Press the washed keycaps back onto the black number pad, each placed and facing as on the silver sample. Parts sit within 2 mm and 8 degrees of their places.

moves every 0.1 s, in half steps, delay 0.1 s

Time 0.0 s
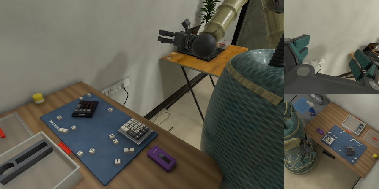C534 R534553457457507590590515542112e635484472

hold
B505500500
B517500500
B532500500
B544500500
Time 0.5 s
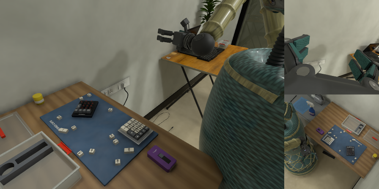C534 R532552460457506590590515542112e634484475

B552500500
B555500500
B552500500
B543500500
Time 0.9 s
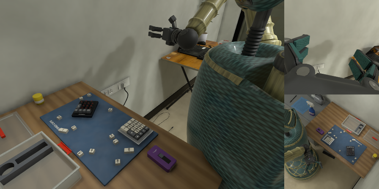C534 R522553481457507590590515542112e625484494

R501498496 B529500500
B514500500
B503500504
B498500512
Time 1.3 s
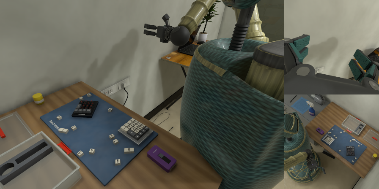C534 R517553490456507590589515542112e618484506

B496500523
B495500533
R496500499 B493500541
B492500549
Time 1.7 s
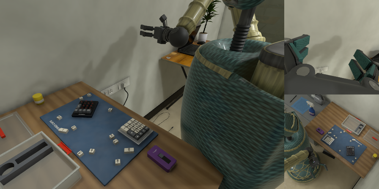C534 R510553483450507586586515549112e612484506

B491500557
R499500497 B489499564
B488499570
B488499575
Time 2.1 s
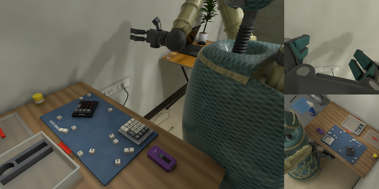C534 R495553460433507574574515565112e588484503

B488499577
B488499580
B487499581
B487499581
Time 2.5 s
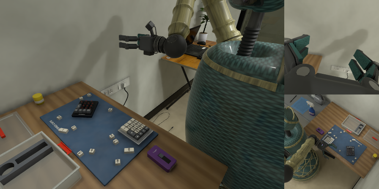C534 R484553434419507559559515579112e569484497

B488499579
B488499576
B488499573
B489499567
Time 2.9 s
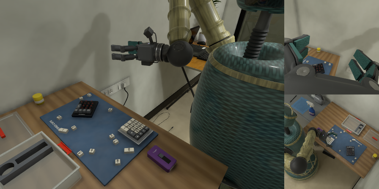C534 R479553399407507536536515592112e542484480

B491499561
B492499554
B493499546
B494499538
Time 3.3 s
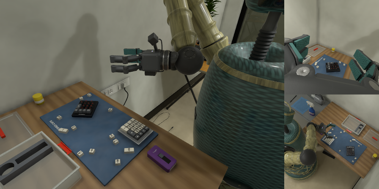C534 R480553379402507521522515596112e531484470

R499500502 B495500529
B497500519
R501500503 B499500509
B496500506
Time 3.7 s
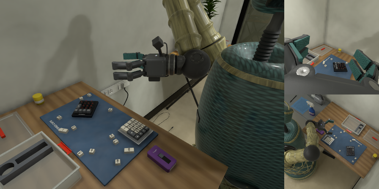C534 R482553370401507514514515598112e525484463

B486500512
R503498499 B474499522
R506496496 B462499531
B452498538
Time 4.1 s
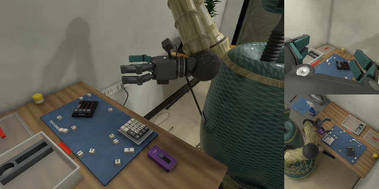C534 R490553362401507508509515598112e527484459

B444498546
B439497551
B436497554
R501500498 B436497554
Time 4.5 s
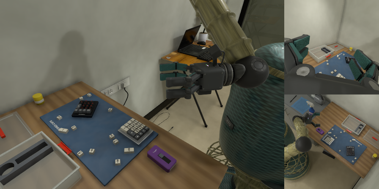C534 R522553341401507492493515599112e544484442

B439497551
B443497548
B450498541
B460498532
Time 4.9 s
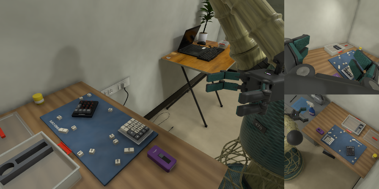C534 R550553328403507479480515597112e556484432

R497500503 B471499523
B484499512
R495502502
hold
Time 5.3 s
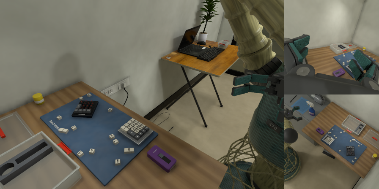C534 R563552325404506473475515595112e565484428

hold
hold
hold
hold
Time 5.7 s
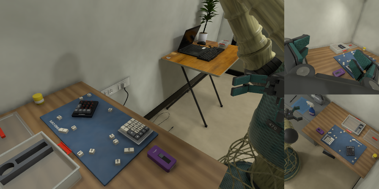C534 R563553325404507473474515595112e565484428

hold
hold
hold
hold
R500502500e512492498 B500500500
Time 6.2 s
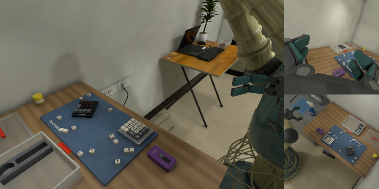C534 R563553325404507473474515595112e565484428

R498506499e523484496
R490514503501504498500e527480491
R475524507501510496500e514490486
R448536511504518495500
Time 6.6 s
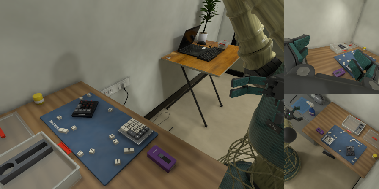C534 R562554325404507474475515596112e569481427

R423544519507526494500e497504475
R408546526506532496500e510494465
R405542527504536500500e503500456
R402544525504538500500e511498446
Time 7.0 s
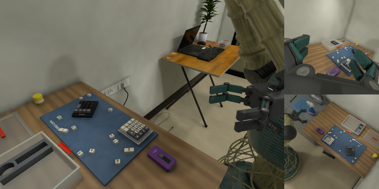C534 R546563329401510492493512599112e569481421

R397548526506536496500e499508448
R399544526504536491500e471526469
R396544529502536484500e473524476
R390544531499536476500e479518487
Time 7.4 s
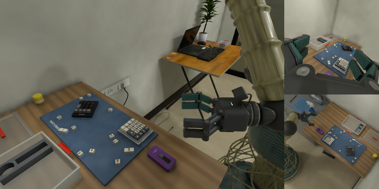C534 R521574335404514523524508597112e566485410

R391540530495536470500e460530508
R390542531488534465500
R384546536485534462500
R386544536483532463500
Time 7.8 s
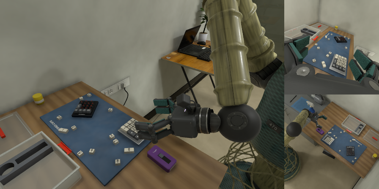C534 R497583342419537546551504586112e554494415

R396540534480530468500
R411536529484526476500
R432530524489520485500
R462518513494512493500
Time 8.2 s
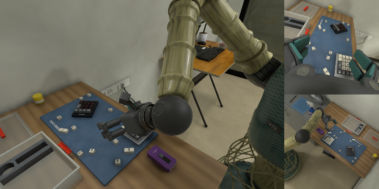C534 R478591348439557555567501574112e545504420

R485508505499504497500
hold
hold
R501498498
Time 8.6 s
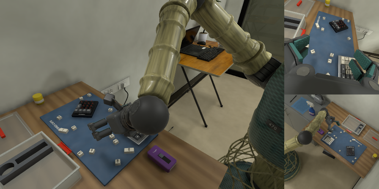C534 R472594350445560557572499570112e542508420

hold
hold
hold
R502506501500500500460
R501514503500500500460
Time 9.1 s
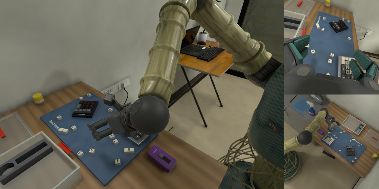C534 R472594350444560557571500570112e542508420

R503534510500500500460
R506554517498500499460
R508564523498500499460
R508560523500500500473
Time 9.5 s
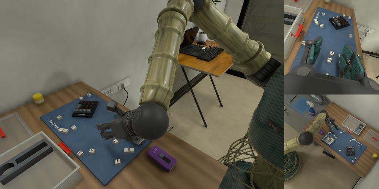C534 R473603353444561557571500570055e540510421

R507542516
R504522506
hold
R500502500
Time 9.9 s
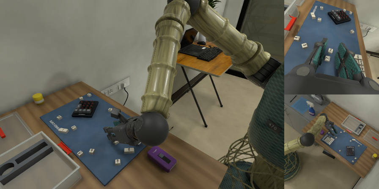C534 R474611356444561557571500570032e537513422

R500500500
hold
R500500500500500500494
R500512500
R500526500
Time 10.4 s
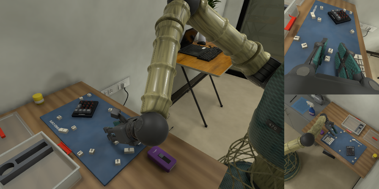C534 R474611356444561557571500570031e537513422

R500532500500502500500
R500528500
R502518501
R502510501500500500486
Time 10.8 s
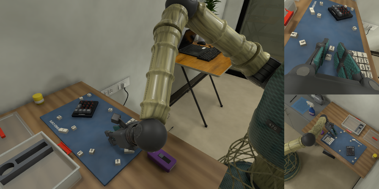C534 R474617356445561557572500569026e535517420

hold
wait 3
R500498500500500500495
hold
hold
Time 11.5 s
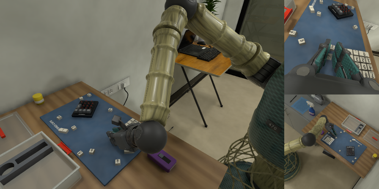C534 R474618356445561557572500569015e535517420

hold
R501482498
R500462500
R496452505500496500500
R490454515501492503500
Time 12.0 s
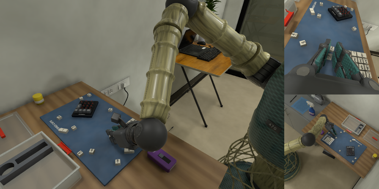C534 R474614356445561557572500569015e536515421

R472464536506484507500
R457476558512474513500e513482559
R446488575517464522500
R440498586517458526500
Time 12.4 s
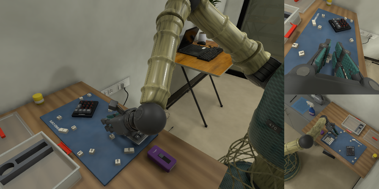C534 R468606363435555552563500578015e539510430

R433500592510456517500
R430502595500456500500
R425504597492456482500
R424508592490456470500e536524657
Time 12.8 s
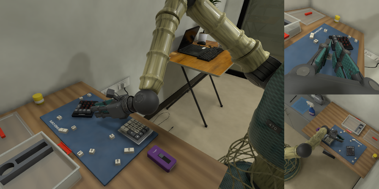C534 R454606382416544533536499593015e543509452

R435510577493462474500
R450510560496470483500
R471510536497482490500
R487508516499492497500
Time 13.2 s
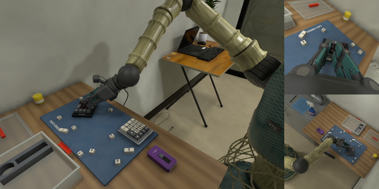C534 R438608400421561507508499600015e549515480

R497502503
hold
hold
hold
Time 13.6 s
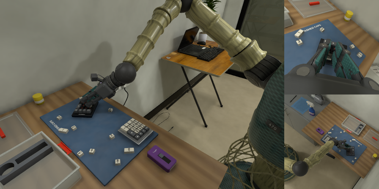C534 R438609401421561505506500600015e549516481

R501502498
R501506496
R501510496500498500500
R501512498
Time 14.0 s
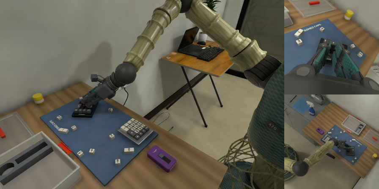C534 R438611401421561505505500600015e549517481

R500508500
R500506500500500500510
R501502498500500500505
hold
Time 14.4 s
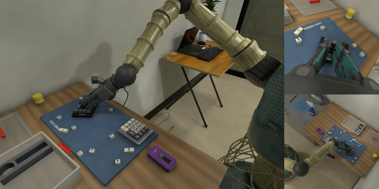C534 R438612401421561504505500600024e548517481

hold
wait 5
R501496498
R501492498500500500488
hold
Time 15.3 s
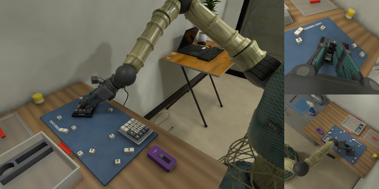C534 R438612401421561504505500600021e548517481

hold
hold
R500502500
R500508500
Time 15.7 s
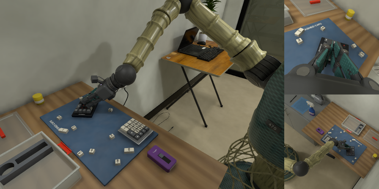C534 R438611401421561504505500600007e548517481

R500514500
R501518498
R501522498
R500522500
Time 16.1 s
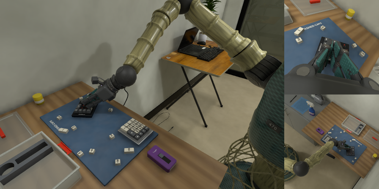C534 R438612401420560504505500600007e547518481

hold
hold
R500502500
R500486500501500496525
R499476497
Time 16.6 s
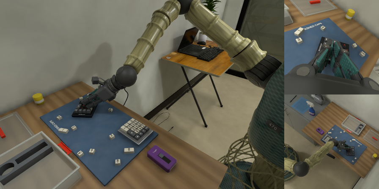C534 R438612401420560504505500600007e548518481

R499474493500496500500
R496484483500484500500
R490492472501472503500
R485496457500460506500
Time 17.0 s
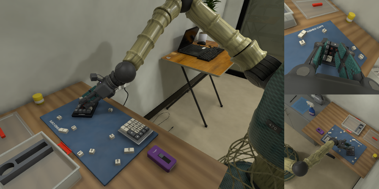C534 R437608399421561500500500600032e549516482

R480498447497450507500
R479500444498444506500
R479502444499444504500e493498486
R479504444499446502500
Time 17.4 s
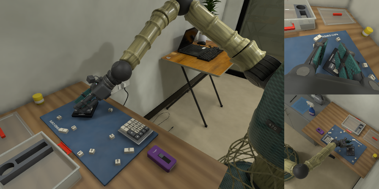C534 R433608389423558473466499594032e548520485

R481504445500450500500
R482504454501456498500
R485504462500462500500
R491506473500474500500
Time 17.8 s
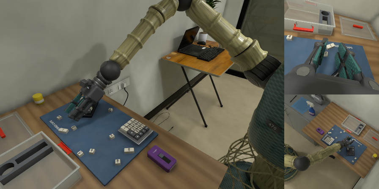C534 R428609377440558445432499573032e546509463

R496510490500488500500
R497504497500496500500
hold
hold
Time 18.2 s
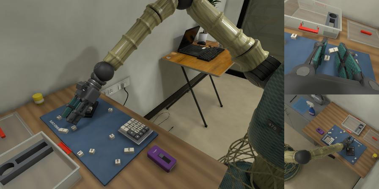C534 R427611374446558440425500567032e545510460

hold
R500502500500500500494
R501512498
R501524496
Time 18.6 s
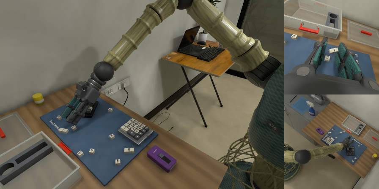C534 R427611374446558440425500567031e545510460

R501532498
R500530500
R500518500
R501508498500500500486
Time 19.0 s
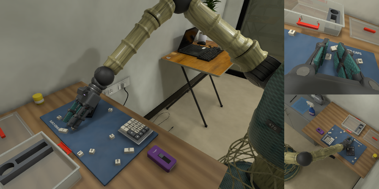C534 R427617374446558440425500567026e541515463

hold
hold
hold
hold
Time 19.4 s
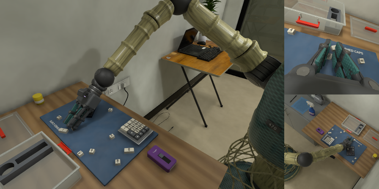C534 R427618374446558440425500567015e541516463

R502500501500500500495
hold
R500500500
hold
R501496498
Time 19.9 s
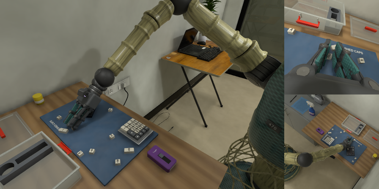C534 R427618374446558440425500567015e541516463

R501480498
R500464500
R502454505502496501500
R504452512502492501500
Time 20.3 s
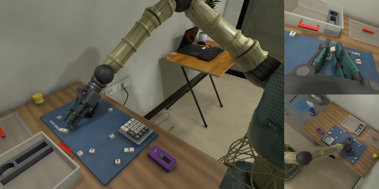C534 R427613374446558439425500566015e543513461

R503462536500480500500
R501474561500468500500
R503490583500456500500
R506498593500450500500
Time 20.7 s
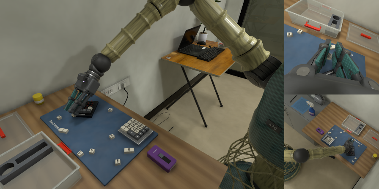C534 R428606384457559431415499552015e547506459

R506506597500450500500
R505514595501450498500
R504516581501456498500
R504516564500466500500
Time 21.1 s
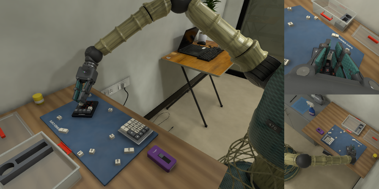C534 R429608406488559420401500515015e542517467

R505512536500480500500
R503508514500492500500
R499504502500498500500
hold
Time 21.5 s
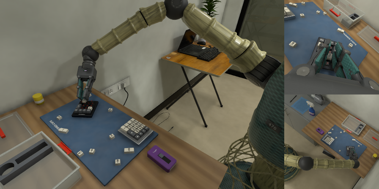C534 R429610411495559419400500505015e539522469

hold
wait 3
R503498499
R503498497
hold
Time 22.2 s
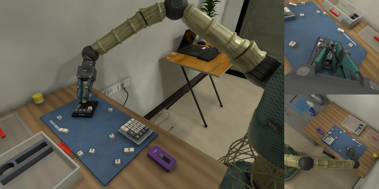C534 R429610411495559419400500506015e539522469

hold
hold
R499502497
R499504497
R499510497
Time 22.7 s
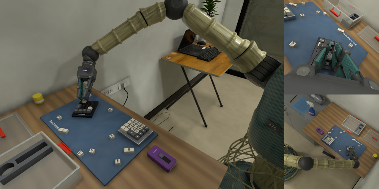C534 R429610411495559419400500506015e539522469

R501514498
R501514498
R500510500500500500510
R500504500500500500505
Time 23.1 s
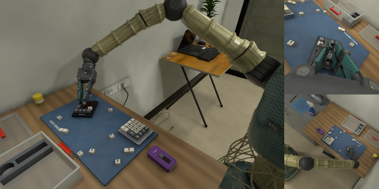C534 R429613410496559419400500506015e538524469

hold
hold
hold
hold
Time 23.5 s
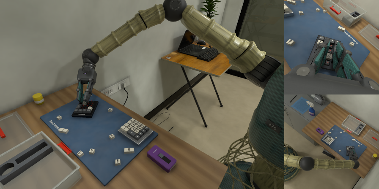C534 R429613410495559419400500506020e538524469

R503494499
R503488499
R503486499
R501492498
hold
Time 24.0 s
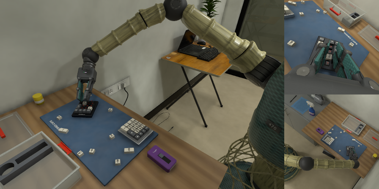C534 R429611410495559419400500506020e539523469

R501498498500500500488
hold
hold
R500500500
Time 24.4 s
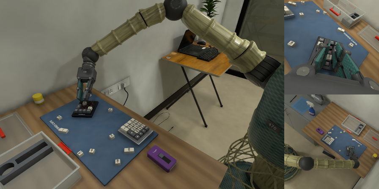C534 R429611410496559419400500505009e539523469

R500502500
R500508500
R501516498
R501520498
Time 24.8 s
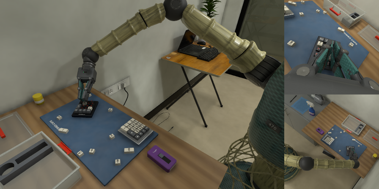C534 R429612410496559419400500505007e538524469

R501522498
hold
hold
R501520498
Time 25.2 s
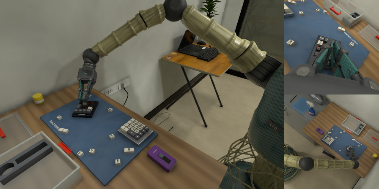C534 R429613410495558419400499506007e538524469

R501516498
R501498498
R499480497503500499525
R494470493502502501500
R487470484502508501500
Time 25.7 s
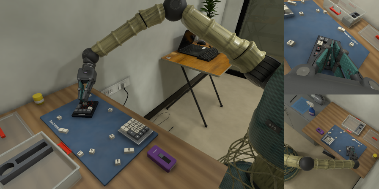C534 R429611410495559419400500506010e539522468

R453486455504526500500
R419498429507542499500
R404506412510550497500
R407510415510550497500
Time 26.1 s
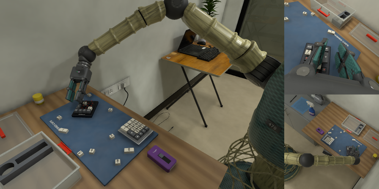C534 R419608402482561423403500523032e537520460

R436510444507536499500
R469510475504518500500
R489504496502508501500
R498500499
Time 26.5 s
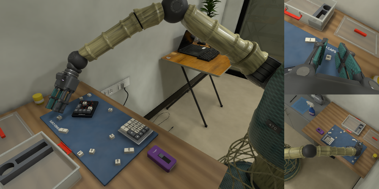C534 R406611389465566433411500546032e533521444

hold
hold
R500512500499500502494
R500526500
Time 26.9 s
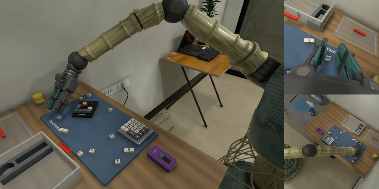C534 R405611389464566434412499547032e533521444

R500534500500502500500
R501530498
R501518496
R501506498500500500486
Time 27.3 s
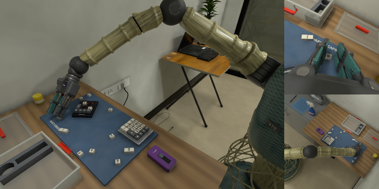C534 R405617389463565434412499548026e532524445

hold
hold
R501500498
R501500498500500500495
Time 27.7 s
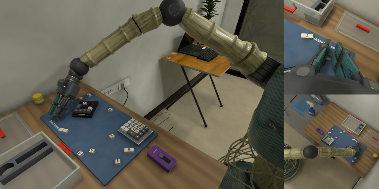C534 R405618389463565434412499548015e532524445

hold
hold
R501480498
R501462498
R504450501500504500500
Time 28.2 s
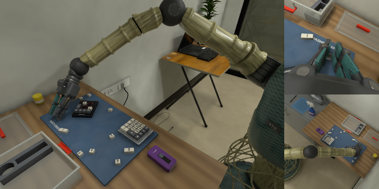C534 R405615389463565434412499548015e533522444

R509452506500510500500
R518462514500526500500
R530474521500542500500
R542484525500554500500
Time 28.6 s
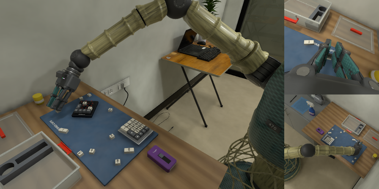C534 R407607390457565438417499556015e537515445

R548494530501562498500
R549502535501566498500
R549504535501566498500
R549508535503566499500
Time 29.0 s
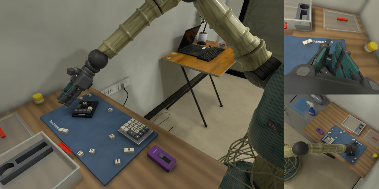C534 R417605398432565466455500589015e552498448

R548510532503564499500
R541514527500556500500
R530516521500544500500
R517512511502526501500
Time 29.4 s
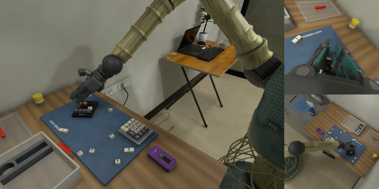C534 R426607404424565495493500600015e555495448

R507508503503512499500
hold
hold
hold
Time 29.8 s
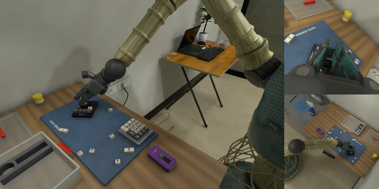C534 R429609406424565505506499600015e555494445

hold
R498504499
R498508499
R500510500
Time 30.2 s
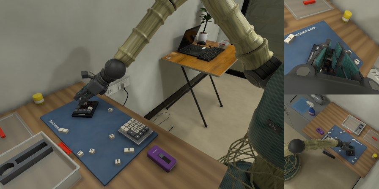C534 R428610406424565505506499600015e554495445

R500512500
R500510500
R500508500500500500510
R500502500500500500505
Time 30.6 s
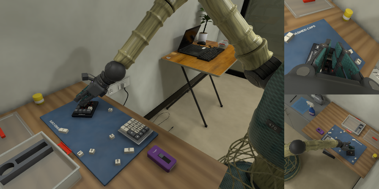C534 R428612406424565505506499600015e553496446

hold
hold
hold
hold
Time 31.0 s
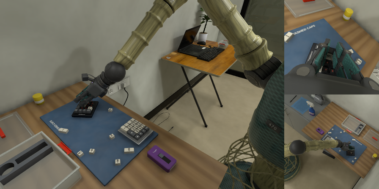C534 R428612406424565505506499600020e553496446

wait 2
R501496498
R501494498500500500489
R500494500
hold
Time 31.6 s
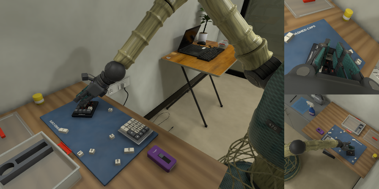C534 R428611406424565505506499600012e553496446

hold
R501502498
R501508498
R500516500
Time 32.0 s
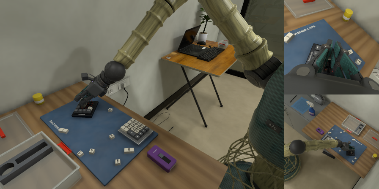C534 R428612406424565505506499600008e553496446

R500518500
R500524500
hold
hold
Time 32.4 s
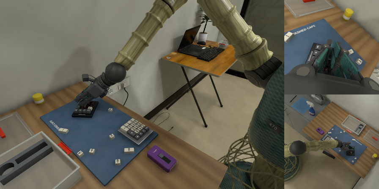C534 R428612406423564505506499600008e552497447

R500500500
R499480502499500497524
R500470506498502499500
R501470518499510502500
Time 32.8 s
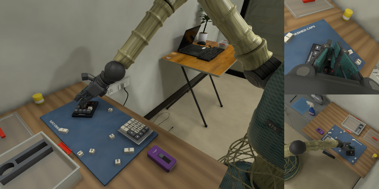C534 R428610406424565505506500600014e553496446

R500488558502530505500e505492487
R497500600501550507500e499498482
R495506619503558508500
R497510615503558508500
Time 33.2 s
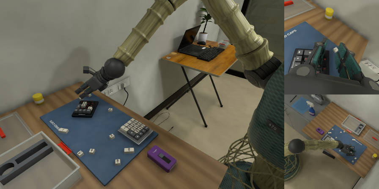C534 R427608422425561525531500595032e555494445

R500514575502540505500
R500512537503520503500
R500504511502508501500
hold
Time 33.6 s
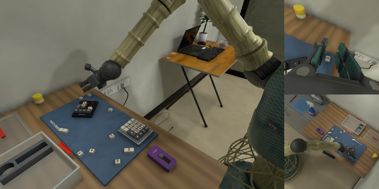C534 R427610436431559543553500585032e552497442

R501500498
hold
hold
hold
R500512500500500500494
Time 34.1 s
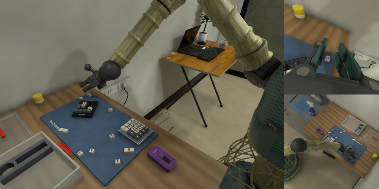C534 R427610436432559544554500584032e551497442

R500526500
R500532500
R500528500
R503516499
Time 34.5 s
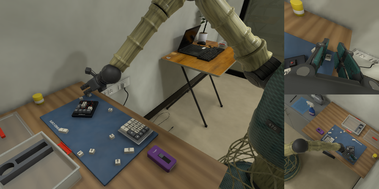C534 R427616436432559544554500584026e548500441

R501508498500500500485
hold
hold
hold
R500500500500500500495
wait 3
R500478500e511486494
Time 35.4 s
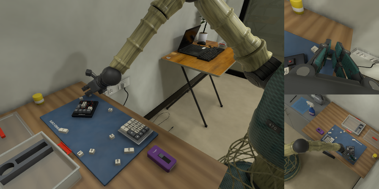C534 R427617436432559544554500584015e548501441

R501454498
R507442488500494500500
R515450474500484500500
R526470439500466500500
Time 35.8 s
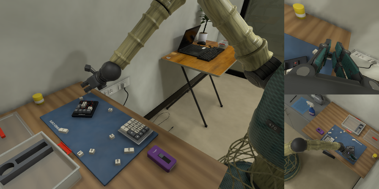C534 R427610435431559543552500585015e552496441

R538488410500448500500
R545502399500442500500
R542512411500446500500
R526516441500464500500
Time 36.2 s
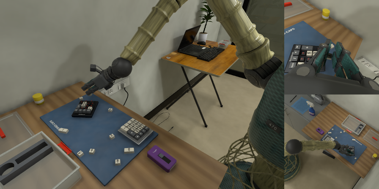C534 R435606418421559518522499598015e559491449

R511516472498482499500
R504508491
hold
R501500498
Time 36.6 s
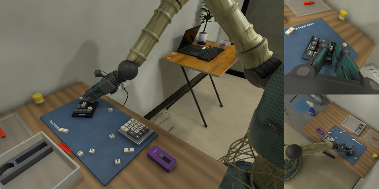C534 R439609410419559504505500600015e559493456

hold
hold
hold
hold
R500500500
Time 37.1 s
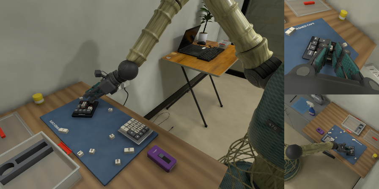C534 R439609410419559504505500600015e559493456

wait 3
R500502500
R500504500
R500510500
R500514500
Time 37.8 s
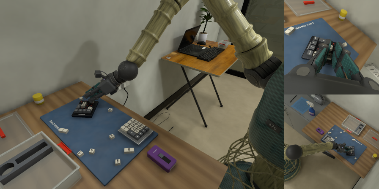C534 R438610411419559504505500600015e558493456

R501514498
R501510498500500500510
R502504501502500501505
hold
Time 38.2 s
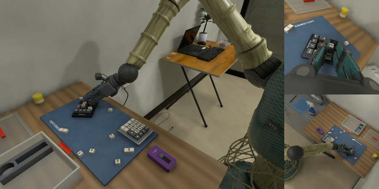C534 R438613410419559505505499600023e557495457

R500500500500500500500
hold
hold
R500496500e504494491
R500490500e506492490
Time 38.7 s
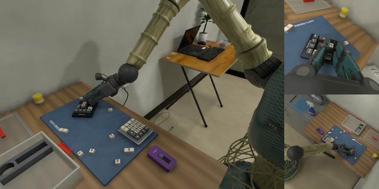C534 R438613411419559505505499600020e557495457

R499490497
R501492498
hold
hold
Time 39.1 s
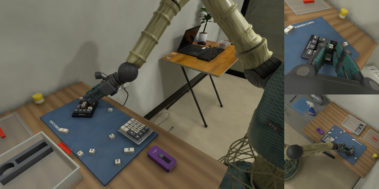C534 R438611411419559505505499600020e558494456

R501500498500500500489
hold
hold
R500498500
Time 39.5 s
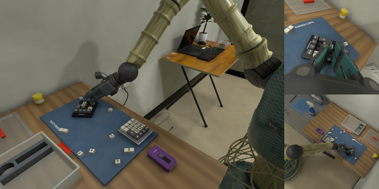C534 R438611410419559505505499600008e558494456

R500500500
R500508500
R501518498
R501520498
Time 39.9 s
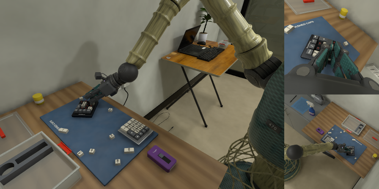C534 R438612411419559505505499600008e557495456

R500524500
R500524500
hold
hold
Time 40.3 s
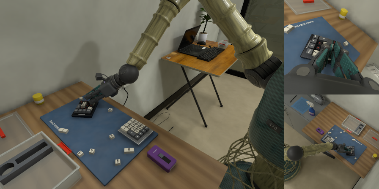C534 R438612410418558505505499600008e556496457

hold
R500502500
R500482500500500496524
R505472498
R517472494500504500500
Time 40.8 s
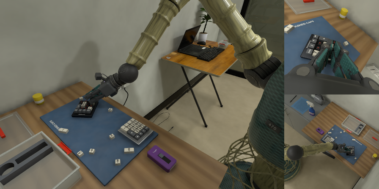C534 R438612411419559505505499600008e558494456

R547486484500512500500e523470470
R574498476499520497500e529464455
R592504470499522497500e528466451
R591510472501522498500
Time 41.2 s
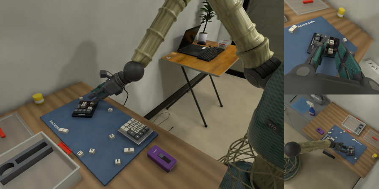C534 R450608407421560512515500599032e564487448

R559514483501516498500
R526512493501508498500
R509508499
R503502499
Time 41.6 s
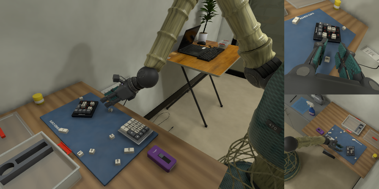C534 R461610404422560520524499597032e566485444

hold
hold
R500512500500500500494
R500526500
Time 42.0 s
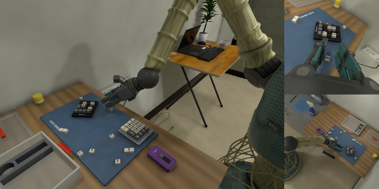C534 R461611404423560520524499597032e565485444

R498532499
R500530500
R502518501
R500508500500500500483
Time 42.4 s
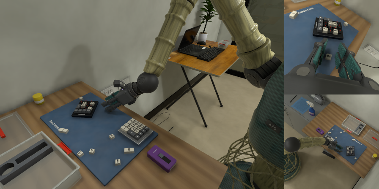C534 R461617404423560520524499597028e561488444

hold
hold
hold
R501500498500500500495
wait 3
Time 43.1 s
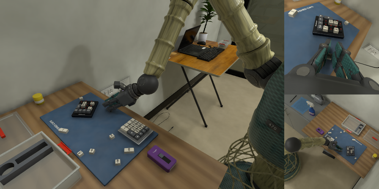C534 R461618404423560520524499597015e560489444

R500478500e518484499
R498454499e533472498
R488442497500498500500e534472501
R468450498500494500500e521484502
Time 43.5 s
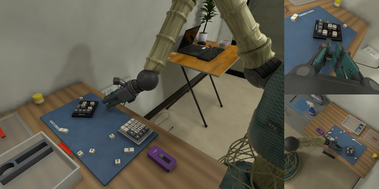C534 R461611404423560520524499597015e564486444

R422472495500486500500e490508504
R385490492500480500500e460532503
R374506492500478500500e445546504
R388514494499480502500e444550506
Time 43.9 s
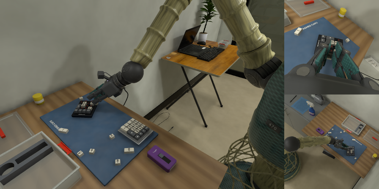C534 R442606402422561512514499599015e562487443

R428512497499486502500
R467510497
R493504497499498502500
R501502498
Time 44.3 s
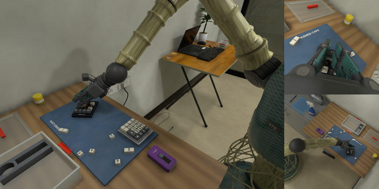C534 R429609401421560505506499600015e554495443

hold
hold
R500504500
R500506500
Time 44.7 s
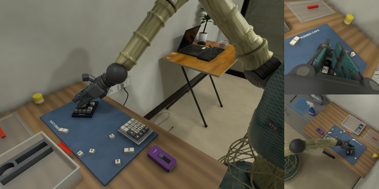C534 R429609401420560505505499600015e553495444

R498510499
R500512500
R501510498
R500506500500500500510
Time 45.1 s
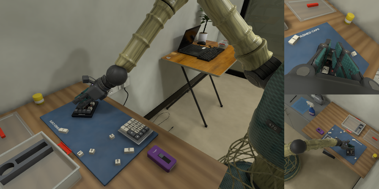C534 R428612401420560505505499600015e552497444

R500502500500500500505
hold
hold
hold
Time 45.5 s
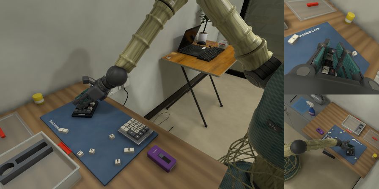C534 R428612401420560505505499600020e552497445

hold
R501498498
R499494497500500500489
hold
R500496500
hold
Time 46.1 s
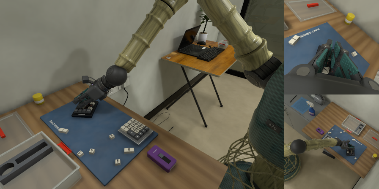C534 R428611401420560505505499600009e552497444

R500500500
R500508500
R500516500
R502520501
R502524501
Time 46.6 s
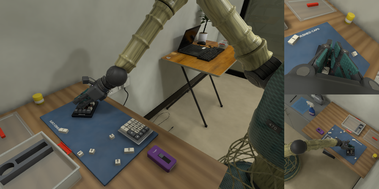C534 R428612401420560505505500600009e551498445

R500524500
hold
hold
R500504500
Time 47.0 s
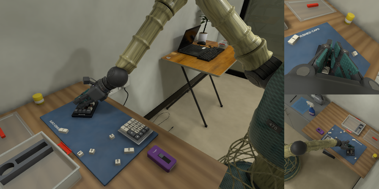C534 R428612401419559504506500600008e551499446

R500488500501500496540
R499478497501498498540
R499476493500494500540
R497484486501484498500
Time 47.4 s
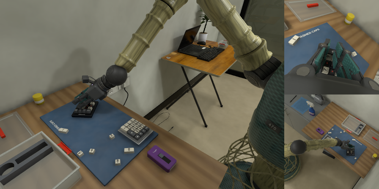C534 R428610401420560504504500600042e553496446

R492490477501470498500e503502525
R488494465501456498500e496514543
R485496457501446498500e489526554
R484500455501440498500e484532550
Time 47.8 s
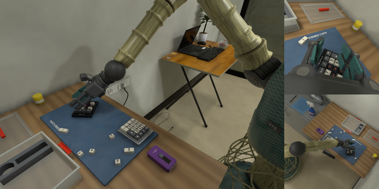C534 R427608396422561488484499599050e553497450

R484500453499438497500
R484498453499438497500
R484498453501438498500e468540515
R484500453500438500500e462548509
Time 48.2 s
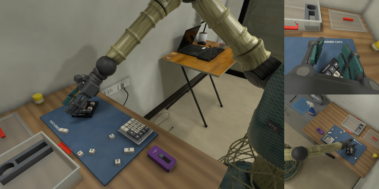C534 R423608386436563456443499582050e549503456

R486502455501440498500e458554498
R484504453501440498500e452560485
R486506454503442499500e450564475
R489510459502450501500e453562472
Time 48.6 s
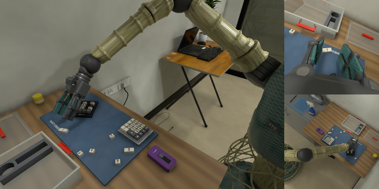C534 R420608376462565434413500549050e540514454

R490512470500462500500
R496508483500478500500
R499504493500490500500
hold
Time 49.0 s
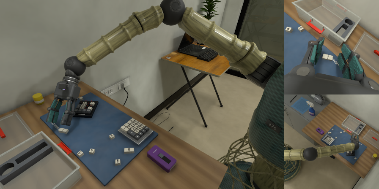C534 R418611370483566427402500522050e532525449

R501500498
hold
hold
R501512498500500500495
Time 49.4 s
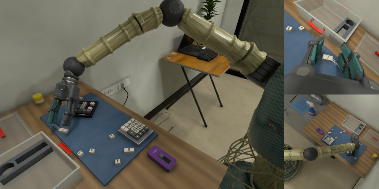C534 R418611369484566426402500521050e531526448

R501524498
R501532498
R500528500
R502518501
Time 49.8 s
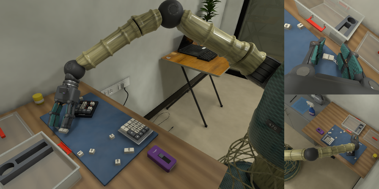C534 R418616369484566426402500521045e530529449

R502508501499500502485
hold
hold
hold
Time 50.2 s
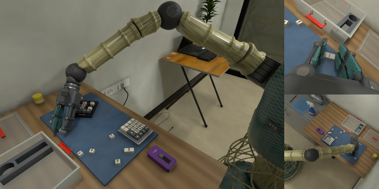C534 R418618369484565426402499521034e530529449

R501500498501502498495
hold
R501500498500500500500
hold
hold
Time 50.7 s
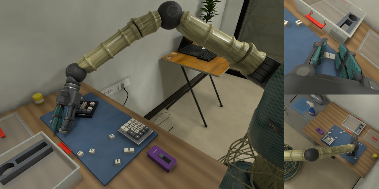C534 R418618369483566426402499521034e530529449

R501480498
R500460500
R501448503500502500500
R503452508500508500500
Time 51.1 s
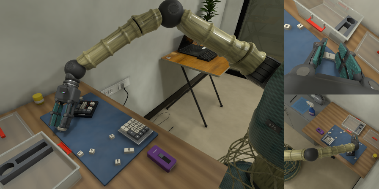C534 R418613369483565426402500522034e531527449

R504464523500522500500
R506474539500536500500
R509484553500548500500
R509494558500556500500
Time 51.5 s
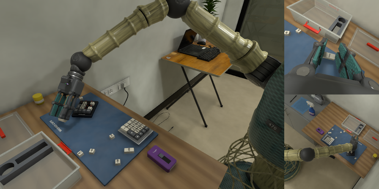C534 R419606376469565431409500541034e537518452

R510500560502558501500
R510500562503558499500
R510500562501558498500
R510500560500558500500
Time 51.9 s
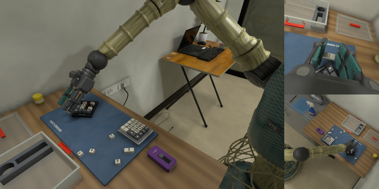C534 R420606389443565450434500575034e547505456

R510502560502558501500
R510502562503558499500
R508506559503558499500
R509510558502556501500
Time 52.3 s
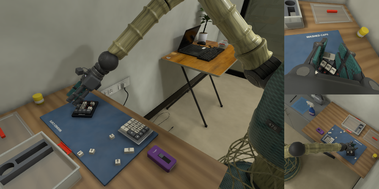C534 R422606403427565478471500596034e554496449

R508514549502548501500e510480400
R504514538501536498500e505488401
R503510519501522498500e502496432
R501506507502510501500
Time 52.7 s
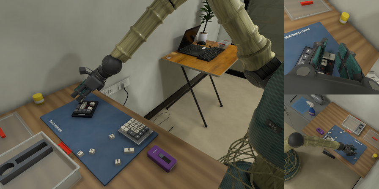C534 R424609413424565503504500600034e556491430

R499504502502504501500
R498502499
R500500496
hold
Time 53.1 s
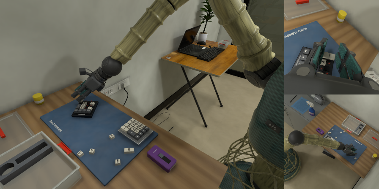C534 R424609414424565505505499600034e556492428

hold
R501504498
R501506498
R501508498
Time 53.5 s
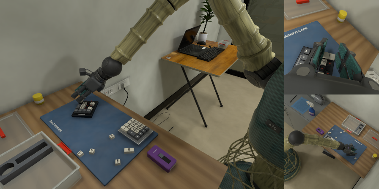C534 R424610414424565505505499600034e556492428

R500510500
R500510500
R501506498500500500510
R501502498500500500505
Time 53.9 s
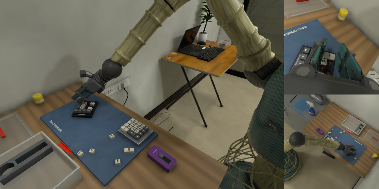C534 R424612414424565505505499600035e554493430

hold
hold
hold
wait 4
R498496499
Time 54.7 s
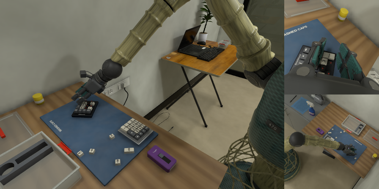C534 R424612413424565505505499600039e554493431

R499492497500500500488
hold
hold
hold
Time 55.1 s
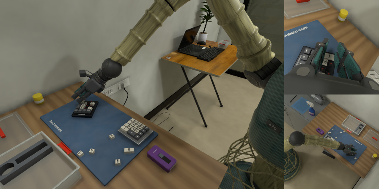C534 R424611413424565505505499600027e555493429

hold
R500508500
R500516500
R500518500
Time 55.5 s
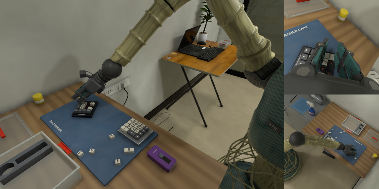C534 R424612413424565505505499600027e554493430

R500524500
R500524500
hold
hold
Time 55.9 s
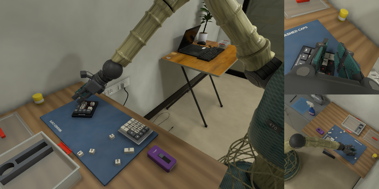C534 R424612413423564504505500600027e553494434

R500504500
R500486500501500496505
R500476500501502498500
R500472500501506503500
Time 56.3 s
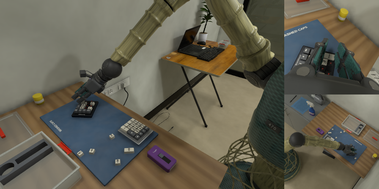C534 R424611413424565504505500600032e554493431

R501484509501516507500e504494467
R498494516504530512500e497502460
R494498519505544515500e490512434
R493498523506554517500e485524414
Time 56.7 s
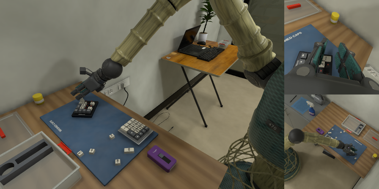C534 R423608416422560518521499598032e556492424

R490498526504560510500e473532450
R488502530500560500500e463538485
R488506534498560495500e458544496
R488510530498558495500e455554493
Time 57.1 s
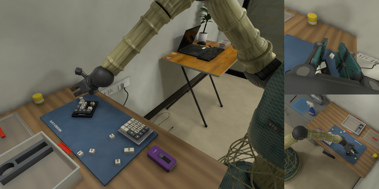C534 R421608422434556550560500580032e551498414

R491510522497550497500e459552490
R493510519498540499500
R497508514502524501500
R499506504502510501500
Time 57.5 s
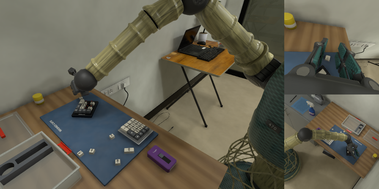C534 R419610427456558569584500554032e541510412

hold
R500498500
hold
R500500500
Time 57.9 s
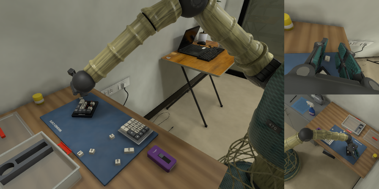C534 R419611427457557570585500553032e541510412

R500500500500500500494
R500510500
R500524500
R500532500
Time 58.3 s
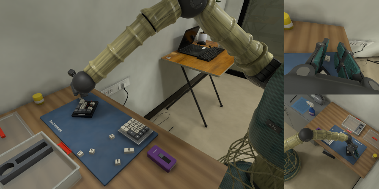C534 R419613427457557570585500553026e540512411

R500530500
R500518500
R500508500500500500485
hold
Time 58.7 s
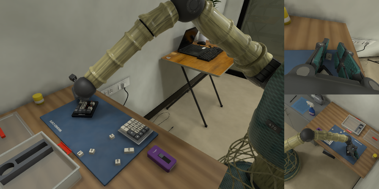C534 R419618427457557570585500553026e538514411

hold
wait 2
R503500499500500500495
hold
hold
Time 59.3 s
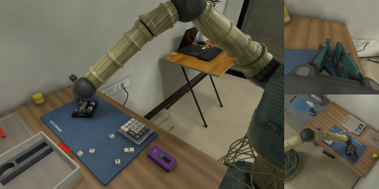C534 R419618427457557570585500553015e538514411

R500500500
R500498500
R500482500
R500466500
R501454498500498500500
R501454498500492500500
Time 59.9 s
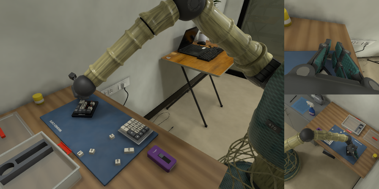C534 R419613427457557569585500553015e540511412

R503464497500476500500
R507474494500460500500
R509484493498448499500
R508494490496440499500e543446543
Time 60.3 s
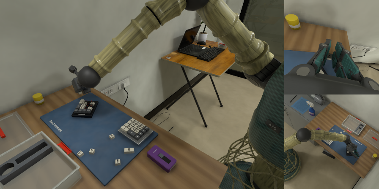C534 R419607427446557561575499567015e546503416

R509500488495436496500e539454552
R510500487496436494500e534464572
R509500488497434492500
R509502488497434492500
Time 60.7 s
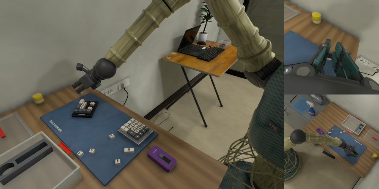C534 R421606424426560531538499593015e554494427

R509500488497434492500
R507498488499434493500
R507500488500434494500
R507500488500434494500
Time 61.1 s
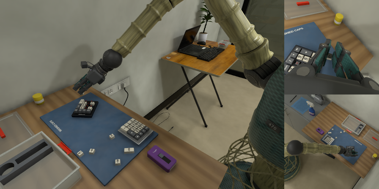C534 R423606421425565488484499599015e557494455

R507498488500436496500
R509498488501436496500
R509498488501434498500
R509500488501434498500
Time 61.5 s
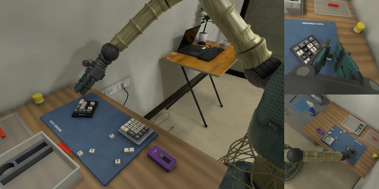C534 R425606419439568460445499584015e557497462

R509502488497436501500e472556553
R509500488491436505500e468568563
R511504494486436507500
R510508497482436508500
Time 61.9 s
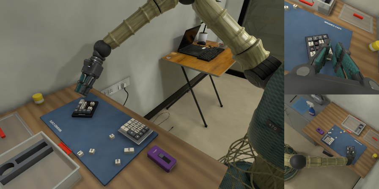C534 R428606416467566432410500543015e549512475

R508512497485446505500
R503514497490458503500
R502510494495474502500
R501506496497488501500
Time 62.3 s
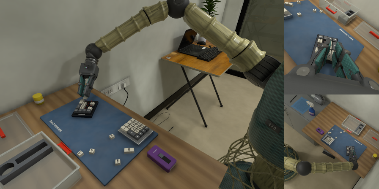C534 R429609416493559420400500508015e541525478

R503502499
hold
hold
hold
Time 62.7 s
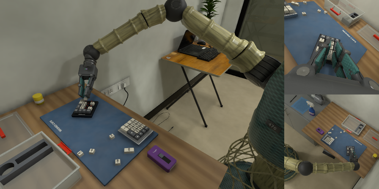C534 R430610415496558419400500505015e541526478

hold
R499502497
R500504496
R499508497
R501510498
R500508500
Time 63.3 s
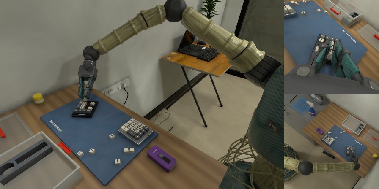C534 R429611415496558419400500505015e540527477

R500506500500500500510
R501502498500500500505
hold
hold
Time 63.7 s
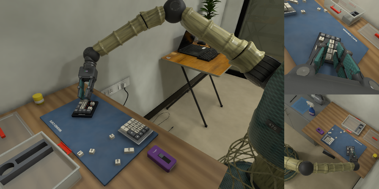C534 R429612415496558419400500505025e540527477

hold
hold
R502496501
R502492501500500500488
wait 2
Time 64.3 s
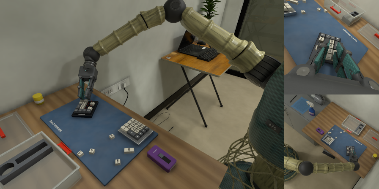C534 R429612415496558419400500505014e540527478

hold
R501502498
R501508498
R501514498
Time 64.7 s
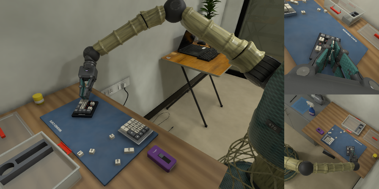C534 R429612415496558419400500505007e540527478

R500516500
R500522500
R500522500
hold
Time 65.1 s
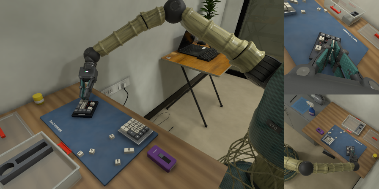C534 R429613415495558419400499505007e539528478

hold
R500502500
R500486500503500499525
R501476496
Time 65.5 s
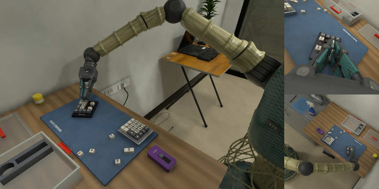C534 R429612415496558419400500505009e540527478

R505474487500502500500
R509482461500508500500
R512490434498516499500
R519492404496522500500
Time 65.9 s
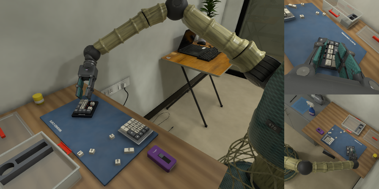C534 R430608410492558419400500509032e541524477

R525496383496528500500
R527496373497530501500
R528498371497530501500
R527500369495532502500
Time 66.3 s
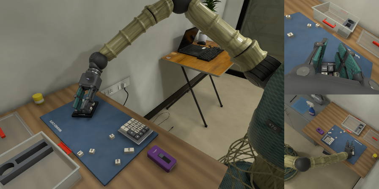C534 R435608385475556421404500529032e545516472

R528502371495532502500
R527504373495532502500
R526508375497530503500
R523510395497524503500
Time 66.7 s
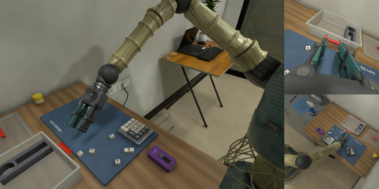C534 R441609357456552427414499551032e544515469

R517510421497520503500
R509506456497512501500
R503504482497504501500
hold
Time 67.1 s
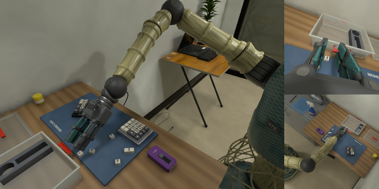C534 R445611343447551432421499561032e537528471

hold
hold
R501498498500500500500
R501500498500500500491
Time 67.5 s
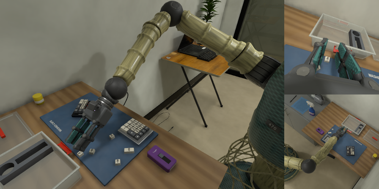C534 R445611342447550432421499561032e536531473

R501514498
R500526500
R498532499
R498528499
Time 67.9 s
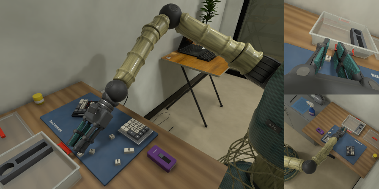C534 R445615342447550432421499561023e535534473

R501518498
R503508499500500500489
hold
hold
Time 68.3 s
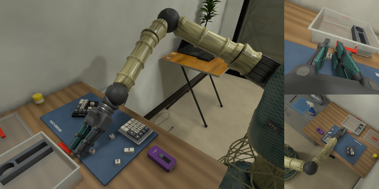C534 R445618342447550432421499561016e533539475

hold
hold
R500500500500500500495
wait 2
R501480498
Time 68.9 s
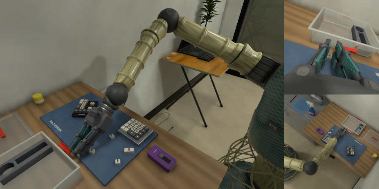C534 R445618342447550432421500561015e533539475

R500462500
R501452507
R500454517502494501500
R496464548500486500500
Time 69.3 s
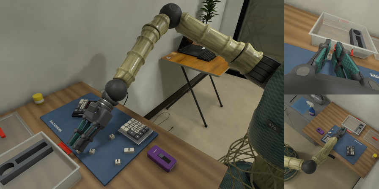C534 R445610343448550431420499560015e537528472

R493472581500478500500e546416486
R490484610500470500500e544434498
R488494627501466498500e533460509
R489502629503464499500e518486520
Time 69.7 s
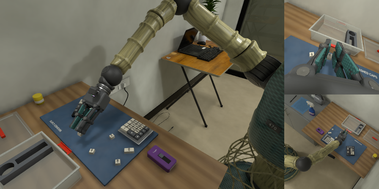C534 R443606362461550423411499545015e546515473

R488504631502464501500e507506526
R488508631500462500500e498524532
R488514627501464498500
R490516606503470499500
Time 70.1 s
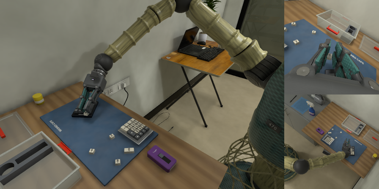C534 R440606390483550415402500520015e546518480

R492516583502476501500
R497512546500486500500
R499508519500494500500
R500506504
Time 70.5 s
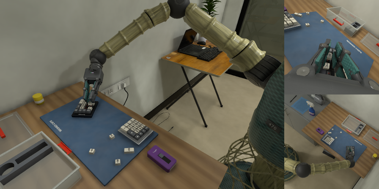C534 R439609405495551414400500506015e545523482

hold
hold
R499502497
R499504497
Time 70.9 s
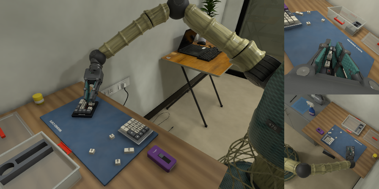C534 R438610406495551414400500505015e544524482

R501510498
R503514499
R501514498
R501510498500500500510
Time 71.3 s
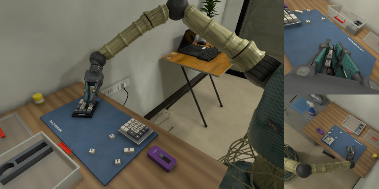C534 R438612406495551414400500505015e543525482

R501504498500500500505
hold
R500500500
hold
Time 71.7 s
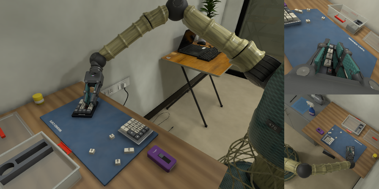C534 R438613406495551414400500505020e543526482

hold
R500496500
R500490500
R501488498
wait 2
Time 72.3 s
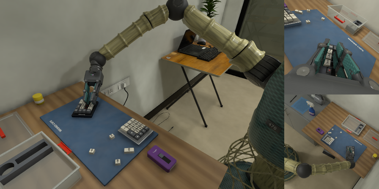C534 R438612406495551414400500505020e544525482

R500498500500500500489
hold
hold
hold
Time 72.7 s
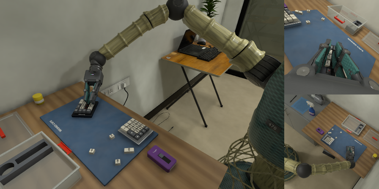C534 R438611406495551414400500505009e544525482

R501500498
R501508498
R501518498
R501520498
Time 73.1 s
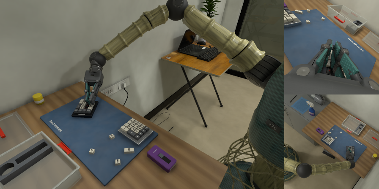C534 R438612406495550414400500505009e543526482

R502522501
R500524500
R500522500
hold
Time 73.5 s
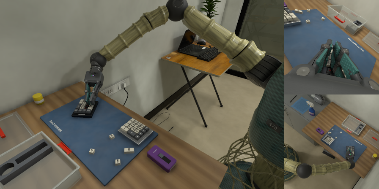C534 R438613406495550413400499505009e543526483

hold
R501502498
R501486498503500499523
R501476496503500499500
R504474489
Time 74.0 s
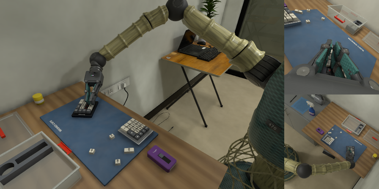C534 R438612406495550414400500505015e543525483

R509482467504500500500
R512490442506502500500
R521494416509504499500
R528496399509504499500
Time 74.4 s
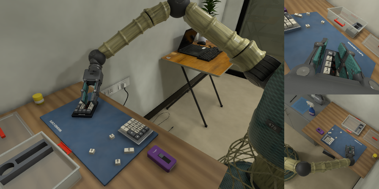C534 R440608397495553416400500506032e544519476

R527498390511504500500
R527500390512504498500
R527500390512504498500
R527500390511504500500
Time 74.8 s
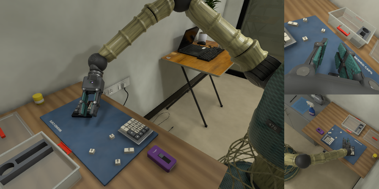C534 R446608377493559420400500509032e544512465

R529504391511504500500
R527506395511504500500
R523508410509504499500
R517508431507504499500
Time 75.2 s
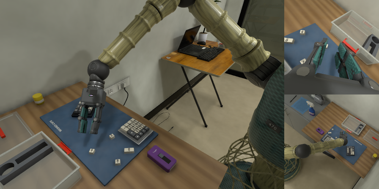C534 R452609351491566426401499512032e545505443

R509508461
R504506484
R501502496
R500500500
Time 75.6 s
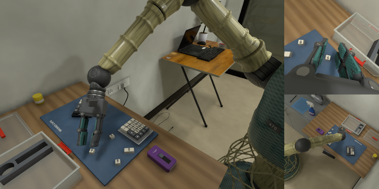C534 R454611343490568427401500513032e544504438

hold
hold
R500514500500500500494
R500528500
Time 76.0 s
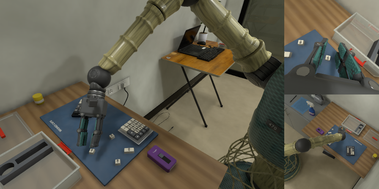C534 R454611343490568427401500513032e544504438

R501534498
R500528500
R500516500
R500508500500500500486
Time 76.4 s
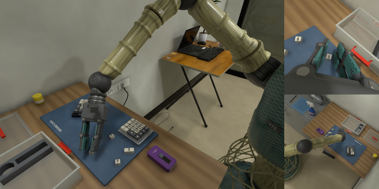C534 R454617343490568427401500513026e542508439

hold
hold
hold
R500502500500500500495
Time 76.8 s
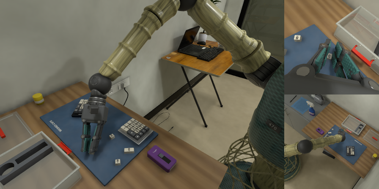C534 R454618343490568427401500513015e541508439

hold
hold
R500482500
R500462500
R502450501502504501500
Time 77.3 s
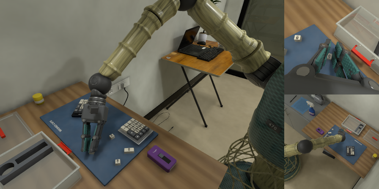C534 R454617343490568427401500513015e542508439

R500450504502510501500
R495462517500526500500
R491474529498540499500
R487486538498554499500
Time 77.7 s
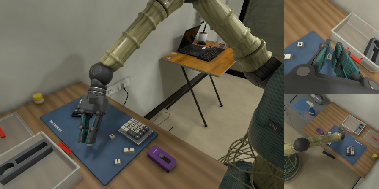C534 R453607345483568429403499523015e548500439

R485494543500562500500
R484498545499564502500
R486500546499566502500
R485502548499566502500
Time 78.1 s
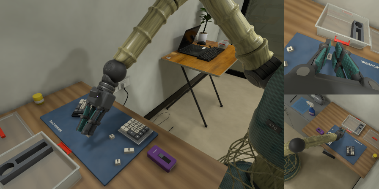C534 R450605354454567441421500561015e555494444

R486500546499566502500e506498511
R486500546499566502500e505494487
R487500544501566503500e504490463
R485500543502566501500e502486441
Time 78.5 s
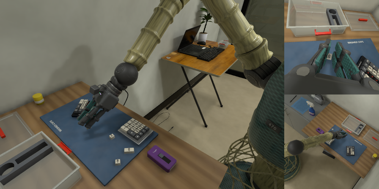C534 R447606365431565469459500591015e556493446

R485502543502566501500e503486423
R486500546502566501500e501492416
R486500546502566501500e497500417
R485500543500566500500
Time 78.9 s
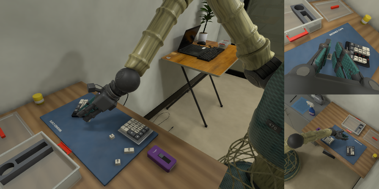C534 R443606375424565505507500600015e557491433

R485500543500568500500
R484502545501568498500
R487500544501566498500
R487502544501566498500
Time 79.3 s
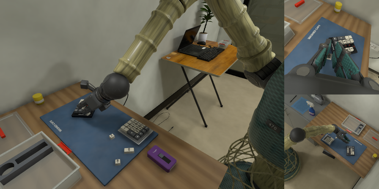C534 R440605386439566544559500581015e552496418

R487502544501566498500
R485502543498566499500
R484502545498564499500
R484506545500564500500
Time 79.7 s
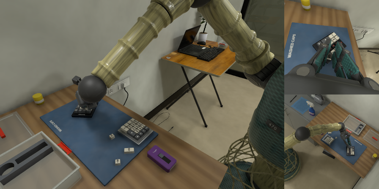C534 R437606396467567567590500544015e543507412

R487510544500562500500
R488514536501552498500
R491512529503540499500
R496510516502524501500
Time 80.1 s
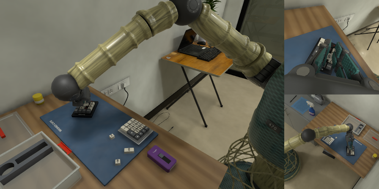C534 R434607404495567574600500507015e535518410

R500506506502510501500
R501502503
hold
hold
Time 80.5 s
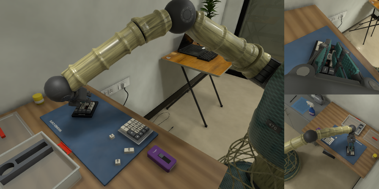C534 R434609406504566575600500495015e532523409

R500502500
R500504500499500502500
R500508500
R500512500
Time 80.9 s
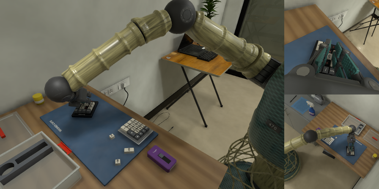C534 R434610407503567575600501495015e532524409

R503510499
R503508499500500500510
R500504500500500500505
R500502500
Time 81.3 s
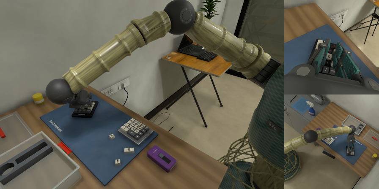C534 R434612406503567575600501495024e532524409

hold
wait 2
R500496500
R500494500500500500489
hold
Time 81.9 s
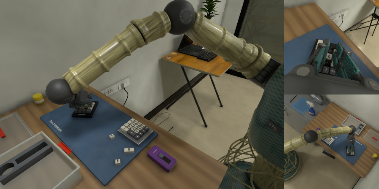C534 R434612407503567575600500495020e532524409

hold
hold
hold
R501506498
R501514498
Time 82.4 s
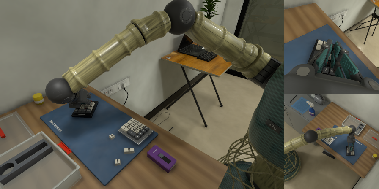C534 R434612406503567575600501495009e532524409

R500520500
R500524500
hold
hold
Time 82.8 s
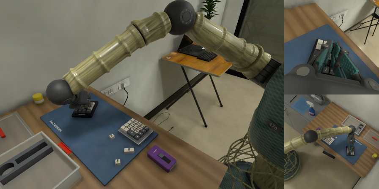C534 R434612406503566575600501495009e532525409

R499504502
R500486500499500497523
R503478499
R509476493500496500500
R522482472500486500500e524462488
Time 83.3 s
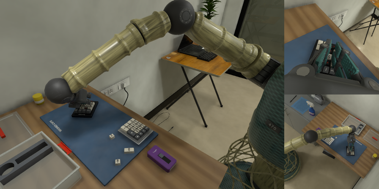C534 R434610406504566575600500495022e532524409

R538490448502476501500
R558494424504464501500
R571496408504456501500
R575496403504452500500
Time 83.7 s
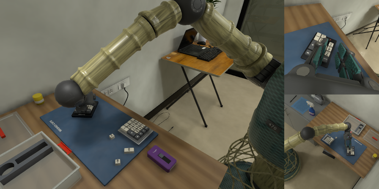C534 R442608396490565575599500513032e540513405

R575500403504452500500
R577504404504452501500
R574508407504454501500
R564508422504462501500
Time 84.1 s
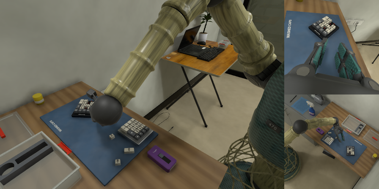C534 R460609373459562568586500551032e556497395

R548510440502472501500
R528510464500482500500
R512508486
hold
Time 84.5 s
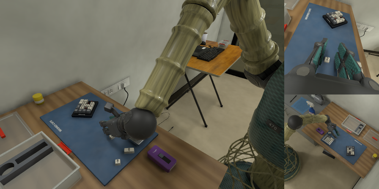C534 R469610362447560560575500566032e561494391

hold
hold
R501512498500500500494
R500526500
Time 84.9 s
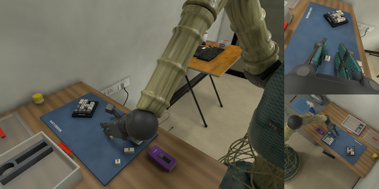C534 R469611362447560560575500567032e561494391

R500532500
R499528502
R499518502
R500508500500500500486
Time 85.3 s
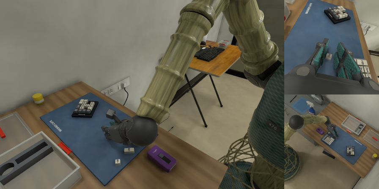C534 R469617362447560560575500567026e559497389

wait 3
R500500500500500500495
hold
hold
R500482500
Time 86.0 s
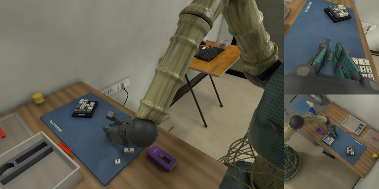C534 R469618362447560560575500567015e558497389

R500464500
R500452504500496500500
R497454507500490500500
R487464516498476499500
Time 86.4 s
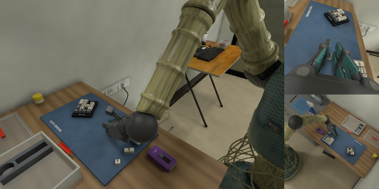C534 R469611362446560559574500568015e561494392

R479476526498462499500
R474486537498452499500
R470496542497444497500
R468500541498440495500e509478607
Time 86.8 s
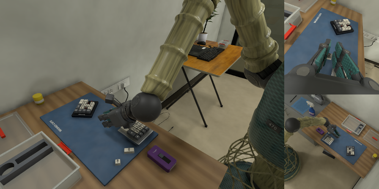C534 R465606368434561543555500584015e564487404

R468502543498438495500e503486616
R468500541498438495500
R470500542497440492500
R468500543499440493500
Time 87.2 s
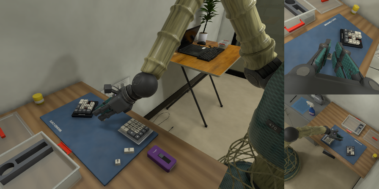C534 R458606376424564510513499599015e565484429

R466500542500438494500
R467500540500438494500
R467500539500440494500
R467498539502440494500
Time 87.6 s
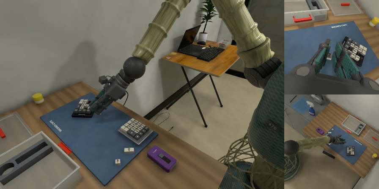C534 R451606385431569477468500595015e564487452

R469498539503440497500
R471498540503440499500e475526518
R470500542500440500500
R471502545496442500500
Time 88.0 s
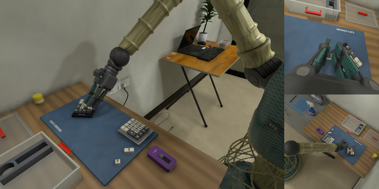C534 R443606395453572449426499567015e560492454

R472502543491442505500
R473506545486440507500
R473510545483442506500
R475512540486452503500
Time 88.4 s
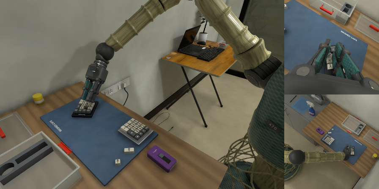C534 R438606403475567431406500534015e552503466

R483512527490464503500
R491508512495478502500
R497506503
R500502500500498500500
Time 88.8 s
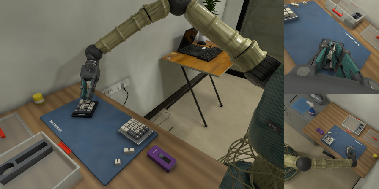C534 R434609410495562421400500506015e543518471

hold
hold
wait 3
R501498496
hold
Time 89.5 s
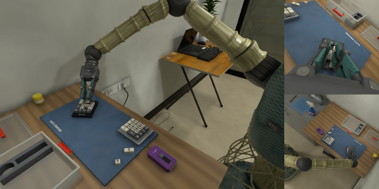C534 R434610410496561421400500505015e542519471

hold
hold
R500502500
R500504500
R501508498
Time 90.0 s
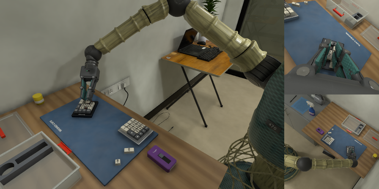C534 R434610410496561421400500505015e542519471

R501512498
R501510498
R501506498500500500510
R501502498500500500505
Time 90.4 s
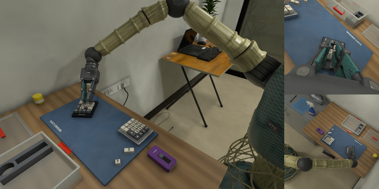C534 R434612410496561421400500505016e541520471

hold
hold
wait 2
R502496501
R500494500502500501489
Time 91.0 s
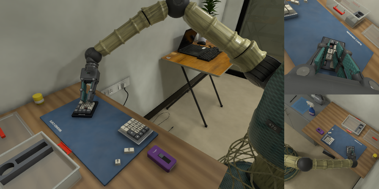C534 R434612409496561421400500505020e541520471

R501494498
R501496498500500500500
hold
R500500500
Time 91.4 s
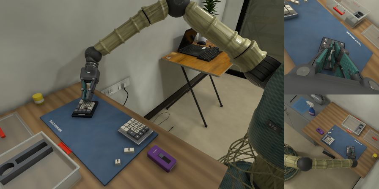C534 R434612409496562422400500505009e542520471

R501508498
R501514498
R501518498
R501522498
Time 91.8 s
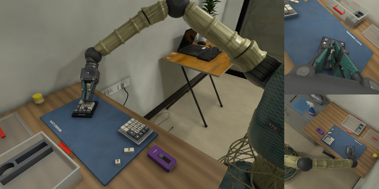C534 R434612410495561421400499505009e541521471

R500522500
R500522500
hold
hold
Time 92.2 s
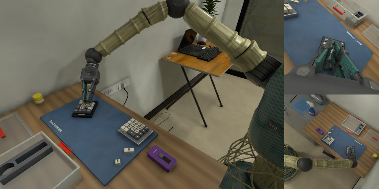C534 R434613410495561421400499505009e541521472

R500502500
R501486498503500499540
R503478497501500498540
R508474490500500500536
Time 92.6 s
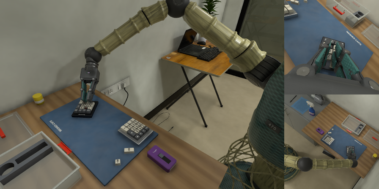C534 R434611409496562421400500505037e542519471

R523482470502498501500
R540490449504498500500
R560494425504496500500
R574496411504494500500
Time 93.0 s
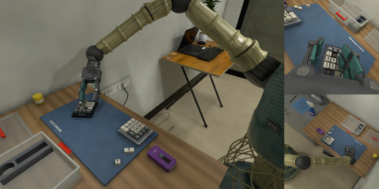C534 R442608399497563422400500504051e546512468

R580498403504494500500
R578500402504494500500
R578498402504494500500
R580498403504494500500
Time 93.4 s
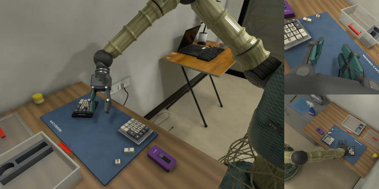C534 R457608381500565424400500500051e550505463

R580498403506494500500
R580500403506494500500
R577504404504494500500
R577508406504494500500
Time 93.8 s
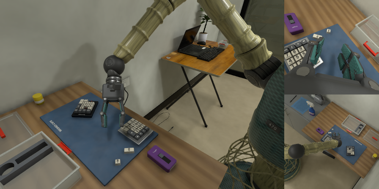C534 R475608360502569427400499496051e554496453

R564508422503494499500
R550508440503496499500
R529508466
R512506486
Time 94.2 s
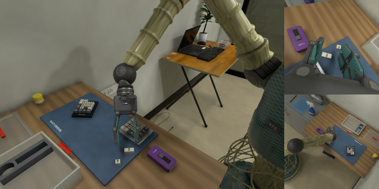C534 R487611345505571429400500493051e556493444

hold
hold
hold
hold
R500500500
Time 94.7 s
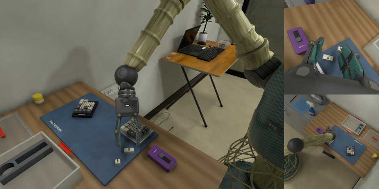C534 R488611344505570429400500493051e556493443

hold
R500502500
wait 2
R500498500
hold
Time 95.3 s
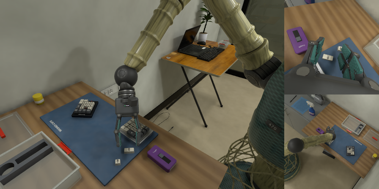C534 R488611344505570429400500493051e556493443

R500506500500500500491
R500520500
R500530500
R500530500
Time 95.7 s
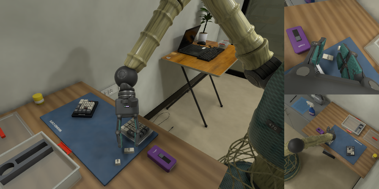C534 R488613344505570429400500493042e555494444

R502524501
R500512500
R500504500500500500489
hold
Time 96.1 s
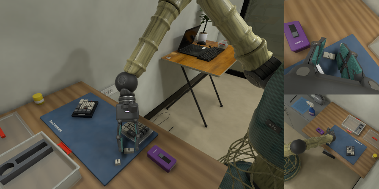C534 R488618344505570429400500493042e552497444

hold
hold
hold
R501500498500500500495
hold
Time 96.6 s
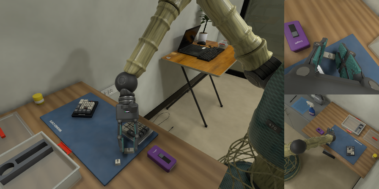C534 R488618344505570429400500493034e552497444

hold
R500480500
R500460500
R499450502502504501500
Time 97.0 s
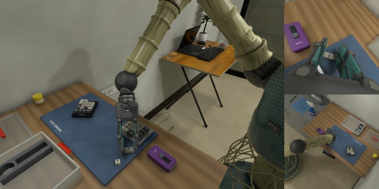C534 R488616344505570429400500493034e553496444

R497452507502510501500
R486462518500526500500
R477474530500540500500
R469486539500552500500
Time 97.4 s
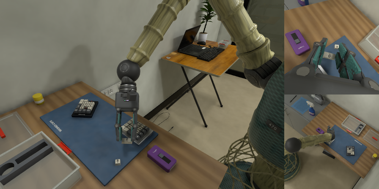C534 R485606348492571430401500511034e562488446

R465494544500560500500
R464500548503564499500
R463502550503566499500
R464502548503566499500
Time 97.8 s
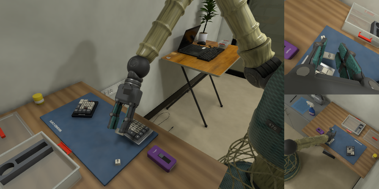C534 R477605358462571441416500554034e567484450

R464502548503566499500
R463500550503564499500
R465500549503564497500
R465502549501566496500e503488456
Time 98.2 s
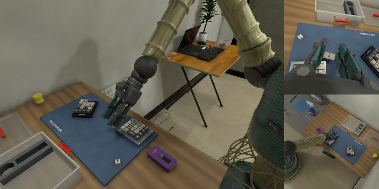C534 R470605368442572462445500584034e568484452

R464502546503566499500e501488438
R464502548503566499500
R463500550503564497500
R465500550501566496500
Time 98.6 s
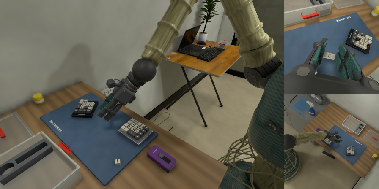C534 R462606379432573494491501600034e569482441

R465500549501566498500
R465502549501564498500
R465502549501564498500
R465500549502566501500
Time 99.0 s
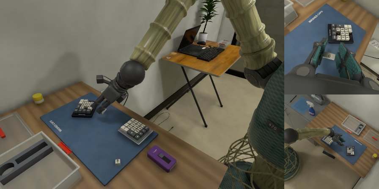C534 R454606390438575525538500592034e566483428

R465500549502566501500
R467502549502564501500
R467502549502564501500
R468502548506564502500
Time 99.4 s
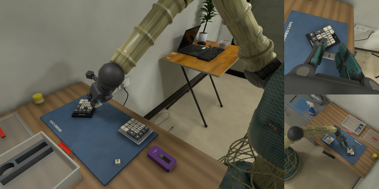C534 R446606402460574554581500559034e555493418

R469502546507564503500
R468506543509564504500
R470510544508562501500
R474514539506552500500
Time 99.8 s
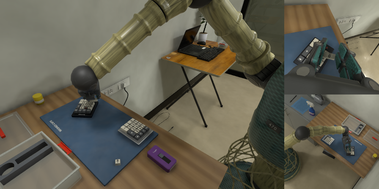C534 R440606410485571569598500520034e546503412

R479512530504540500500
R489508517504522501500
R496506505502508501500
R500502500500502500500
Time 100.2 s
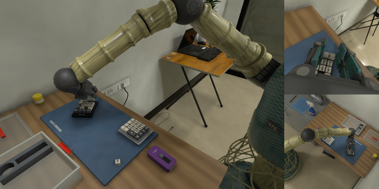C534 R437609416503569572600500495034e537516409

hold
hold
hold
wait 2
R502502501
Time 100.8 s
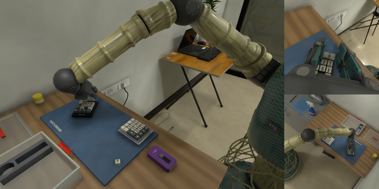C534 R436609416504569572600500495034e537516410

R502506501
R500508500
R500512500
R501510498
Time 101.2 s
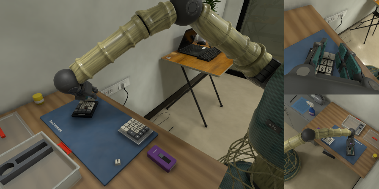C534 R436611416504569572600500495034e536517410

R501508498502500501510
R501504498502500501505
R500500500500500500500
hold
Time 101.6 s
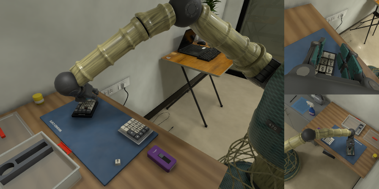C534 R436612416503569573600500495039e536518409

hold
hold
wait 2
R500496500
R502492501500500500488
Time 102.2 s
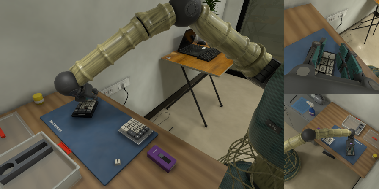C534 R436612416504569572600500495039e536518409

hold
hold
hold
hold
R500508500
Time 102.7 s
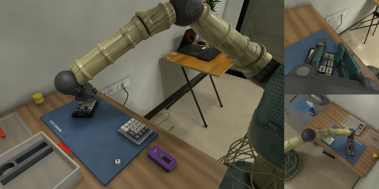C534 R437611416504569572600500495027e536517410

R500516500e497506490
R500518500
R500522500
R500524500
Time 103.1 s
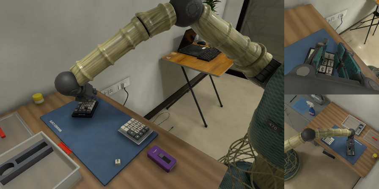C534 R437612416503569572600501495027e536518408

hold
hold
R500504500
R500486500498500499504
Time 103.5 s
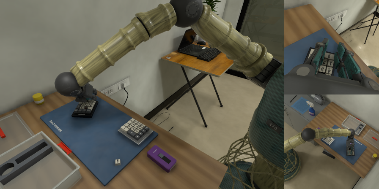C534 R437612416503569573600501495027e536518408

R501478496
R506476490
R519484464500498500500
R531492439500496500500
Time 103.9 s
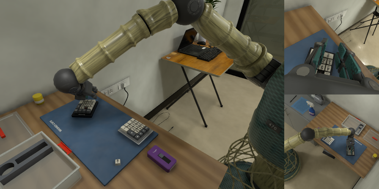C534 R438608413503569572600500496032e538515407

R545494408500494500500
R555496389500492500500
R561498380503492499500
R562500378501492498500
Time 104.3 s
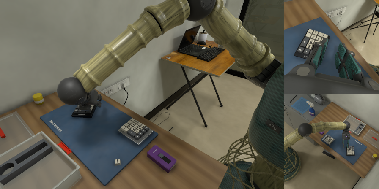C534 R450608391499569573600501501032e545510396

R562500378500492500500e536486431
R561498380500492500500e536490431
R564500377500492500500e536496432
R561502380501492498500e528502442
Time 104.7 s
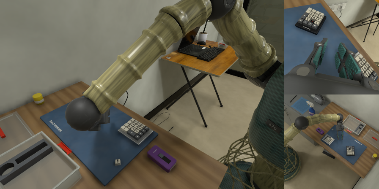C534 R462608368494568573600501507032e551508385

R560504382501492498500e511510461
R557506385500494500500e506514468
R549512403498494499500e496520479
R539512425e493518486
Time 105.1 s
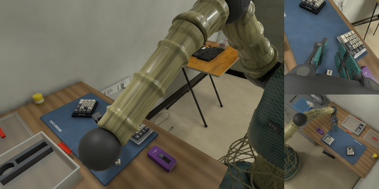C534 R475609342490568573599501513032e555509374

R521510459500498500500e496512490
R507506481
hold
hold
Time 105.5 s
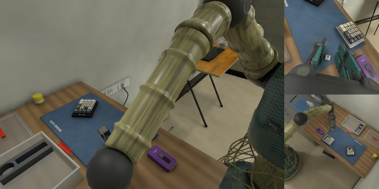C534 R479611334489568573599501515032e554512371

hold
hold
R502514501500500500494
R502526501
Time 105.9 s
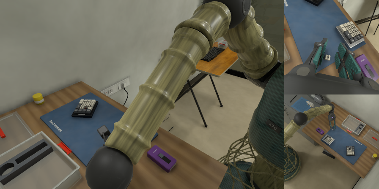C534 R479611334489568573599501514032e554512371

R500532500
R498528499
R500518500
R500508500498500499486
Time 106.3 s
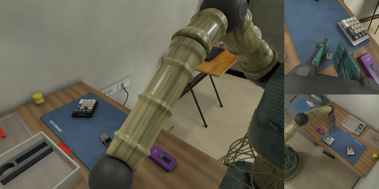C534 R479617334489568573599500515026e553515370

hold
R502500501500500500500
R502500501
R500500500500500500495
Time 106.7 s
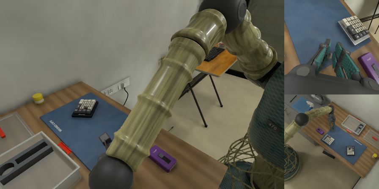C534 R479618334489568572599500515015e552515371

hold
hold
hold
R500482500
R500462500
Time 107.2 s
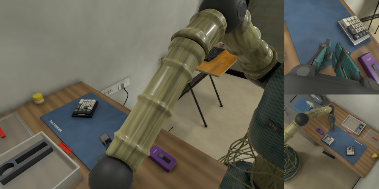C534 R479618334489568572599500515015e553515371

R499452504500496500500
R496454509500490500500
R488464519500476500500
R479474530502462501500
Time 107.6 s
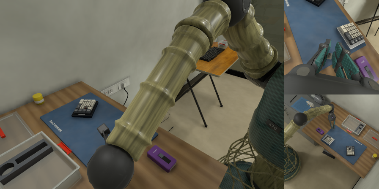C534 R478608336485568571598500520015e556508375

R471486540502448501500
R466494547501440503500
R467498549501438503500
R467500549501438503500
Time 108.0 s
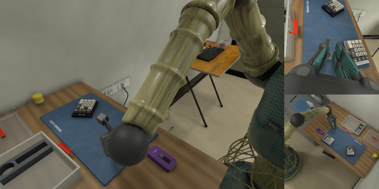C534 R472606343462567564586500552015e559500383

R465500549501438503500
R465500549499436502500
R468498548500436500500
R467498549500438500500
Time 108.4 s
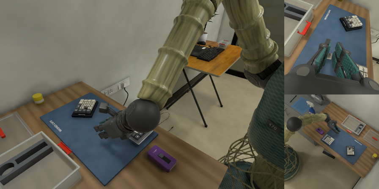C534 R464606354436566540553500585015e562490400

R467500549498438499500
R467502549498436499500
R467500549498436499500
R465500550499436497500
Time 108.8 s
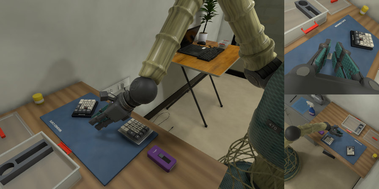C534 R457606364425566507509500600015e562487425

R465500550501438498500e493522624
R467500549500438500500e499520599
R465500549498438499500e501512561
R463498550499438497500e498508525
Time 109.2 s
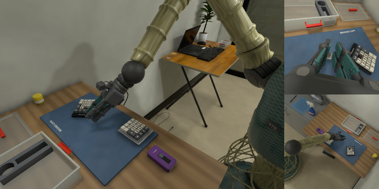C534 R450606376433567469457500590015e560491453

R463498550501436498500e491512507
R465498550502436501500
R467500549502438501500
R467502549501438498500
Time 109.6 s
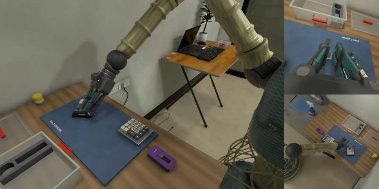C534 R443606385452569445424500565015e558493454

R467506549501438498500
R470510548500440500500
R475514540499450502500
R482514529500462500500
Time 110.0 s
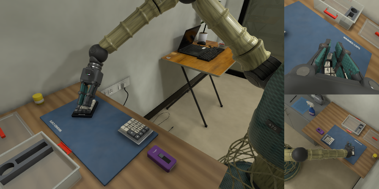C534 R436607395482570430403500525015e548506458

R490510515500478500500
R496506505500490500500
hold
hold
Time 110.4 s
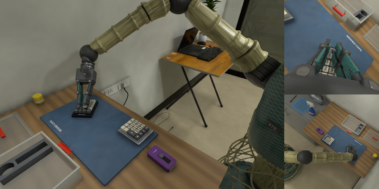C534 R433610400496569428400500505015e541514459

hold
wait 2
R503498499
hold
R501498498
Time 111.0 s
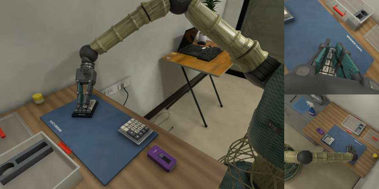C534 R433610400496569428400500505015e541514459

hold
hold
R501502498
R503504499
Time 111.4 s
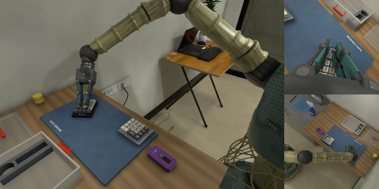C534 R433610400496570428400500505015e541514459

R501508498
R500510500
R500510500
R501506498500500500510
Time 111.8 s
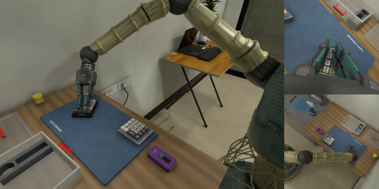C534 R433612400496570428400500505015e540515459

R501502498499500502505
hold
hold
hold
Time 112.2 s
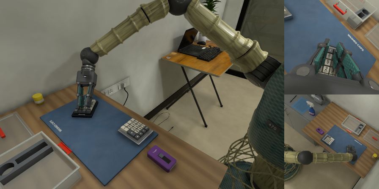C534 R433612400496569428400500505020e540516460

hold
R501496498
R501494496502500501488
R501494496
hold
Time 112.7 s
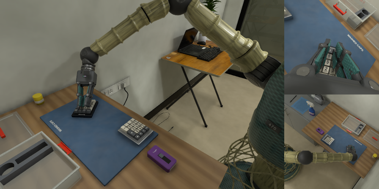C534 R433612399496570428400499505007e541515459

hold
hold
R500508500
R500514500
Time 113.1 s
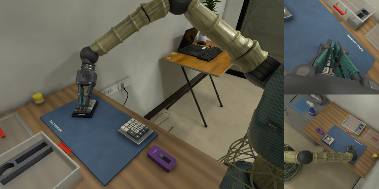C534 R433612399496570428400499505007e541515459

R500518500
R501522498
R500522500501500498500
hold
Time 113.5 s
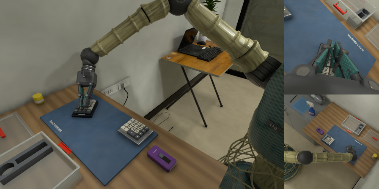C534 R433613399495569428400499505007e540516459

hold
R500454500
R500390500501500498540
R502356501500498500540
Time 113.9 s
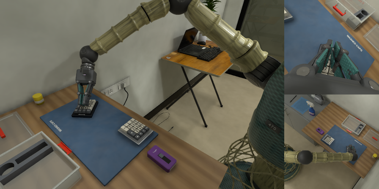C534 R433607400496569428400500505007e541515459

R506376507502498501540
R503428531500500500540
R503470557501500498540
R503492572500500500529
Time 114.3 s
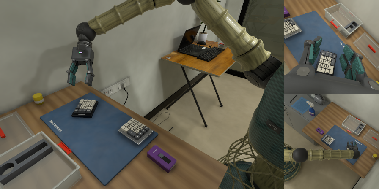C534 R434585404496570429400500505069e548505459

R504498564
R503502540
R501502518
R500502504
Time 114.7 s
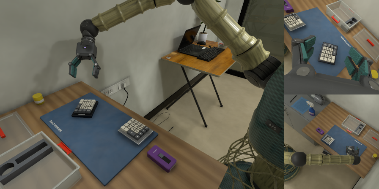C534 R434585416496570428400499505090e550505465

hold
hold
hold
hold
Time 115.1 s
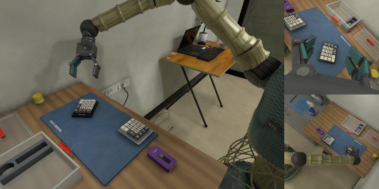C534 R434585416496570428400499505090e550506466

hold
hold
hold
hold
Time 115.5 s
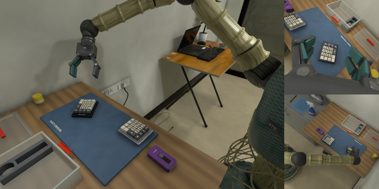C534 R434585416496570429400499505090e550506466

hold
hold
hold
hold
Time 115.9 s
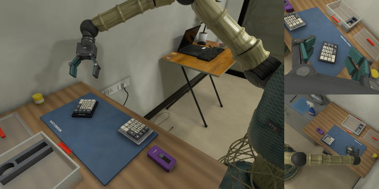C534 R434585416496570429400499505090e550506466

done
